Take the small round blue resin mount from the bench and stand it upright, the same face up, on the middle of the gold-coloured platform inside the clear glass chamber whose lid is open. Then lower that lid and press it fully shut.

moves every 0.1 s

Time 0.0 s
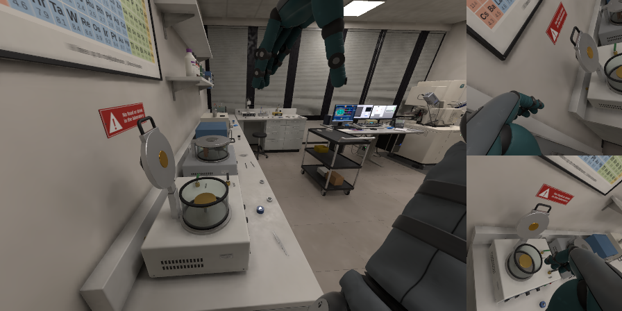C523 R522495313500600500425500566096t515488623i521606624m504606625r487607622l472604602e565504282 L466495268500600500575500434096t515512623i521394624m504394625r487393622l472396602e463492207

R500500498 L500500498
hold
Ri501500500r500489501l500498501
Ri502500500m501500500r500458494l502476507
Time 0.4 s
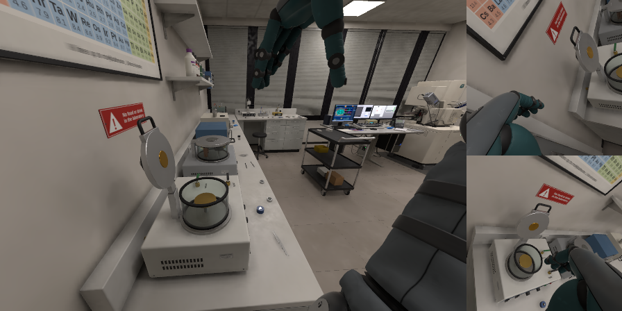C523 R522495313500600500425500566096t515488623i521606624m504606625r487606622l472604602e565504282 L466495268500600500575500434096t515512623i521394624m504394625r487393622l472396602e463492207

Ri502500500m502500500r502437467l506446496
Rm502500500r503450448l507439468
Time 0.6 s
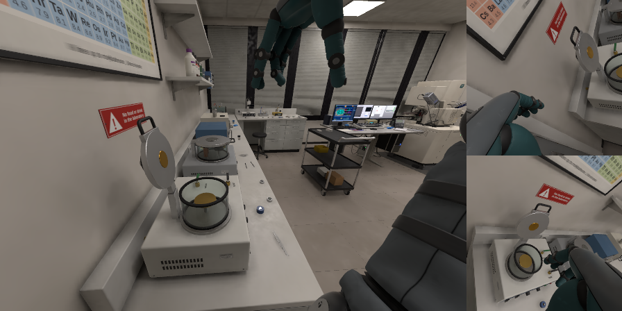C523 R522495313500600500425500566096t515488623i523605624m505606625r488562613l474576609e565504282 L466495268500600500575500434096t515512623i521394624m504394625r487393622l472396602e463492207

Rl505462455
Rl501489465
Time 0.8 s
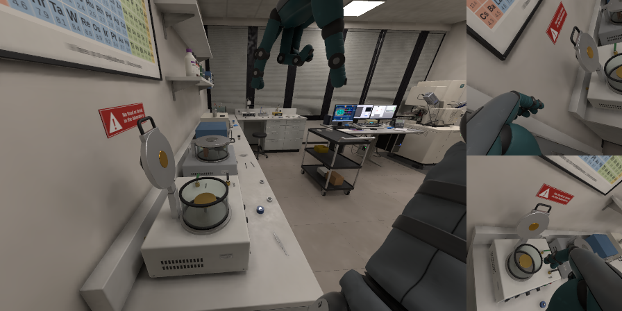C523 R522495313500600500425500566096t515488623i523606624m506606625r490540575l479538577e565504282 L466495268500600500575500434096t515512623i521394624m504394625r487393622l472396602e463492207

Rl500500486
Ri500498501r500501495l500501494
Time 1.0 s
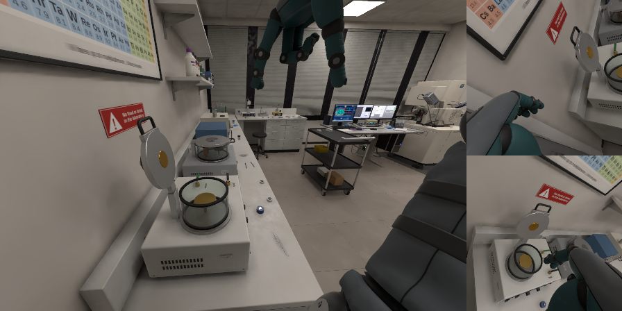C523 R522495313500600500425500566096t515488623i523606624m506606625r490539571l478538563e565504282 L466495268500600500575500434096t515512623i521394624m504394625r487393622l472396602e463492207

R500502502502499499500t500506501i500491501m500494500
R500507509503497498500t500511501i500486501m500488500
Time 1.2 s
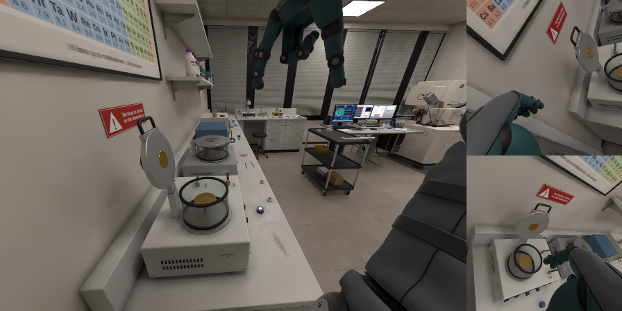C523 R522495314500600501425500566096t515489623i523602625m506605625r490540567l478539560e566504282 L466495268500600500575500434096t515512623i521394624m504394625r487393622l472396602e463492207

R500514518505496498500t500511501m500488500r500500499
R499520526507495497500t500506500i501497500m500495500
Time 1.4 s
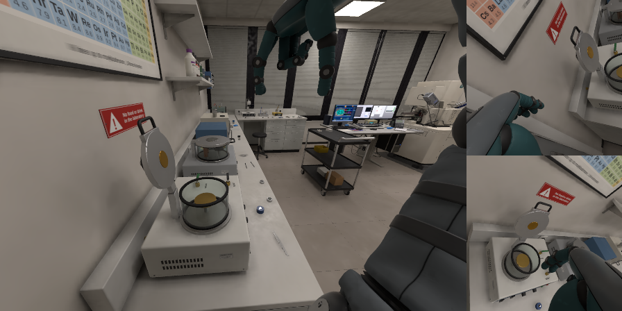C523 R522498318502600504423499563081t515498624i523592626m506596625r490540566l479539560e567506284 L466495268500600500575500434096t515512623i521394624m504394625r487393622l472396602e463492208

R500524532508494496500
R500528536508493496500t500506501i500497500m500497500r500500499l500500499
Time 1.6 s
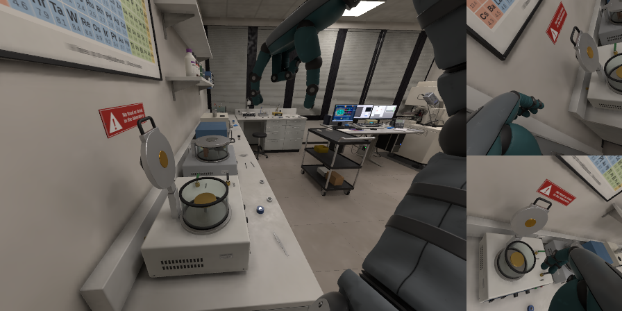C523 R522504326505599510420498560079t515500624i524593626m506595625r490540566l479539560e569510288 L466495268500600500575500434096t515512623i521394624m504394625r487393622l472396602e463492208

R500530537508493496500t500502500i500499500m500497500r499500500
R501530537508494496500t500505500m500498500r500500499
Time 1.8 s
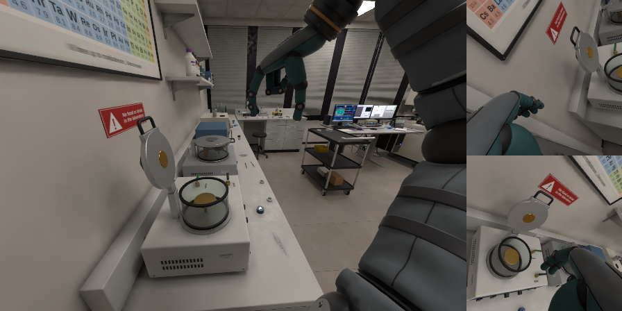C523 R522510335507598516417497555073t515503625i524590626m506592625r490540566l478539559e572515293 L466495268500600500575500434096t515512623i521394624m504394625r487393622l472396602e463492207

R502531536507494496500t500510500i500497500m500496500r500500498l501501498
R503532536506495497500t500499500i500500499m500499500r500500501l501500500
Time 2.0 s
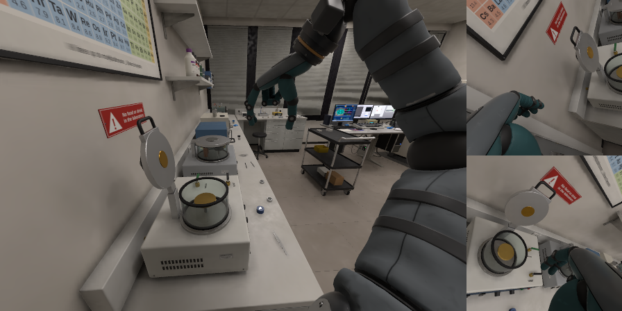C523 R523517343510597521414497551070t515506625i524591626m506591625r490540565l479539559e573520297 L466495268500600500575500434096t515512623i521394624m504394625r487393622l472396602e463492207

R503533535505496498500i500501500r500500501
R503533535505496498500
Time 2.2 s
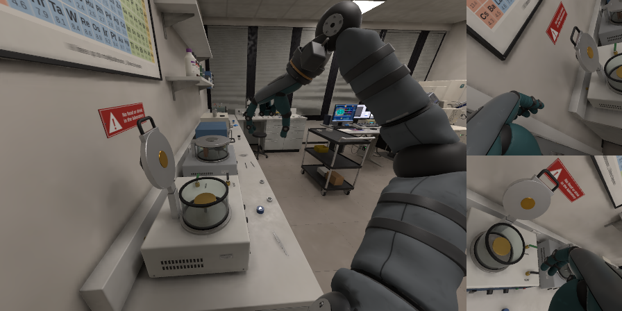C523 R524525352510596525413497548071t515505625i524590625m506591625r490540566l479539559e574526301 L466495268500600500575500434096t515512623i521394624m504394625r487393622l472396602e463492207

R504534534504497498500l500500501
R505535533503498498500
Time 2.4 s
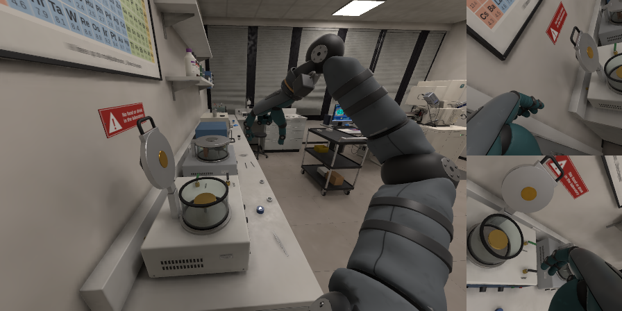C523 R524532360511595528411497546073t515503625i524592626m506591625r490540566l479539559e575531305 L466495268500600500575500434096t515512623i521394624m504394625r487393622l472396602e463492207

R505536532503498498500
R505536532
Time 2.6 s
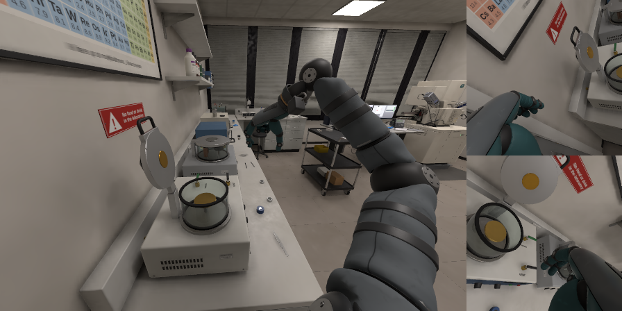C523 R526540368512595530410497544074t515503625i524592626m506591625r490540566l479539560e574538308 L466495268500600500575500434096t515512623i521394624m504394625r487393622l472396602e463492207

R505537531502499499500
R506539530
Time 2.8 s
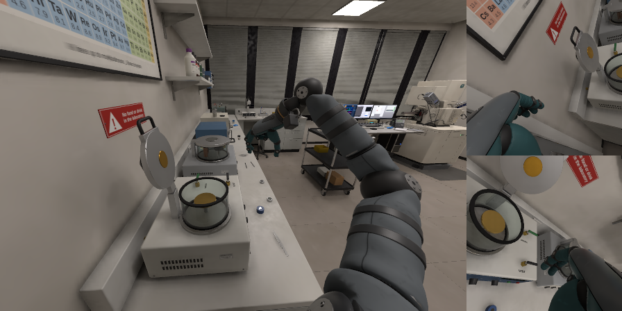C523 R526547373512594531410498544074t515503625i524592626m506591625r490540566l479539560e574544311 L466495268500600500575500434096t515512623i521394624m504394625r487393622l472396602e463492207

R507540528
R507540527501500500500
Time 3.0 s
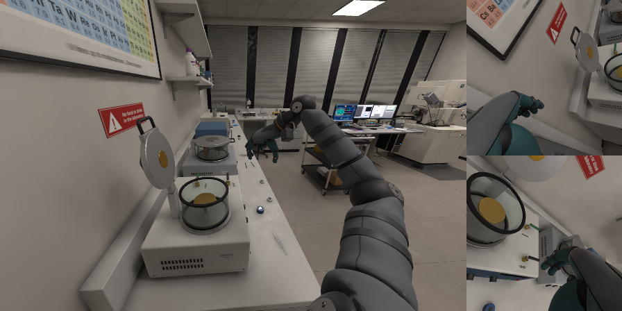C523 R528558382513594531410497544074t515503625i524592626m506591625r490540566l479539560e572551314 L466495268500600500575500434096t515512623i521394624m504394625r487393622l472396602e463492207

R506541525502500500500
R506543523
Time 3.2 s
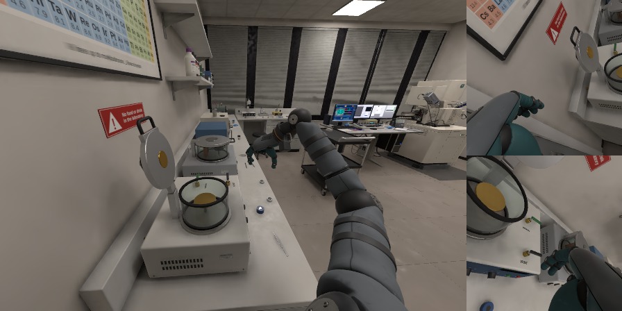C523 R529564387512594532410497543074t515503625i524592626m506591625r490540566l479539560e568561318 L466495268500600500575500434096t515512623i521394624m504394625r487393622l472396602e463492207

R506544522501501500500
R507544520
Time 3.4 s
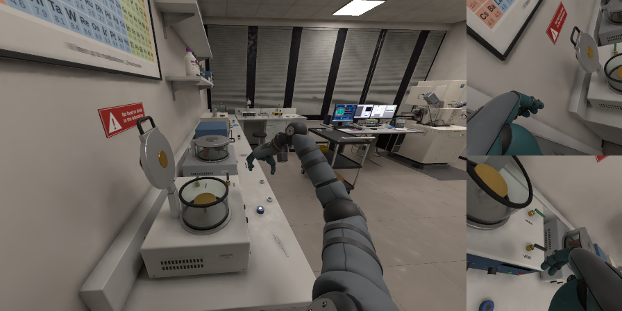C523 R531577393512594533410496544074t515503625i524592626m506591625r490540566l479539560e565568318 L466495268500600500575500434096t515512623i521394624m504394625r487393622l472396602e463492206

R507545518501501500500
R507546517502501500500
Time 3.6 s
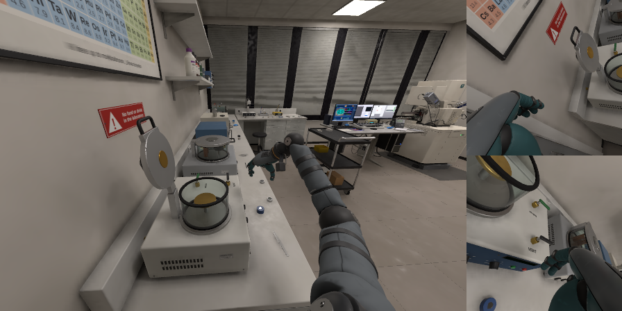C523 R532587398512594533410496544074t515503625i524592626m506591625r490540566l479539560e563573319 L466495268500600500575500434096t515512623i521394624m504394625r487393622l472396602e463492206

R507547516503501500500
R506547515503501501500
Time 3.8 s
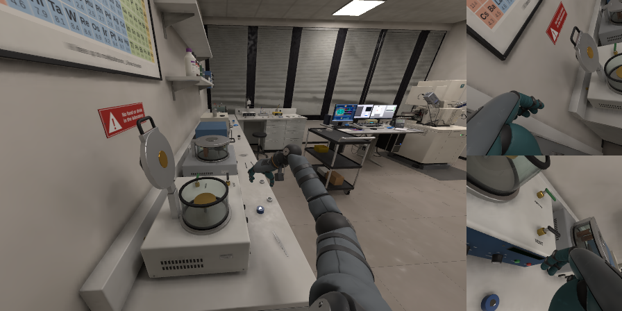C523 R534598402512593534411495545074t515503625i524592626m506591625r490540566l479539560e562578318 L466495268500600500575500434096t515512623i521394624m504394625r487393622l472396602e463492206

R505547513503500501500
R505547511503500500500
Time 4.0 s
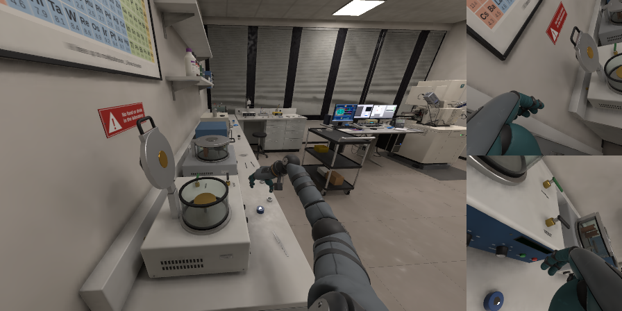C523 R535608405511593536411493545074t515503625i524592626m506591625r490540566l479539560e560582317 L466495268500600500575500434096t515512623i521394624m504394625r487393622l472396602e463492206

R505545509504500500500
R504540507504500500500
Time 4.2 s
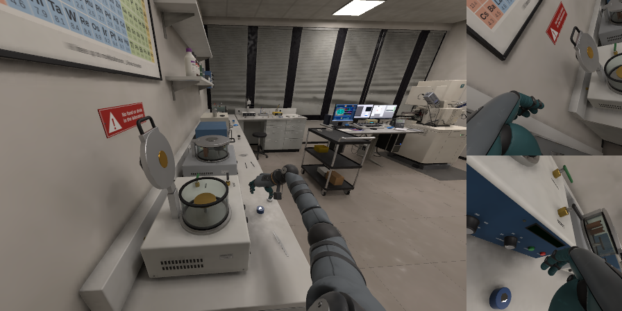C523 R536618408511592538411492545074t515503625i524592626m506591625r490540566l479539560e558585317 L466495268500600500575500434096t515512623i521394624m504394625r487393622l472396602e463492206

R503532504504500500500
R502523502
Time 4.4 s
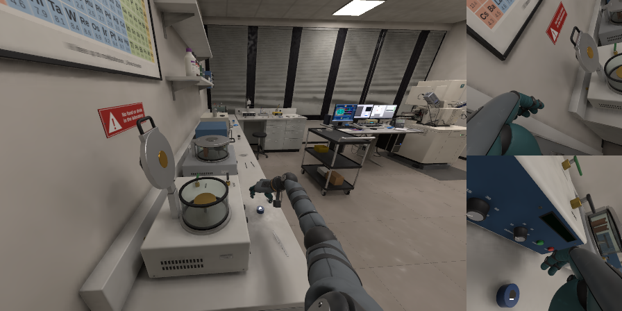C523 R537626410511591541411491544074t515503625i524592626m506591625r490540566l479539560e556588317 L466495268500600500575500434096t515512623i521394624m504394625r487393622l472396602e463492206

R501513500502500500500
R500504499
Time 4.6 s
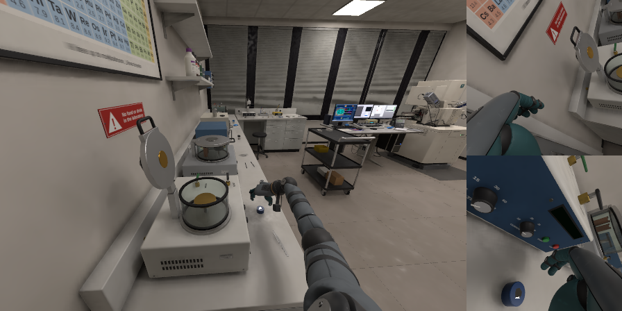C523 R537630410511590542411490544074t515503625i524592626m506591625r490540566l479539560e555589317 L466495268500600500575500434096t515512623i521394624m504394625r487393622l472396602e463492206

hold
hold
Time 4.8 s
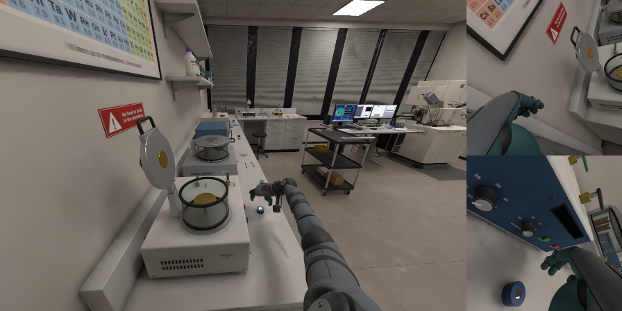C523 R537630411511590542411490544074t515503625i524592626m506591625r490540566l479539560e555589317 L466495268500600500575500434096t515512623i521394624m504394625r487393622l472396602e463492206

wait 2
R500498496
R500497495
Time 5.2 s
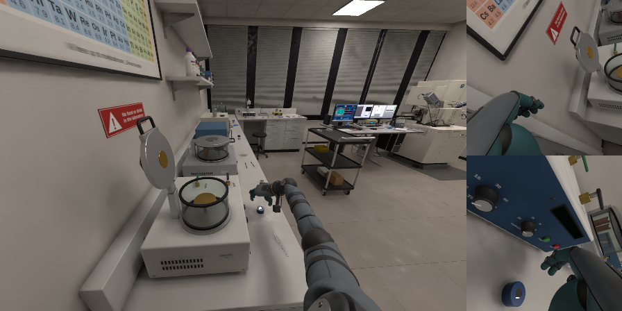C523 R537630410511590542411490544074t515503625i524592626m506591625r490540566l479539560e555589316 L466495268500600500575500434096t515512623i521394624m504394625r487393622l472396602e463492206

hold
hold
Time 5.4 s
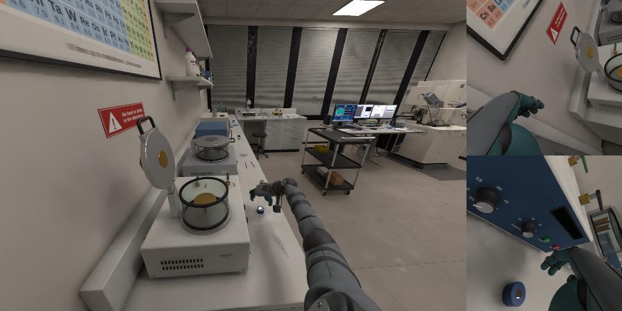C523 R537630410511590542411490544074t515503625i524592626m506591625r490540566l479539560e555589316 L466495268500600500575500434096t515512623i521394624m504394625r487393622l472396602e463492206

hold
R500506499t500503500i500497500m500496500
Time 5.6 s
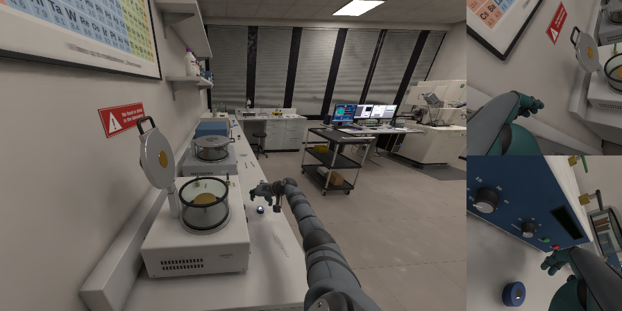C523 R537630410511590542411490544073t515503625i524592626m506591625r490540566l479539560e555589316 L466495268500600500575500434096t515512623i521394624m504394625r487393622l472396602e463492206

R501513499t500509500i500492500m500495500
R500519499t500504500i500490500m500495500
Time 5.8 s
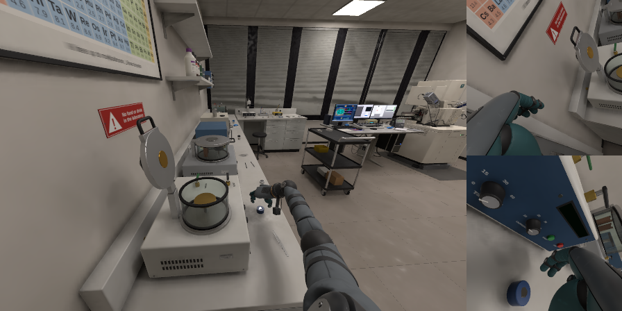C523 R537633410511590542411490544067t515506625i524588626m506588625r490540566l479539560e554590316 L466495268500600500575500434096t515512623i521394624m504394625r487393622l472396602e463492206

R500521499t500504500i500496500m500495500
R500520498t500503500i500497500m500495500
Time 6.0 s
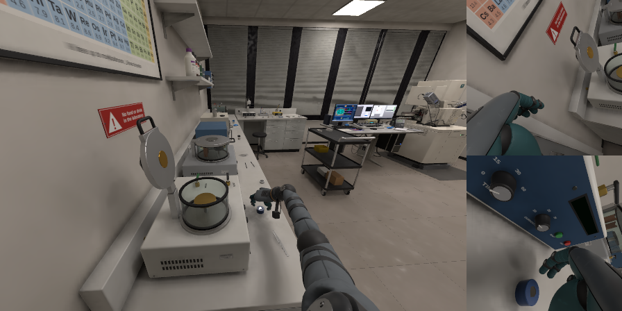C523 R537639411511590542411490544060t515509625i524583626m506584625r490540566l479539560e552590317 L466495268500600500575500434096t515512623i521394624m504394625r487393622l472396602e463492206

R500515498
R500511498t500501500m500499500
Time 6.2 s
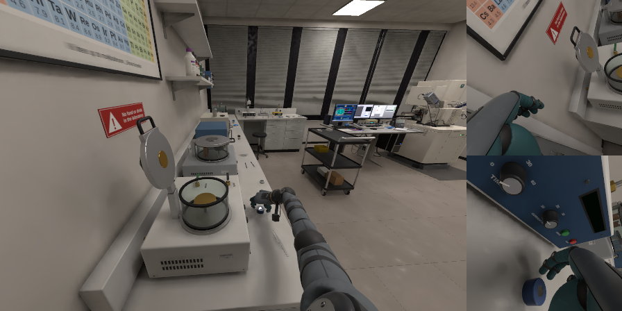C523 R538641411511590542411490544056t515511625i524582626m506582625r490540566l479539560e550590317 L466495268500600500575500434096t515512623i521394624m504394625r487393622l472396602e463492206

R500507497t500508499i500495499m500496499r500500498l500500498
R500503497t500501500i500499500m500499500r500499500l500501500
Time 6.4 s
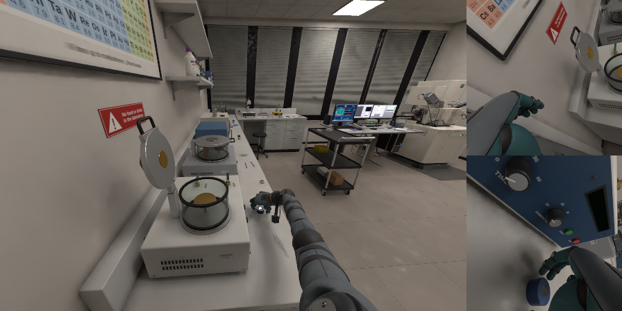C523 R538644411511590542411490544050t515514624i524579625m506580625r490540565l479539559e549590318 L466495268500600500575500434096t515512623i521394624m504394625r487393622l472396602e463492206

Ri500501500r500500501l500500501
Rm500502500r500500501l500500501
hold
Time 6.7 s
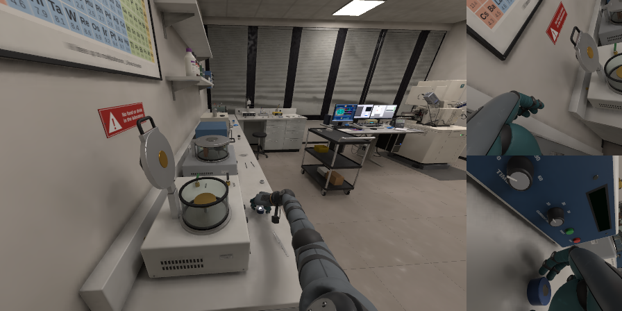C523 R538644411511590542411490544054t515513625i524581625m506581625r490540566l478539560e549590318 L466495268500600500575500434096t515512623i521394624m504394625r487393622l472396602e463492206

Rt500503500i500497500m500497500
Rt500505500i500495500m500495500
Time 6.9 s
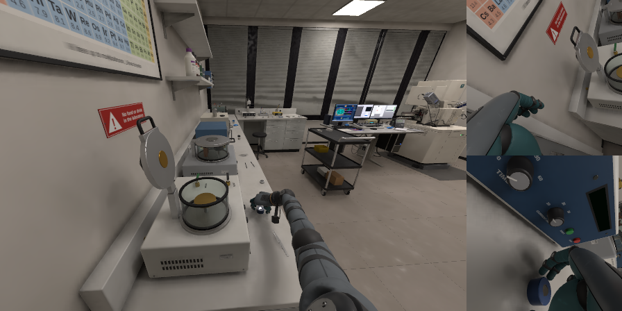C523 R538644411511590542411490544051t515514625i524580625m506580625r490540566l478539560e549590318 L466495268500600500575500434096t515512623i521394624m504394625r487393622l472396602e463492206

Rt500505500i500495500
Rt500505500i500495500m500495500
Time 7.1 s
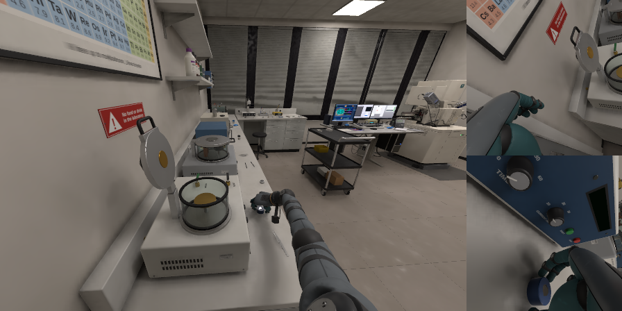C523 R538644411511590542411490544045t515517625i524576625m506577625r490540566l478539560e549590318 L466495268500600500575500434096t515512623i521394624m504394625r487393622l472396602e463492206

Rt500504500i500495500m500495500
Rt500504500i500495500m500495500
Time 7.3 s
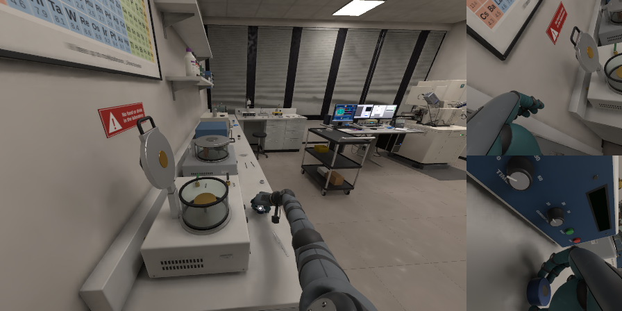C523 R538644411511590542411490544039t515519625i524573625m506573625r490540566l478539560e549590318 L466495268500600500575500434096t515512623i521394624m504394625r487393622l472396602e463492206

Rt500504500i500495500m500495500
Rt500505500i500495500m500495500
Rt500504499i500498499m500499499
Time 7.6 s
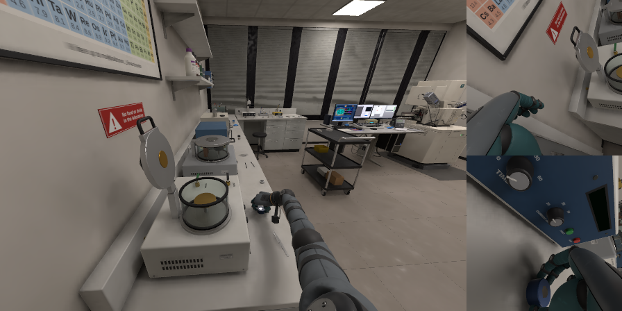C523 R538644411511590542411490544036t515520625i524570626m506571626r490540566l478539560e549590318 L466495268500600500575500434096t515512623i521394624m504394625r487393622l472396602e463492206

Rt501511498i499496499m500497499r500500498l501500498
Rt501517496i499493498m500494498r500500497
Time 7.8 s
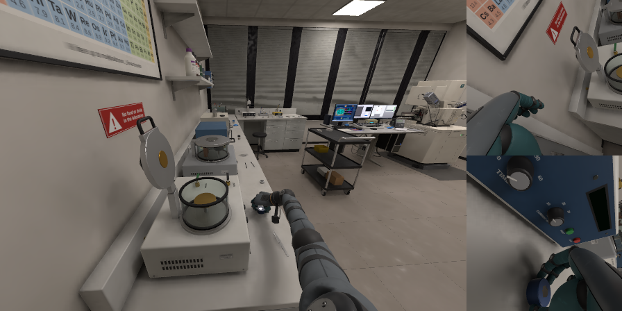C523 R538644411511590542411490544035t515521624i524571625m506571625r490540565l479539559e549590318 L466495268500600500575500434096t515512623i521394624m504394625r487393622l472396602e463492206

Rt501518496i499492498m500493498r500500497l501500497
Rt501518496i499490498m500491497r500500497
Rr500500497l501500497
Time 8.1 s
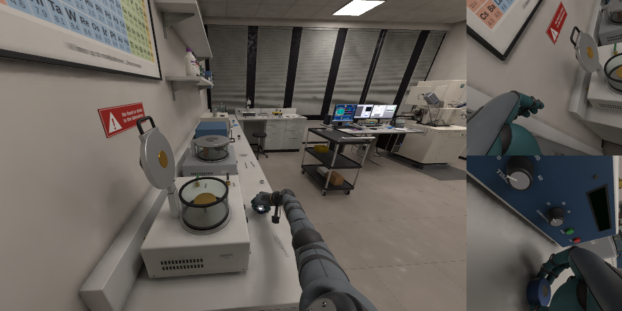C523 R538644411511590542411490544034t515522624i524571625m506571625r490540563l479539557e549590318 L466495268500600500575500434096t515512623i521394624m504394625r487393622l472396602e463492206

Rr500500497
R500498497m500492498r500500497l500500498
Rr500500497l500500498
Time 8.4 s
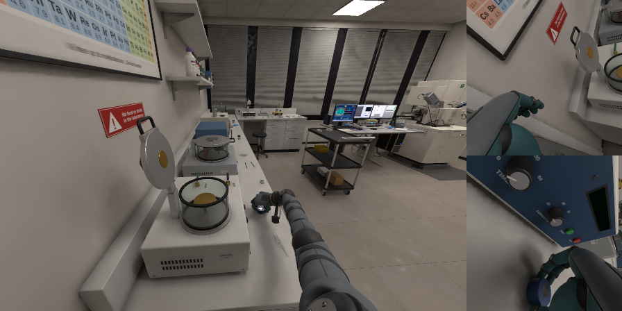C523 R538644411511590542411490544033t515522624i524570625m506571625r490540560l479539554e549590318 L466495268500600500575500434096t515512623i521394624m504394625r487393622l472396602e463492206

hold
Rr500501498l500501498
hold
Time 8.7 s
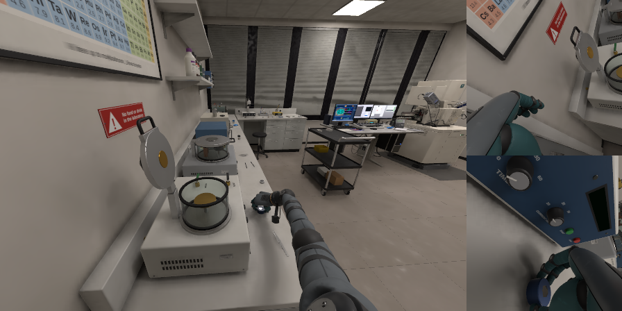C523 R538644411511590542411490544033t515522624i524570625m506571625r491540558l479540552e549590318 L466495268500600500575500434096t515512623i521394624m504394625r487393622l472396602e463492206

R500497497
R500492497r499501499l500501499
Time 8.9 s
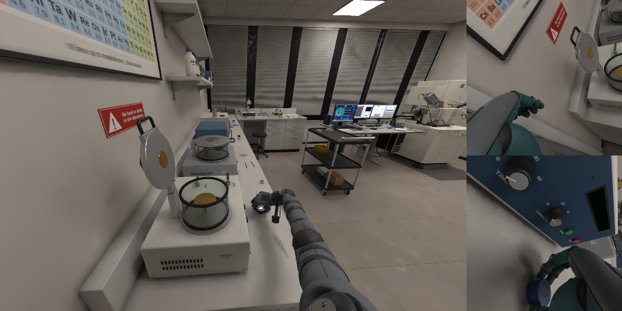C523 R538643411511590542411490544033t515522624i524570625m506571625r491540557l479540552e549590318 L466495268500600500575500434096t515512623i521394624m504394625r487393622l472396602e463492206

R499485498
R498475497
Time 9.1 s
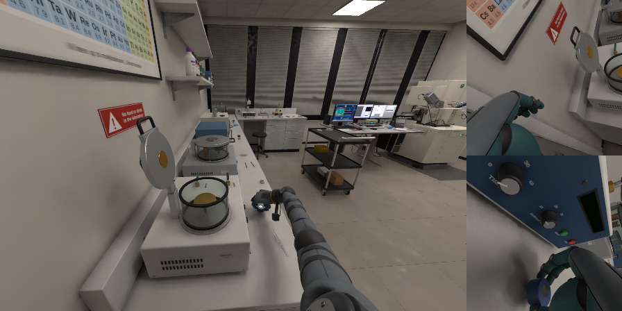C523 R537640411511590542411490544033t515522624i524570625m506571625r490541557l478541551e551590317 L466495268500600500575500434096t515512623i521394624m504394625r487393622l472396602e463492206

R496467496t502518496r500502499l500501499
R492458494
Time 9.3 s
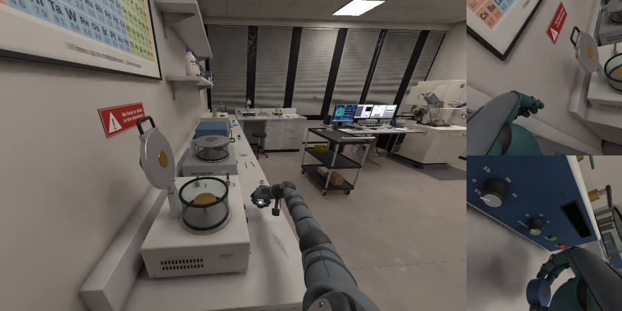C523 R536632410511590542411490544033t515522624i524570625m506571625r490542556l478542551e553590316 L466495267500600500575500434096t515512623i521394624m504394625r487393622l472396602e463492206

R488452492e515489500
R486450490499499500500e512486501
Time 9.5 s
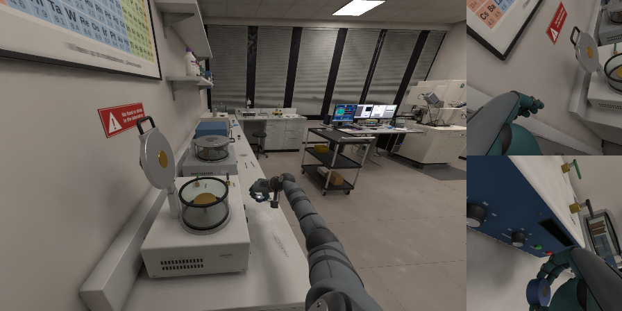C523 R533621409511590542411491544033t516522624i524570625m506570625r490543556l478542551e557588316 L466495267500600500575500434096t515512623i521394624m504394625r487393622l472396602e463492206

R484451488
R482451487
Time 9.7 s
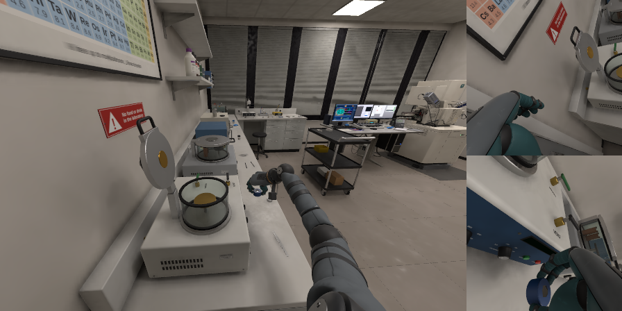C523 R530610407511590542410491544033t516522624i524570625m506570625r490543556l478542551e559585316 L466495268500600500575500434096t515512623i521394624m504394625r487393622l472396602e463492206

R481452486
R480454485500499500500
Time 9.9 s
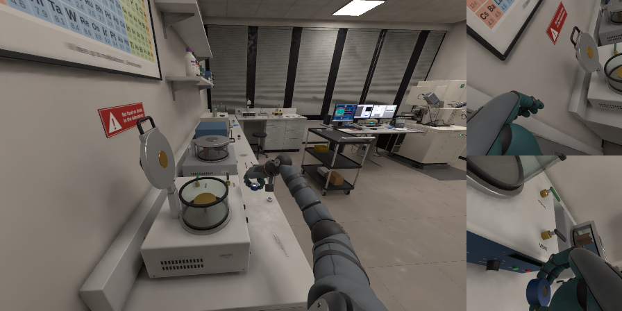C523 R525600404511590542410491543033t516522624i524570625m506570625r490543556l478542551e560582317 L466495268500600500575500434096t515512623i521394624m504394625r487393622l472396602e463492206

R478456483
R476457481
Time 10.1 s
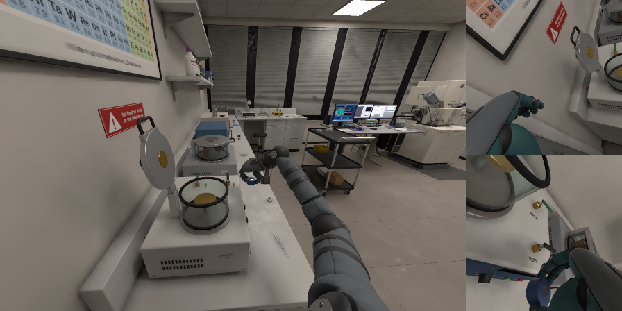C523 R520591401511590542410491543033t516522624i524570625m506570625r490543556l478542551e560579318 L466495268500600500575500434096t515512623i521394624m504394625r487393622l472396602e463492206

R475458480500499500500
R473461478
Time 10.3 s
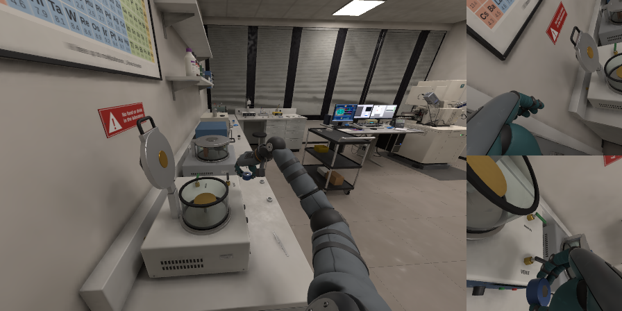C523 R514582397511590542410492542033t516522624i524570625m506570625r490543556l478542551e559575320 L466495268500600500575500434096t515512623i521394624m504394625r487393622l472396602e463492206

R471464476500499501500
R469467474
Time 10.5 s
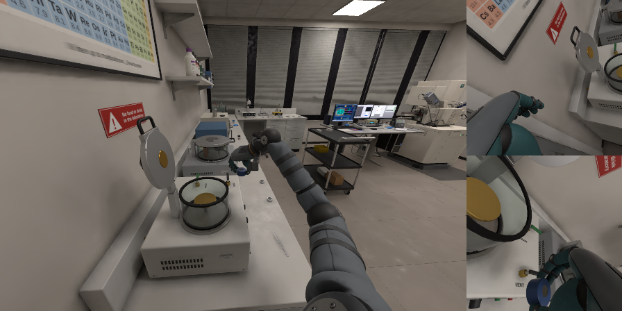C523 R508574391511590542410491542033t516522624i524570625m506570625r490543556l478542551e558572322 L466495268500600500575500434096t515512623i521394624m504394625r487393622l472396602e463492206

R467471472500498500500
R465477470
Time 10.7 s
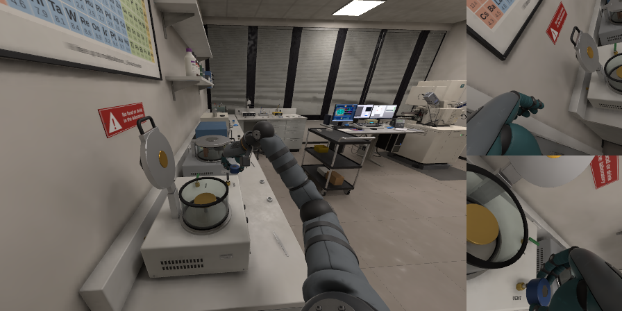C523 R500568386511590542409492541033t516522624i524570625m506570625r490543556l478542551e554570324 L466495268500600500575500434096t515512623i521394624m504394625r487393622l472396602e463492206

R462482468
R461489467500499501500
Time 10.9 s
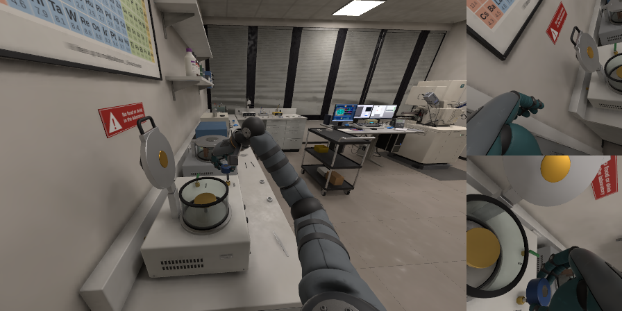C523 R492565379510590542409491540033t516522624i524570625m506570625r490543556l478542551e548570326 L466495268500600500575500434096t515512623i521394624m504394625r487393622l472396602e463492206

R462497467500498501500
R466504470
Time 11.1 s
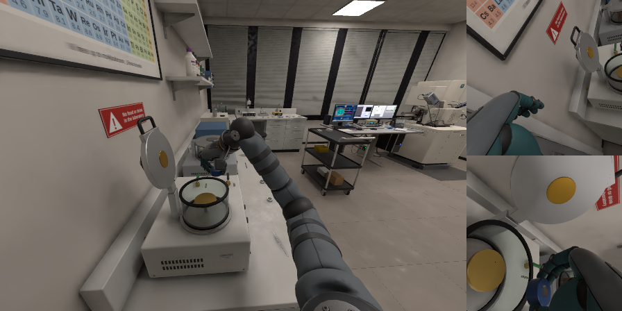C523 R484565372509590543408491539033t516522624i524570625m506570625r490543556l478542551e544571327 L466495268500600500575500434096t515512623i521394624m504394625r487393622l472396602e463492207

R471508474500499500500
R478508480
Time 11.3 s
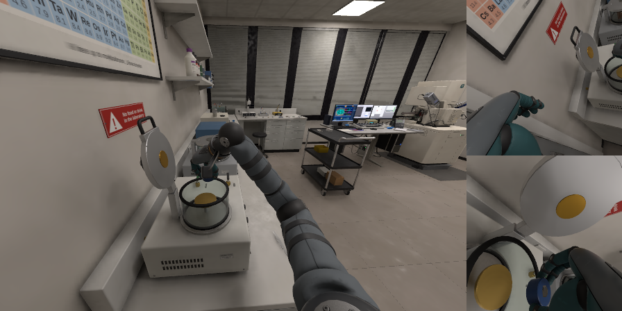C523 R478567367509590543408491539033t516522624i524570625m506570625r490543556l478542551e540572328 L466495268500600500575500434096t515512623i521394624m504394625r487393622l472396602e463492207

R485508486499499500500
R492505492
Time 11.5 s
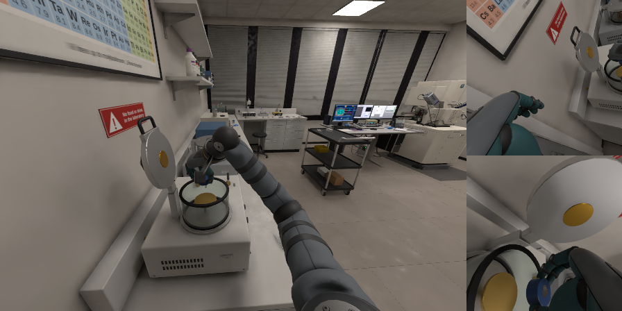C523 R475569365509590542408492538033t516522624i524570625m506570625r490543556l478542551e538573328 L466495268500600500575500434096t515512623i521394624m504394625r487393622l472396602e463492207

hold
hold
hold
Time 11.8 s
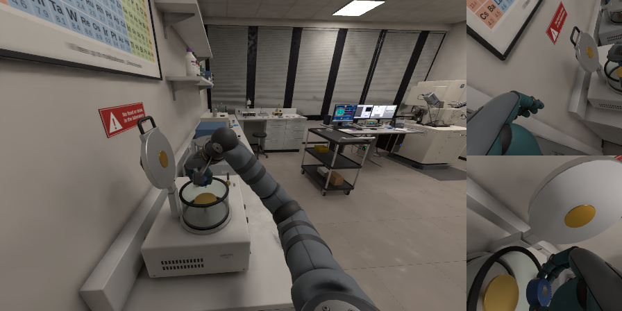C523 R475569365509590542408492538033t516522624i524570625m506570625r490543556l478542551e537574328 L466495268500600500575500434096t515512623i521394624m504394625r487393622l472396602e463492207

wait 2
R500499499
hold
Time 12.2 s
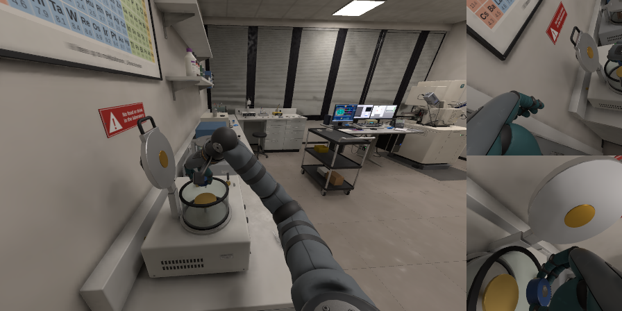C523 R475569365509590542408492538033t516522624i524570625m506570625r490543556l478542551e537573328 L466495268500600500575500434096t515512623i521394624m504394625r487393622l472396602e463492207

hold
hold
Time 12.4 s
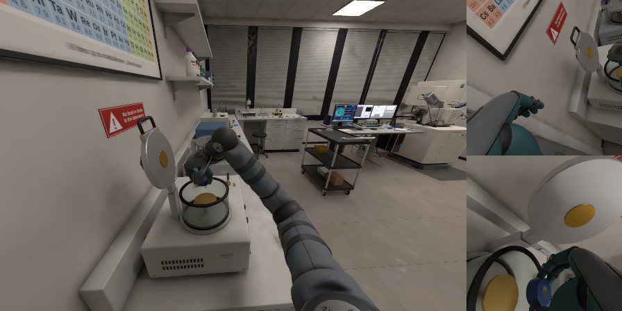C523 R475569365509590542408492538033t516522624i524570625m506570625r490543556l478542551e537573328 L466495268500600500575500434096t515512623i521394624m504394625r487393622l472396602e463492207

R501507498501500500500
R502515498
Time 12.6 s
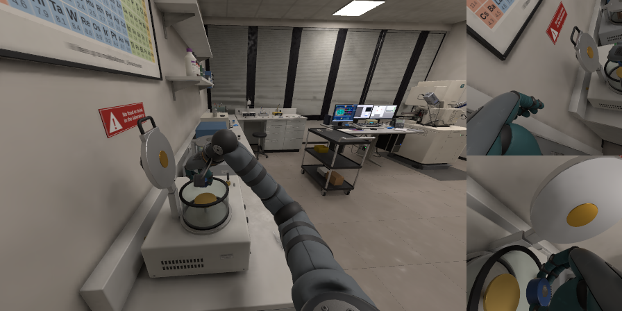C523 R475572365509590542408491538033t516522624i524570625m506570625r490543556l478542551e538574327 L466495268500600500575500434096t515512623i521394624m504394625r487393622l472396602e463492207

R503520498
R502522498
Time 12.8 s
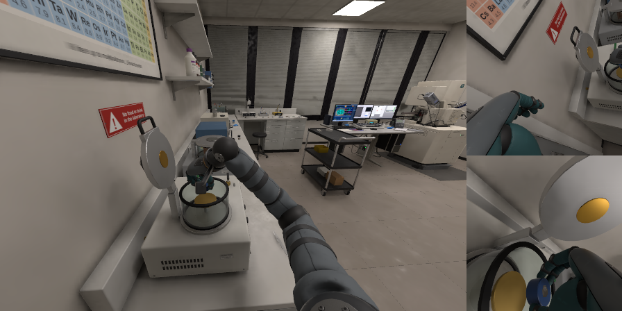C523 R475576365509590542408491538033t516522624i524570625m506570625r490543556l478542551e541576326 L466495268500600500575500434096t515512623i521394624m504394625r487393622l472396602e463492207

R501521498
R501519498
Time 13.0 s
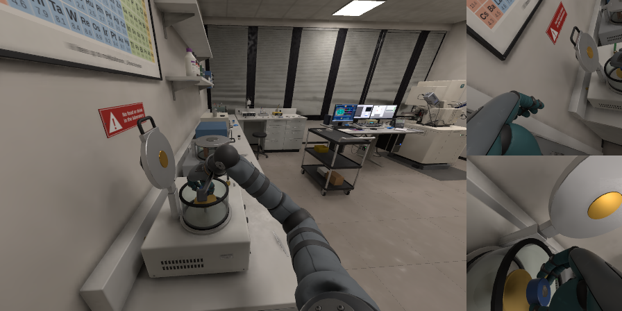C523 R475581365509590542408491538033t516522624i524570625m506570625r490543556l478542551e543579325 L466495268500600500575500434096t515512623i521394624m504394625r487393622l472396602e463492207

R500516498
R500513498501500500500
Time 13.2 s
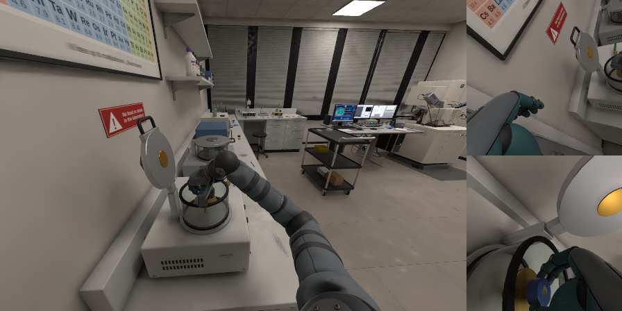C523 R475585365509590543408491538033t516522624i524570625m506570625r490543556l478542551e545580324 L466495268500600500575500434096t515512623i521394624m504394625r487393622l472396602e463492207

R501509498
R501505498
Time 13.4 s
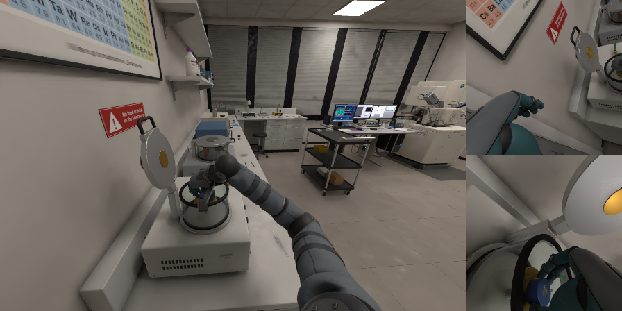C523 R476586365509590543408491538033t516522624i524570625m506570625r490543556l478542551e547581323 L466495268500600500575500434096t515512623i521394624m504394625r487393622l472396602e463492207

R500502498
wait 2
Rt500509498i499495499m500496498
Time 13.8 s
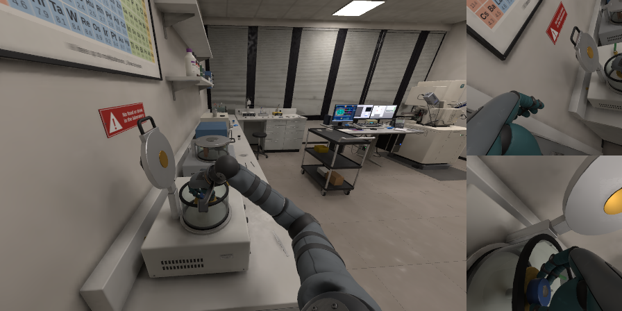C523 R476586365509590543408491538034t515522624i524570625m506571625r490543556l478542551e547581323 L466495268500600500575500434096t515512623i521394624m504394625r487393622l472396602e463492207

Rt501500500i500500501m500499500
Rt500499500i500501500m500501500
Rt500499500i500502500m500502500
Rt500498500i500502499m500502500
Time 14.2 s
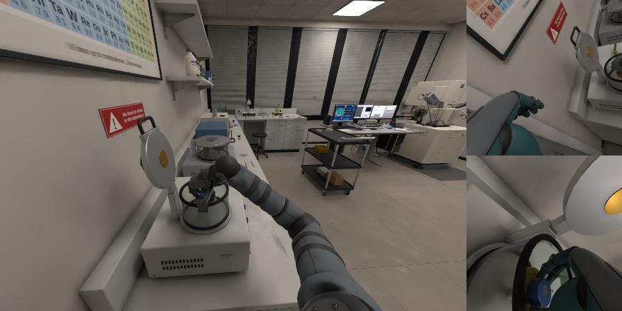C523 R476587365509590543408491538037t515520624i524572626m506572625r490543556l478542551e547581323 L466495268500600500575500434096t515512623i521394624m504394625r487393622l472396602e463492207

Rt501497500i500503500m500503500
R500500499t501491500i500508500m500508500r500500503l500499503
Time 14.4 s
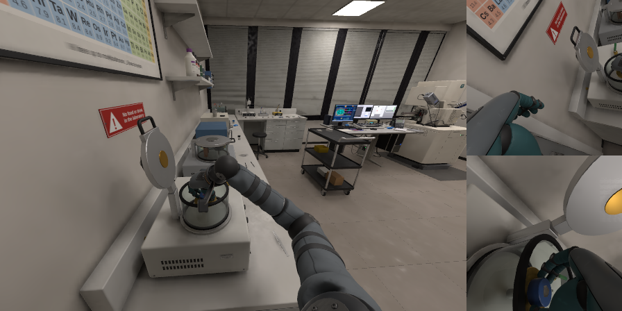C523 R476587365509590543408491538038t515520624i524573625m506573625r490543556l478542551e547581323 L466495268500600500575500434096t515512623i521394624m504394625r487393622l472396602e463492207

Rt501489500i500508500m500508500r500499504
Rt501489500i500506500m500506500r500498507l501498506
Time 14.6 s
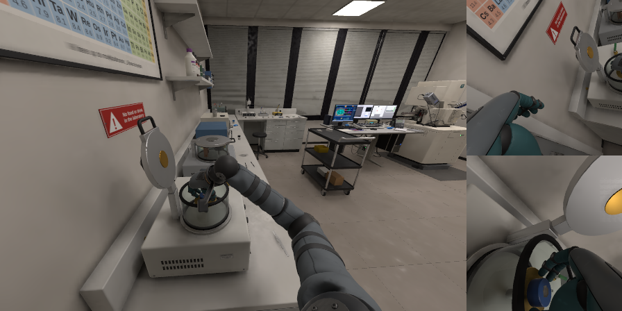C523 R476587365509590543408491538050t514515624i524579625m506580625r490542558l478541553e547581324 L466495268500600500575500434096t515512623i521394624m504394625r487393622l472396602e463492207

Rt501491500l500499503
Rt502494500r500500503l501498503
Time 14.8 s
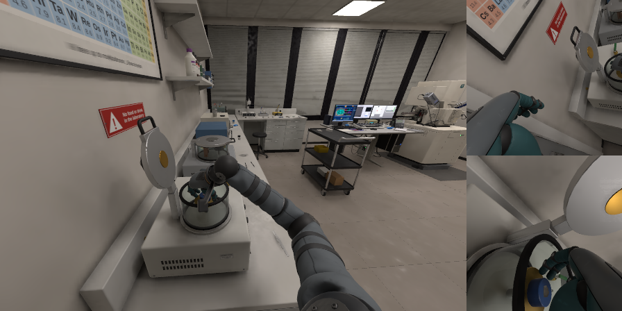C523 R476587365509590543408491538058t515509624i524581625m506582625r490541563l478540556e547581323 L466495268500600500575500434096t515512623i521394624m504394625r487393622l472396602e463492207

Rt500501500r500500502l501499503
R500494498t500504500r500500502
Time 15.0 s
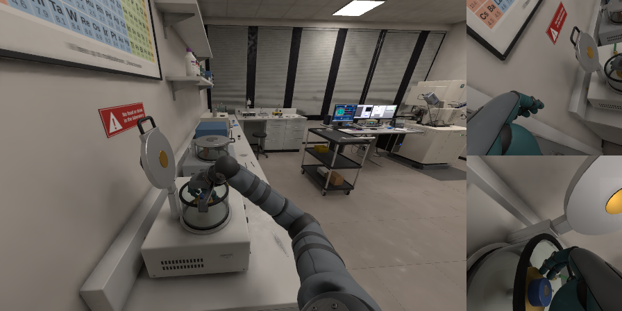C523 R476587365509590543408491538060t515507624i524582626m506582625r490541564l479539557e547581323 L466495268500600500575500434096t515512623i521394624m504394625r487393622l472396602e463492207

R500487498t500505500
R500477498r500499501l500500501
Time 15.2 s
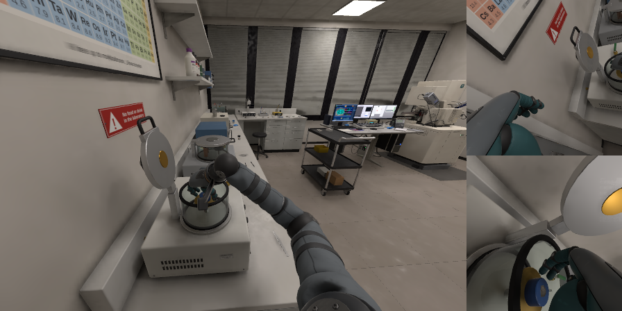C523 R476585365509590543408491538057t515510624i524582626m506582625r490541565l479539559e546580324 L466495268500600500575500434096t515512623i521394624m504394625r487393622l472396602e463492207

R499468498r500499501
R496460497501499501500
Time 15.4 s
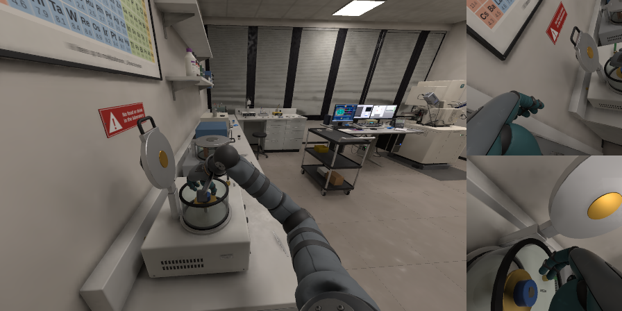C523 R475580365509590543408491538055t515511624i524582626m506582625r490540565l479539559e543578326 L466495268500600500575500434096t515512623i521394624m504394625r487393622l472396602e463492207

R493454496503498502500
R491451495504497502500
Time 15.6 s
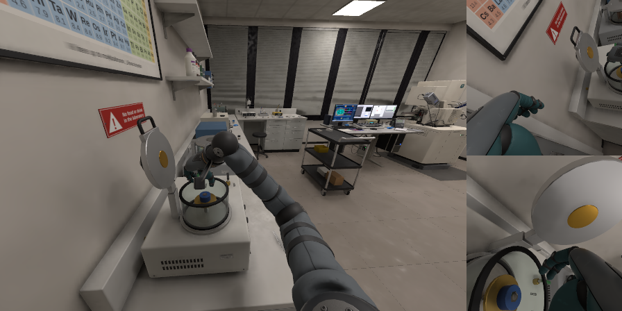C523 R474571365508589544408490537055t515512624i524582626m506582625r490540566l479539559e538574328 L466495268500600500575500434096t515512623i521394624m504394625r487393622l472396602e463492207

R490451494505496503500
R489451494506496504500
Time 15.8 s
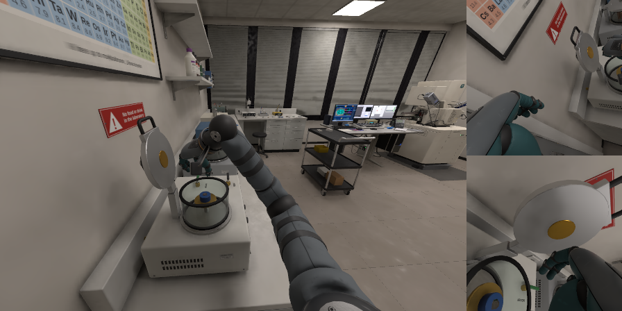C523 R471557364504588548407486533055t515512624i524582626m506582625r490540566l479539559e532568329 L466495268500600500575500434096t515512623i521394624m504394625r487393622l472396602e463492207

R489451494507496505500
R488452493508496506500
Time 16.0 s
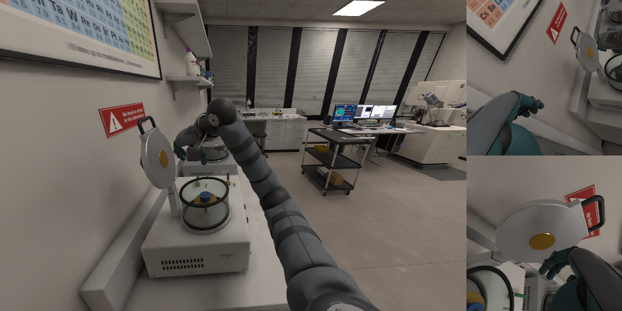C523 R469546363499585552406481530055t515512624i524582626m506582625r490540566l479539559e527563330 L466495268500600500575500434096t515512623i521394624m504394625r487393622l472396602e463492207

R488452493509496508500
R487452493510496509500
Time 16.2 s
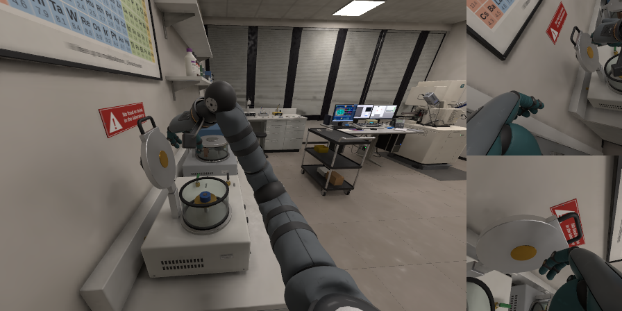C523 R466536362493582557407474526055t515512624i524582626m506582625r490540566l479539559e524558330 L466495268500600500575500434096t515512623i521394624m504394625r487393622l472396602e464492207

R486453493511495509500
R482456492512494508500
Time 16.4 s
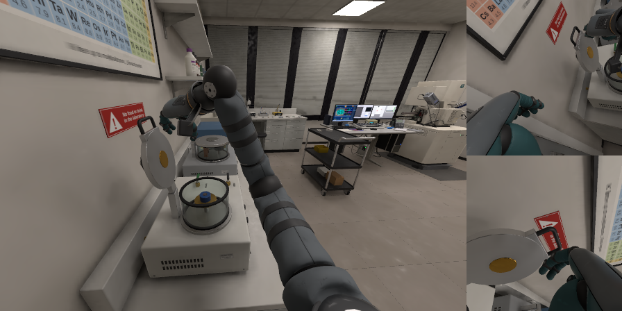C523 R462525361486576563408466520055t515512624i524582626m506582625r490540566l479539559e520553329 L466495268500600500575500434096t515512623i521394624m504394625r487393622l472396602e464492207

R475460492512492507500
R469469492512491505500
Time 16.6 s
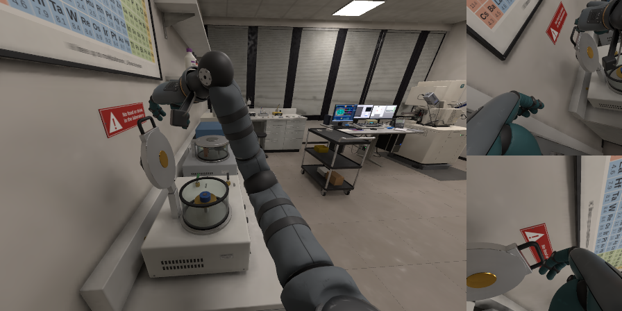C523 R457516360478569569409460511055t515512624i524582626m506582625r490540566l479539559e517550328 L466495268500600500575500434096t515512623i521394624m504394625r487393622l472396602e463492207

R467481493510491503500
R470491495507492501500
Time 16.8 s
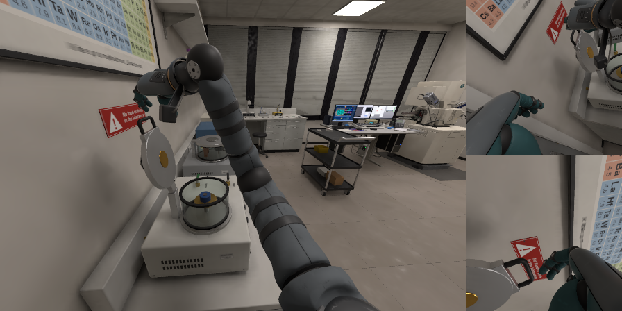C523 R451512360473564572409458504055t515512624i524582626m506582625r490540566l479539559e513548327 L466495268500600500575500434096t515512623i521394624m504394625r487393622l472396602e464492207

R476497496505494500500
R485499496503496500500
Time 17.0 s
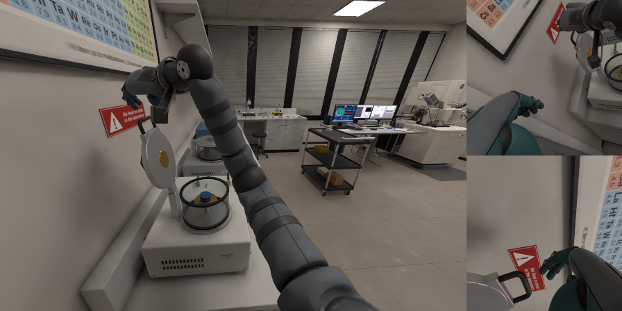C523 R444511359469561573409458496055t515512624i524582626m506582625r490540566l479539559e510547326 L466495268500600500575500434096t515512623i521394624m504394625r487393622l472396602e464492207

R494500497
hold
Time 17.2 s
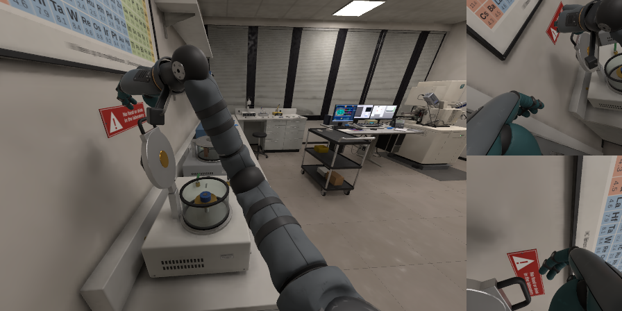C523 R442511359468560573409458494055t515512624i524582626m506582625r490540566l479539559e510547326 L467495268500600500575500434096t515512623i521394624m504394625r487393622l472396602e464492207

hold
hold
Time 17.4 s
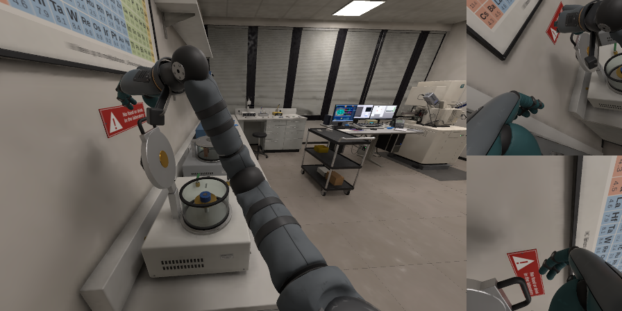C523 R442511359468560573409458494055t515512624i524582626m506582625r490540566l479539559e510547326 L467495268500600500575500434096t515512623i521394624m504394625r487393622l472396602e464492207

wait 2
R500500497
hold
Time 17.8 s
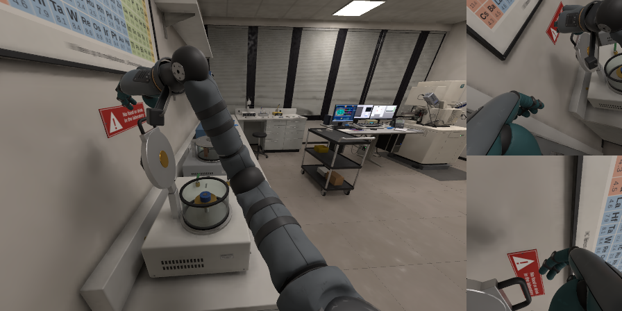C523 R442511359468560573409458494055t515512624i524582626m506582625r490540566l479539559e510548326 L466495268500600500575500434096t515512623i521394624m504394625r487393622l472396602e464492207

hold
hold
R498504500t500505500i500495500m500495500
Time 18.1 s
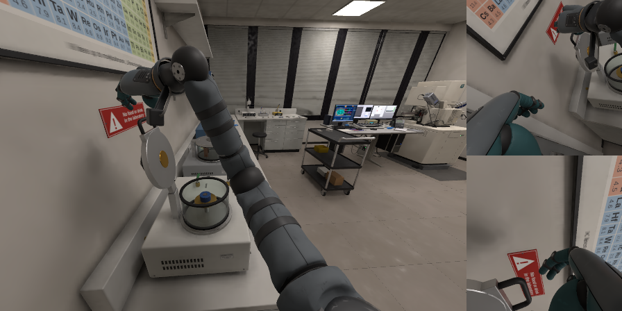C523 R442511359468560573409458494055t515512624i524582626m506582625r490540566l479539559e510548326 L466495268500600500575500434096t515512623i521394624m504394625r487393622l472396602e464492207

R495509501
R494511502t500505500i500495500m500495500
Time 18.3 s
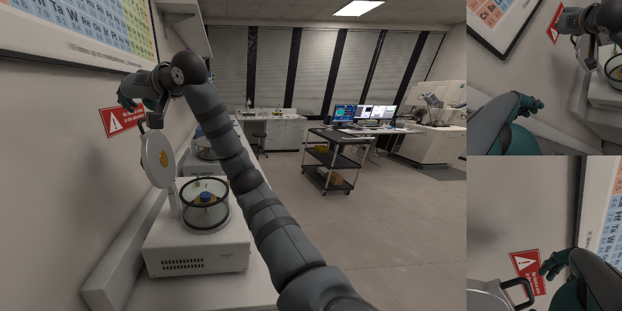C523 R441513359468560573409458494048t515515624i524578626m506578625r490540566l479539559e509549326 L466495268500600500575500434096t515512623i521394624m504394625r487393622l472396602e464492207

R494510502t500504500i500495500m500495500
R496508501t500504500i500495500m500495500
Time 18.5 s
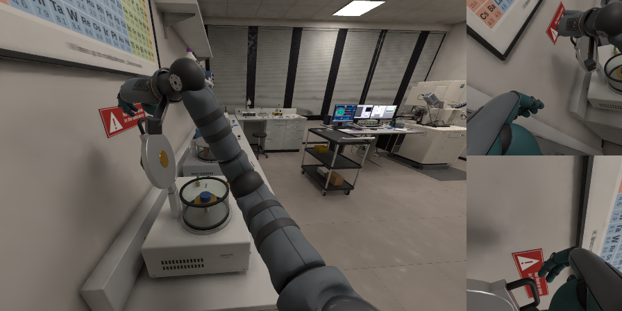C523 R439515360468560573409458494043t516517624i524575626m506576625r490540566l479539559e509551327 L466495268500600500575500434096t515512623i521394624m504394625r487393622l472396602e464492207

R497505500t499504500i500494500m500495500
Rt499504500i500494500m500495500
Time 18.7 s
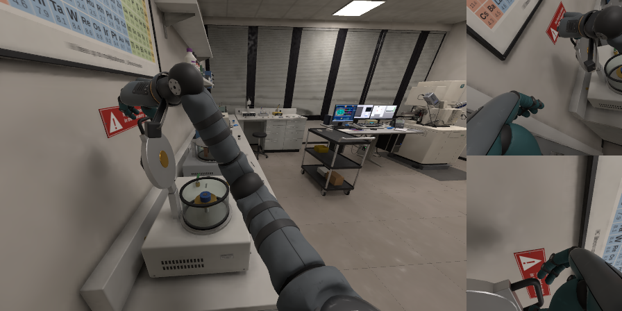C523 R439517361468560573409458494037t515520624i524572626m506572625r490540566l479539559e510552327 L466495268500600500575500434096t515512623i521394624m504394625r487393622l472396602e464492207

R500501498t500504500i500494500m500495500
R500500498t500504500i500494500m500495500
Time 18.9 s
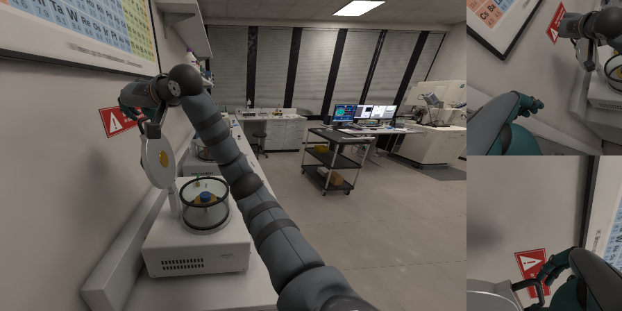C523 R439517361468560573409458494033t515521624i524569626m506570625r490540566l479539559e510552327 L467495268500600500575500434096t515512623i521394624m504394625r487393622l472396602e464492207

Rt500504500i500494500m500495500
Rt500504500i500494500m500495500
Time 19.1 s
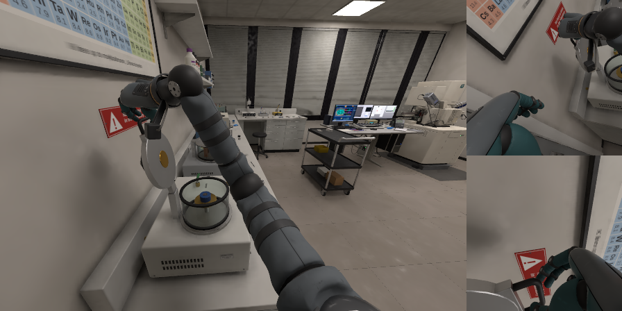C523 R439517361468560573409458494026t515524624i524564626m506566625r490540566l479539559e510552327 L467495268500600500575500434096t515512623i521394624m504394625r487393622l472396602e464492207

Rt500504500i500494500m500495500
Rt500505500i500494500m500495500
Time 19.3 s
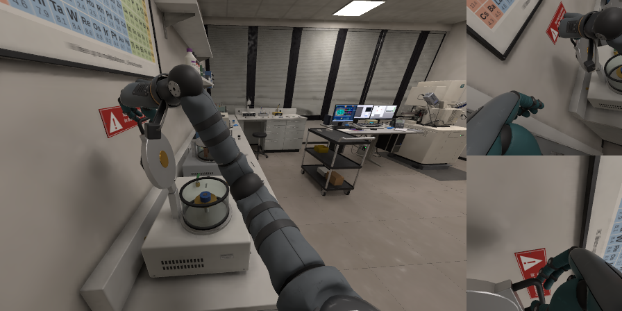C523 R439517361468560573409458494020t515527624i524560626m506563625r490540566l479539559e509552327 L467495268500600500575500434096t515512623i521394624m504394625r487393622l472396602e464492207

Rt500505500i500494500m500495500
Rt500505500i500494500m500495500
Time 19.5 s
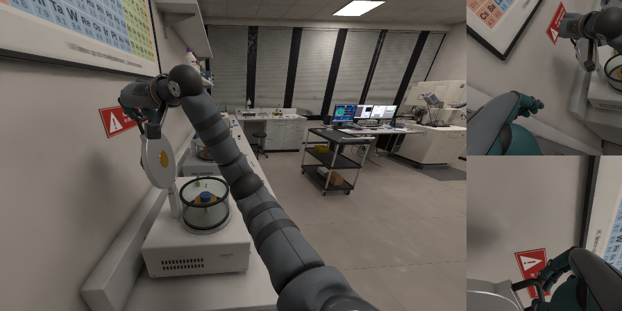C523 R439517361468560573409458494013t515530624i524557626m506560625r490540566l479539559e509552327 L467495268500600500575500434096t515512623i521394624m504394625r487393622l472396602e464492207

Rt500505500i500493500m500495500
Rt500505500i499498499m500495500
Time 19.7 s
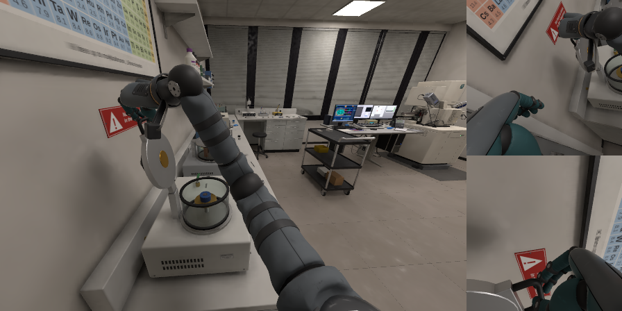C523 R439517361468560573409458494008t515533624i525555627m506556625r490540566l479539559e510552327 L466495268500600500575500434096t515512623i521394624m504394625r487393622l472396602e464492207

Rt500505500i499499499m500495500
Rt500501500i499497499m500499500
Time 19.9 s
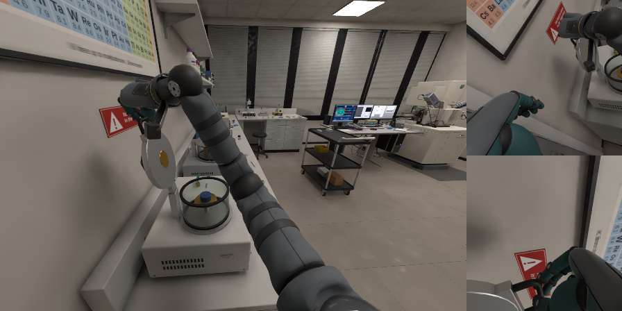C523 R439517361468560573409458494005t515534625i524554626m506554626r490540566l479539559e510552327 L467495268500600500575500434096t515512623i521394624m504394625r487393622l472396602e464492207

Rt500506498i499492498m500498498r500500499
Rt501510496i498490497m500496497r500500497l501500497
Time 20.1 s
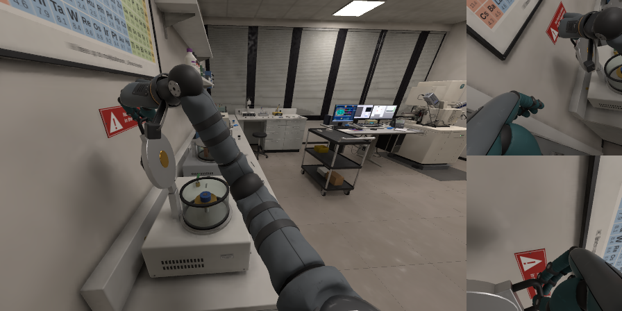C523 R439517361468560573409458494005t515534625i524554626m506555626r490540566l479539559e510552327 L467495268500600500575500434096t515512623i521394624m504394625r487393622l472396602e464492207

hold
R505499498500501501500t501511496m500496498r500500497
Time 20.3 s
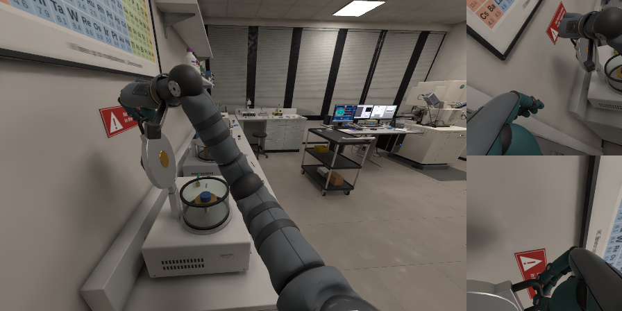C523 R439517361468560573409458494003t515535624i524553626m506554625r490540564l479539557e510552327 L467495268500600500575500434096t515512623i521394624m504394625r487393622l472396602e464492207

R512498499500501502500r500500497l501500497
R521497499500500504500t501511496i497490496m499494497
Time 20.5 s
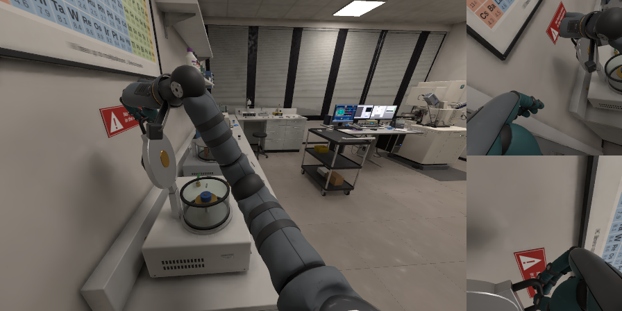C523 R440517361467560573410457495003t515536624i525554626m507555625r490540562l479539556e512553327 L467495268500600500575500434096t515512623i521394624m504394625r487393622l472396602e465492207

R528497500500500506500t501512497i497489496m499493497r500500497
R534499500500500507500r500500497l500500498
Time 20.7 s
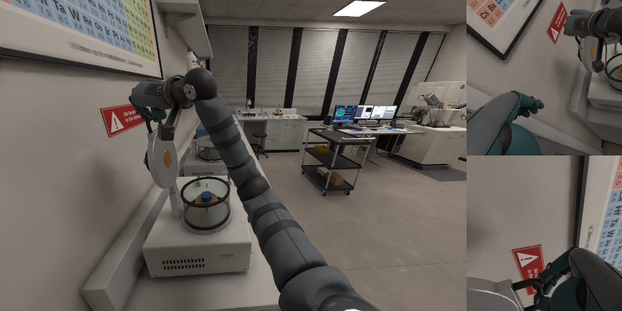C523 R446516361464558573412453495003t515536624i525554626m506554625r490540560l480539554e516555328 L467495268500600500575500434096t515512623i521394624m504394625r487393622l472396602e465492207

R540501501499500508500
R545505502499500509500t501511496r500501498l500501498
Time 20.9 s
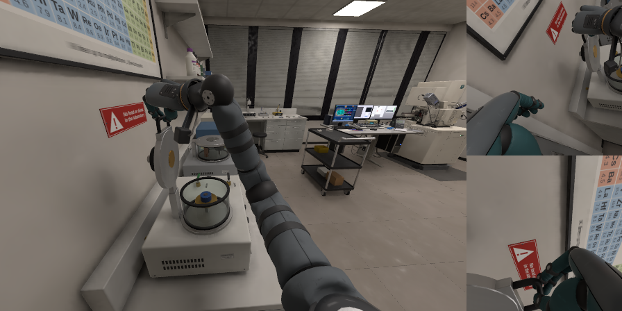C523 R453516362461556573415447495002t515537624i525554627m506555625r491540559l479539553e522559329 L467495267500600500575500434096t515512623i521394624m504394625r487393622l472396602e465492207

R549509502499500511500
R550514502498500511500
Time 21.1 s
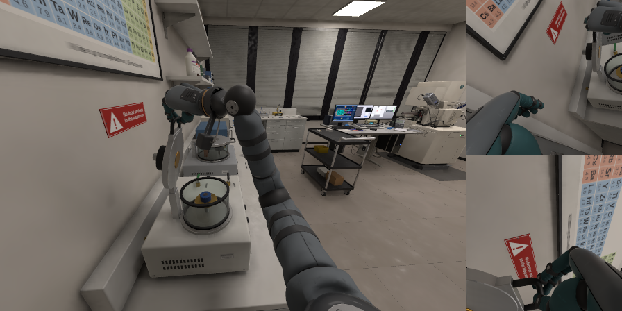C523 R463518362456552573420440495002t515536624i525553626m506554625r491540558l479540552e531565330 L467495268500600500575500434096t515512623i521394624m504394625r487393622l472396602e464492207

R549518502498500511500r499501499l500501499e542536490
R545521501499500510500e533541485
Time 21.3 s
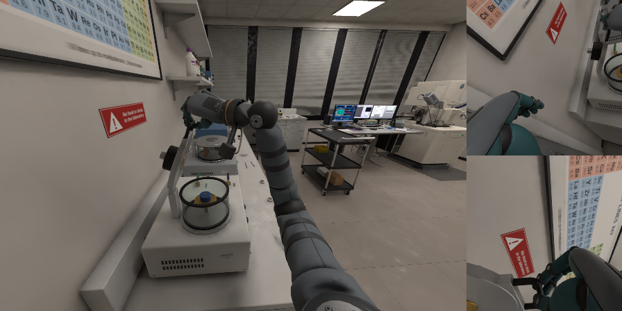C523 R471521363452550572424435495002t516536624i525553626m506554625r491540558l479540552e540573327 L467495268500600500575500434096t515512623i521394624m504394625r487393622l472396602e464492207

R541524500499500510500e519544482
R538527500499500510500t500513495r500501499l500501500e505547479
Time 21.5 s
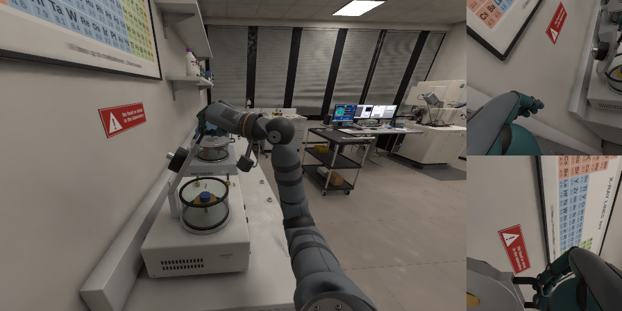C523 R482527363447545572432427495003t516535624i525552626m506553625r490541557l479541551e544583323 L466495268500600500575500434096t515512623i521394624m504394625r487393622l472396602e463492207

R538531500499500510500
R537536500499500511500
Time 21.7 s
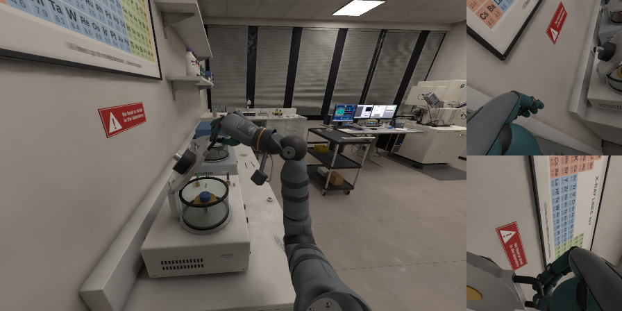C523 R491533364443541572438422495002t516535624i525552626m506553625r490542556l478541551e544594318 L466495268500600500575500434096t515512623i521394624m504394625r487393622l472396602e463492207

R534540500499500511500i497491497m500495498r500502499
R531542500498501511500
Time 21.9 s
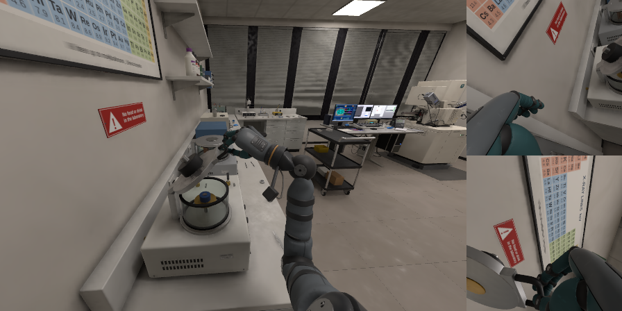C523 R498542364440536571445416496002t516535624i524552626m506553625r490542556l478541551e541604310 L466495268500600500575500434096t515512623i521394624m504394625r487393622l472396602e463492206

R526544500498500511500
R522545500499500511500e480529463
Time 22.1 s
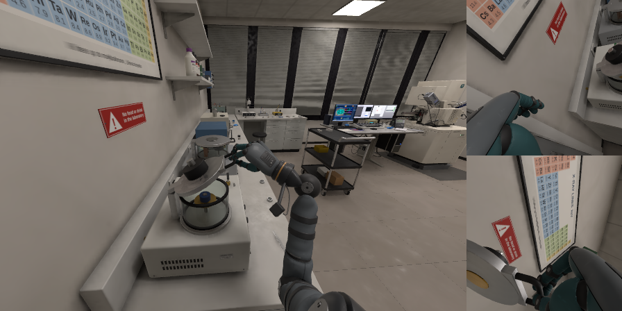C523 R504552365437531571453412497003t516535624i524552626m506553625r490543556l478541551e538613301 L466495268500600500575500434096t515512623i521394624m504394625r487393622l472396602e463492207

R517544500499500510500e479522466
R512540499499500509500
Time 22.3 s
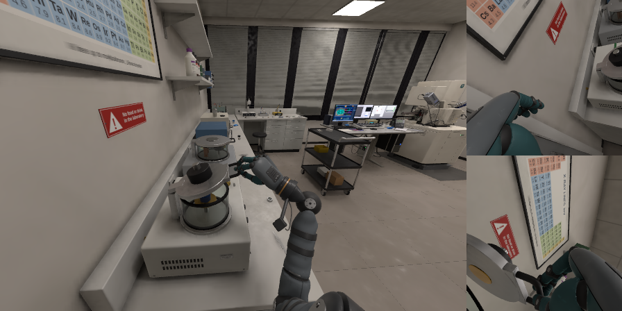C523 R507559365435527571459409497003t516535624i524552626m506553625r490543556l478541551e533618293 L466495268500600500575500434096t515512623i521394624m504394625r487393622l472396602e463492207

R508535499499500507500
R505530499499500506500
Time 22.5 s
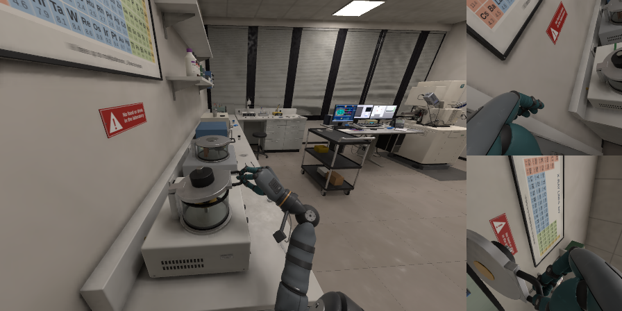C523 R509570365433522571467406498003t516535624i524552626m506553625r490543556l478541551e529621288 L466495268500600500575500434096t515512623i521394624m504394625r487393622l472396602e463492207

R503523499500500505500
R502517499500500503500
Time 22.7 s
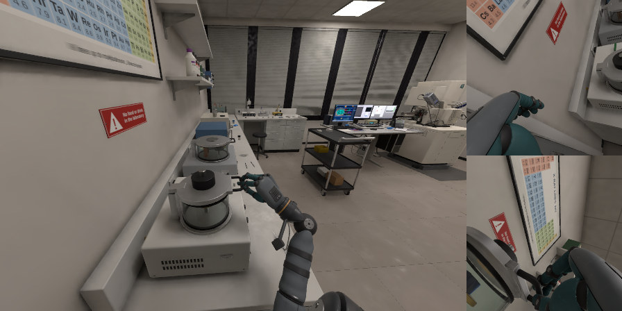C523 R510575365432519571471404498003t516535624i524552626m506553625r490543556l478541551e527622285 L466495268500600500575500434096t515512623i521394624m504394625r487393622l472396602e463492207

R501511499
R501506499500500500500
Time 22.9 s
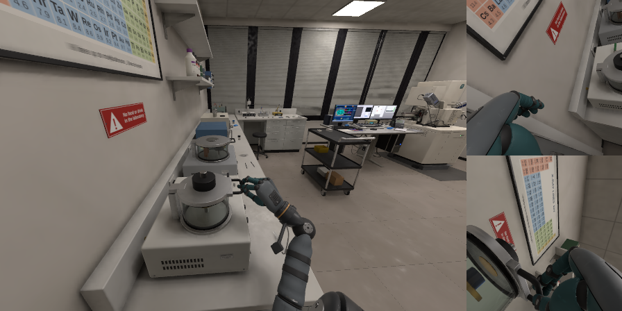C523 R510577365432518571472404498003t516535624i524553627m506553625r490543556l478541551e526622284 L466495268500600500575500434096t515512623i521394624m504394625r487393622l472396602e464492207

R501504499
Rt499512496
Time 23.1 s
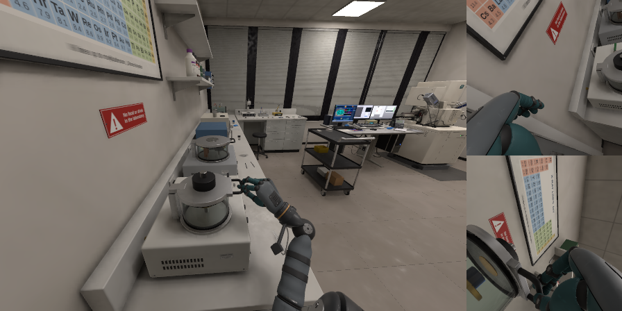C523 R510578365432517571473404497003t515537623i525555627m506555626r490543556l478541551e526622284 L466495268500600500575500434096t515512623i521394624m504394625r487393622l472396602e463492208

hold
Rt500510497m499493496
Rt501506498i498492497m499495497
Rt501501500i500498500m500499500
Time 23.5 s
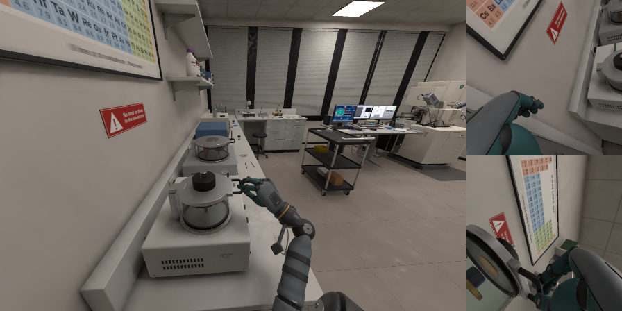C523 R510578366432517571473404497003t514537623i525555627m506555626r490543556l478541551e526622284 L466495268500600500575500434096t515512623i521394624m504394625r487393622l472396602e463492208

R500502500499499499500t500499500i500501500m501500500
R499502500498499499500t500498500i499501500m501501500
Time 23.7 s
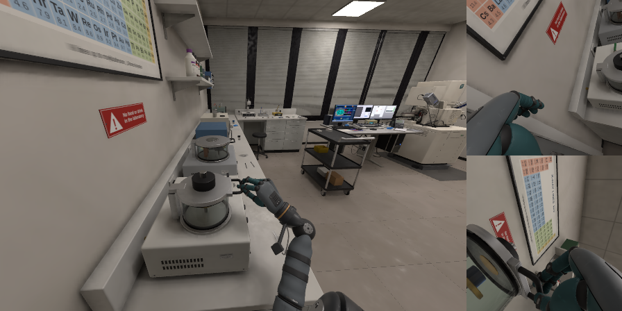C523 R510578366431518571472404498005t515537623i525558628m507557626r490543556l478541551e526622284 L466495268500600500575500434096t515512623i521394624m504394625r487393622l472396602e463492208

Rt500497500i499501500m500501499
R498500500t500496500i499501499m500501499
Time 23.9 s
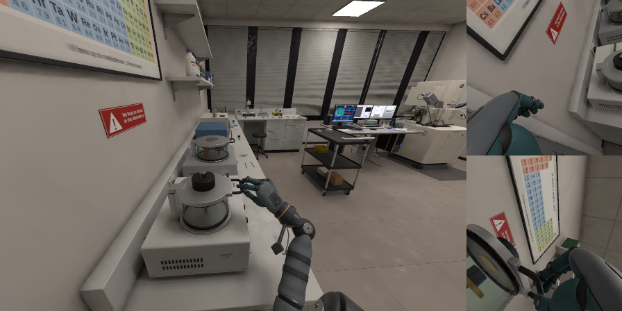C523 R510578366431519570472404499009t514535623i525559628m507558626r490543556l478541551e526622284 L466495268500600500575500434096t515512623i521394624m504394625r487393622l472396602e463492208

R499499499499499499500t500493500i500506498m499507499r500499502l500499502
R503498497t500487501i499510497m499513499r500496504l500499504
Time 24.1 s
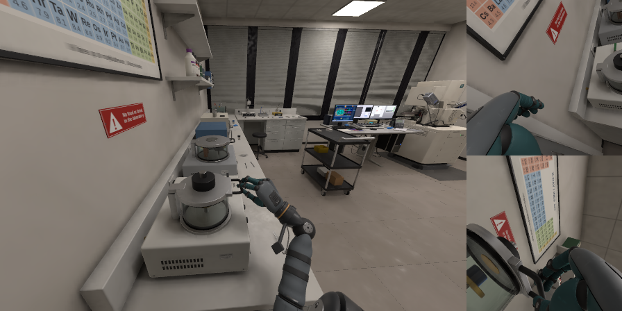C523 R510579366431520570472404499016t514531623i524562626m506562625r490543557l478541552e526622284 L466495268500600500575500434096t515512623i521394624m504394625r487393622l472396602e463492207

R510496495t500483501i499518497m499517499r500499505l500499503
R517493492t501481501i499518499m500517500r500499503l501499505
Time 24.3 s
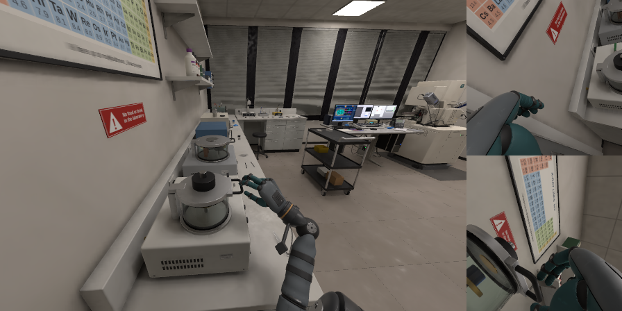C523 R513578365431520570472404499038t514520624i524573624m506573625r490541560l478540555e528622284 L466495268500600500575500434096t515512623i521394624m504394625r487393622l472396602e463492207

R522492490t501481500i500517500m500516500r500501504
R528492488t500484500i500513501m500514501l501499504
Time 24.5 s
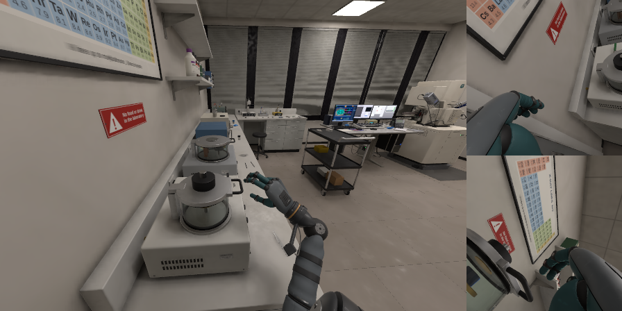C523 R516577363431520570472404499055t515511625i524581625m506581625r490541562l479539557e531622284 L466495268500600500575500434096t515512623i521394624m504394625r487393622l472396602e463492207

R532491487t500491500r500500503l500500502
R532491488t500498500m500504500
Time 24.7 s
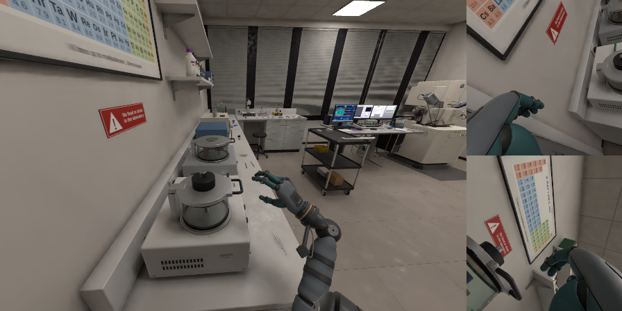C523 R525574360431520570472404499072t515502625i524589625m506589626r490541564l479539559e535622284 L466495268500600500575500434096t515512623i521394624m504394625r487393622l472396602e463492207

R529492489r500500502 L500500498
R523494490t500502500r500499501
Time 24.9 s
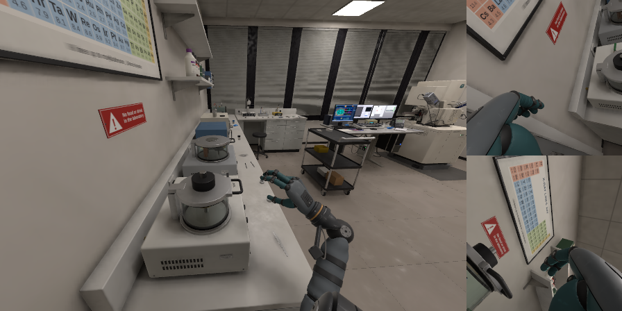C523 R531573358431520570472404499071t515503624i524589625m506590625r490541565l478539559e539621284 L466495268500600500575500434096t515512623i521394624m504394625r487393622l472396602e463492207

R516496492r500499501
R508497496
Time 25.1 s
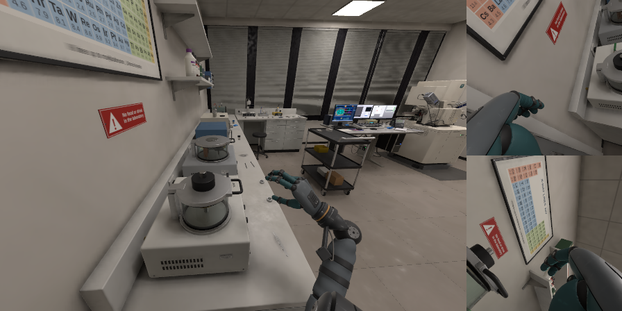C523 R534572357431520570472404499070t515504624i524589625m506590625r490540566l479539559e542621284 L466495268500600500575500434096t515512623i521394624m504394625r487393622l472396602e463492207

hold
hold
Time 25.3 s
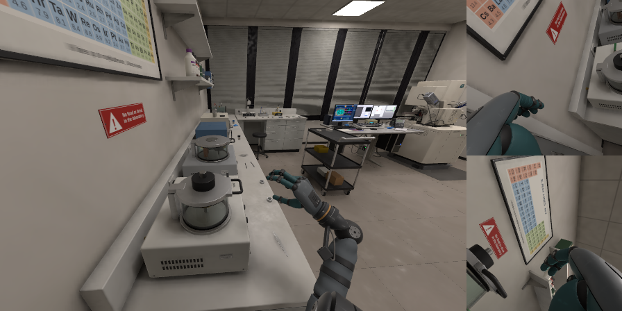C523 R534572357431520570472404499070t515504624i524589625m506590625r490540566l479539559e542621284 L466495268500600500575500434096t515512623i521394624m504394625r487393622l472396602e463492207

hold
hold
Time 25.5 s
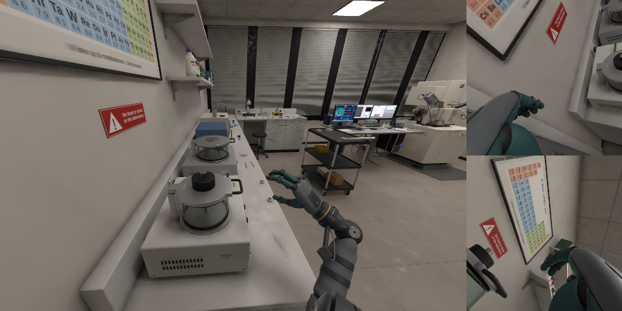C523 R534572357431520570471404499070t515504624i524589625m506590625r490540566l479539559e542621284 L466495268500600500575500434096t515512623i521394624m504394625r487393622l472396602e463492207

hold
hold
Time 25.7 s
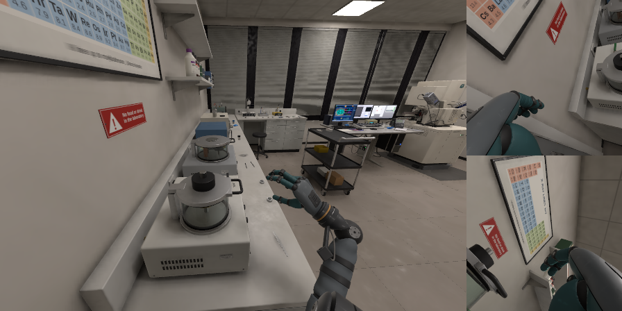C523 R534572357431520570472404499070t515504624i524589625m506590625r490540566l479539559e542621284 L466495268500600500575500434096t515512623i521394624m504394625r487393622l472396602e463492207

hold
hold
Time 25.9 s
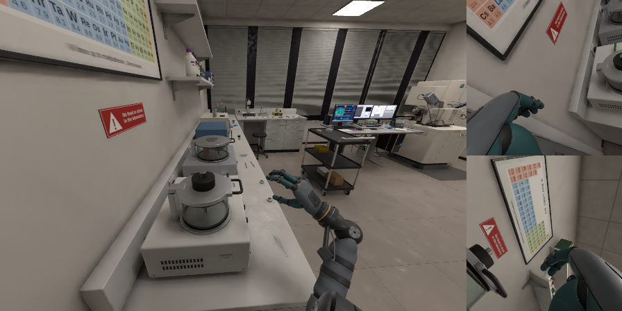C523 R534572357431520570472404499070t515504624i524589625m506590625r490540566l479539559e542621284 L466495268500600500575500434096t515512623i521394624m504394625r487393622l472396602e463492207

done
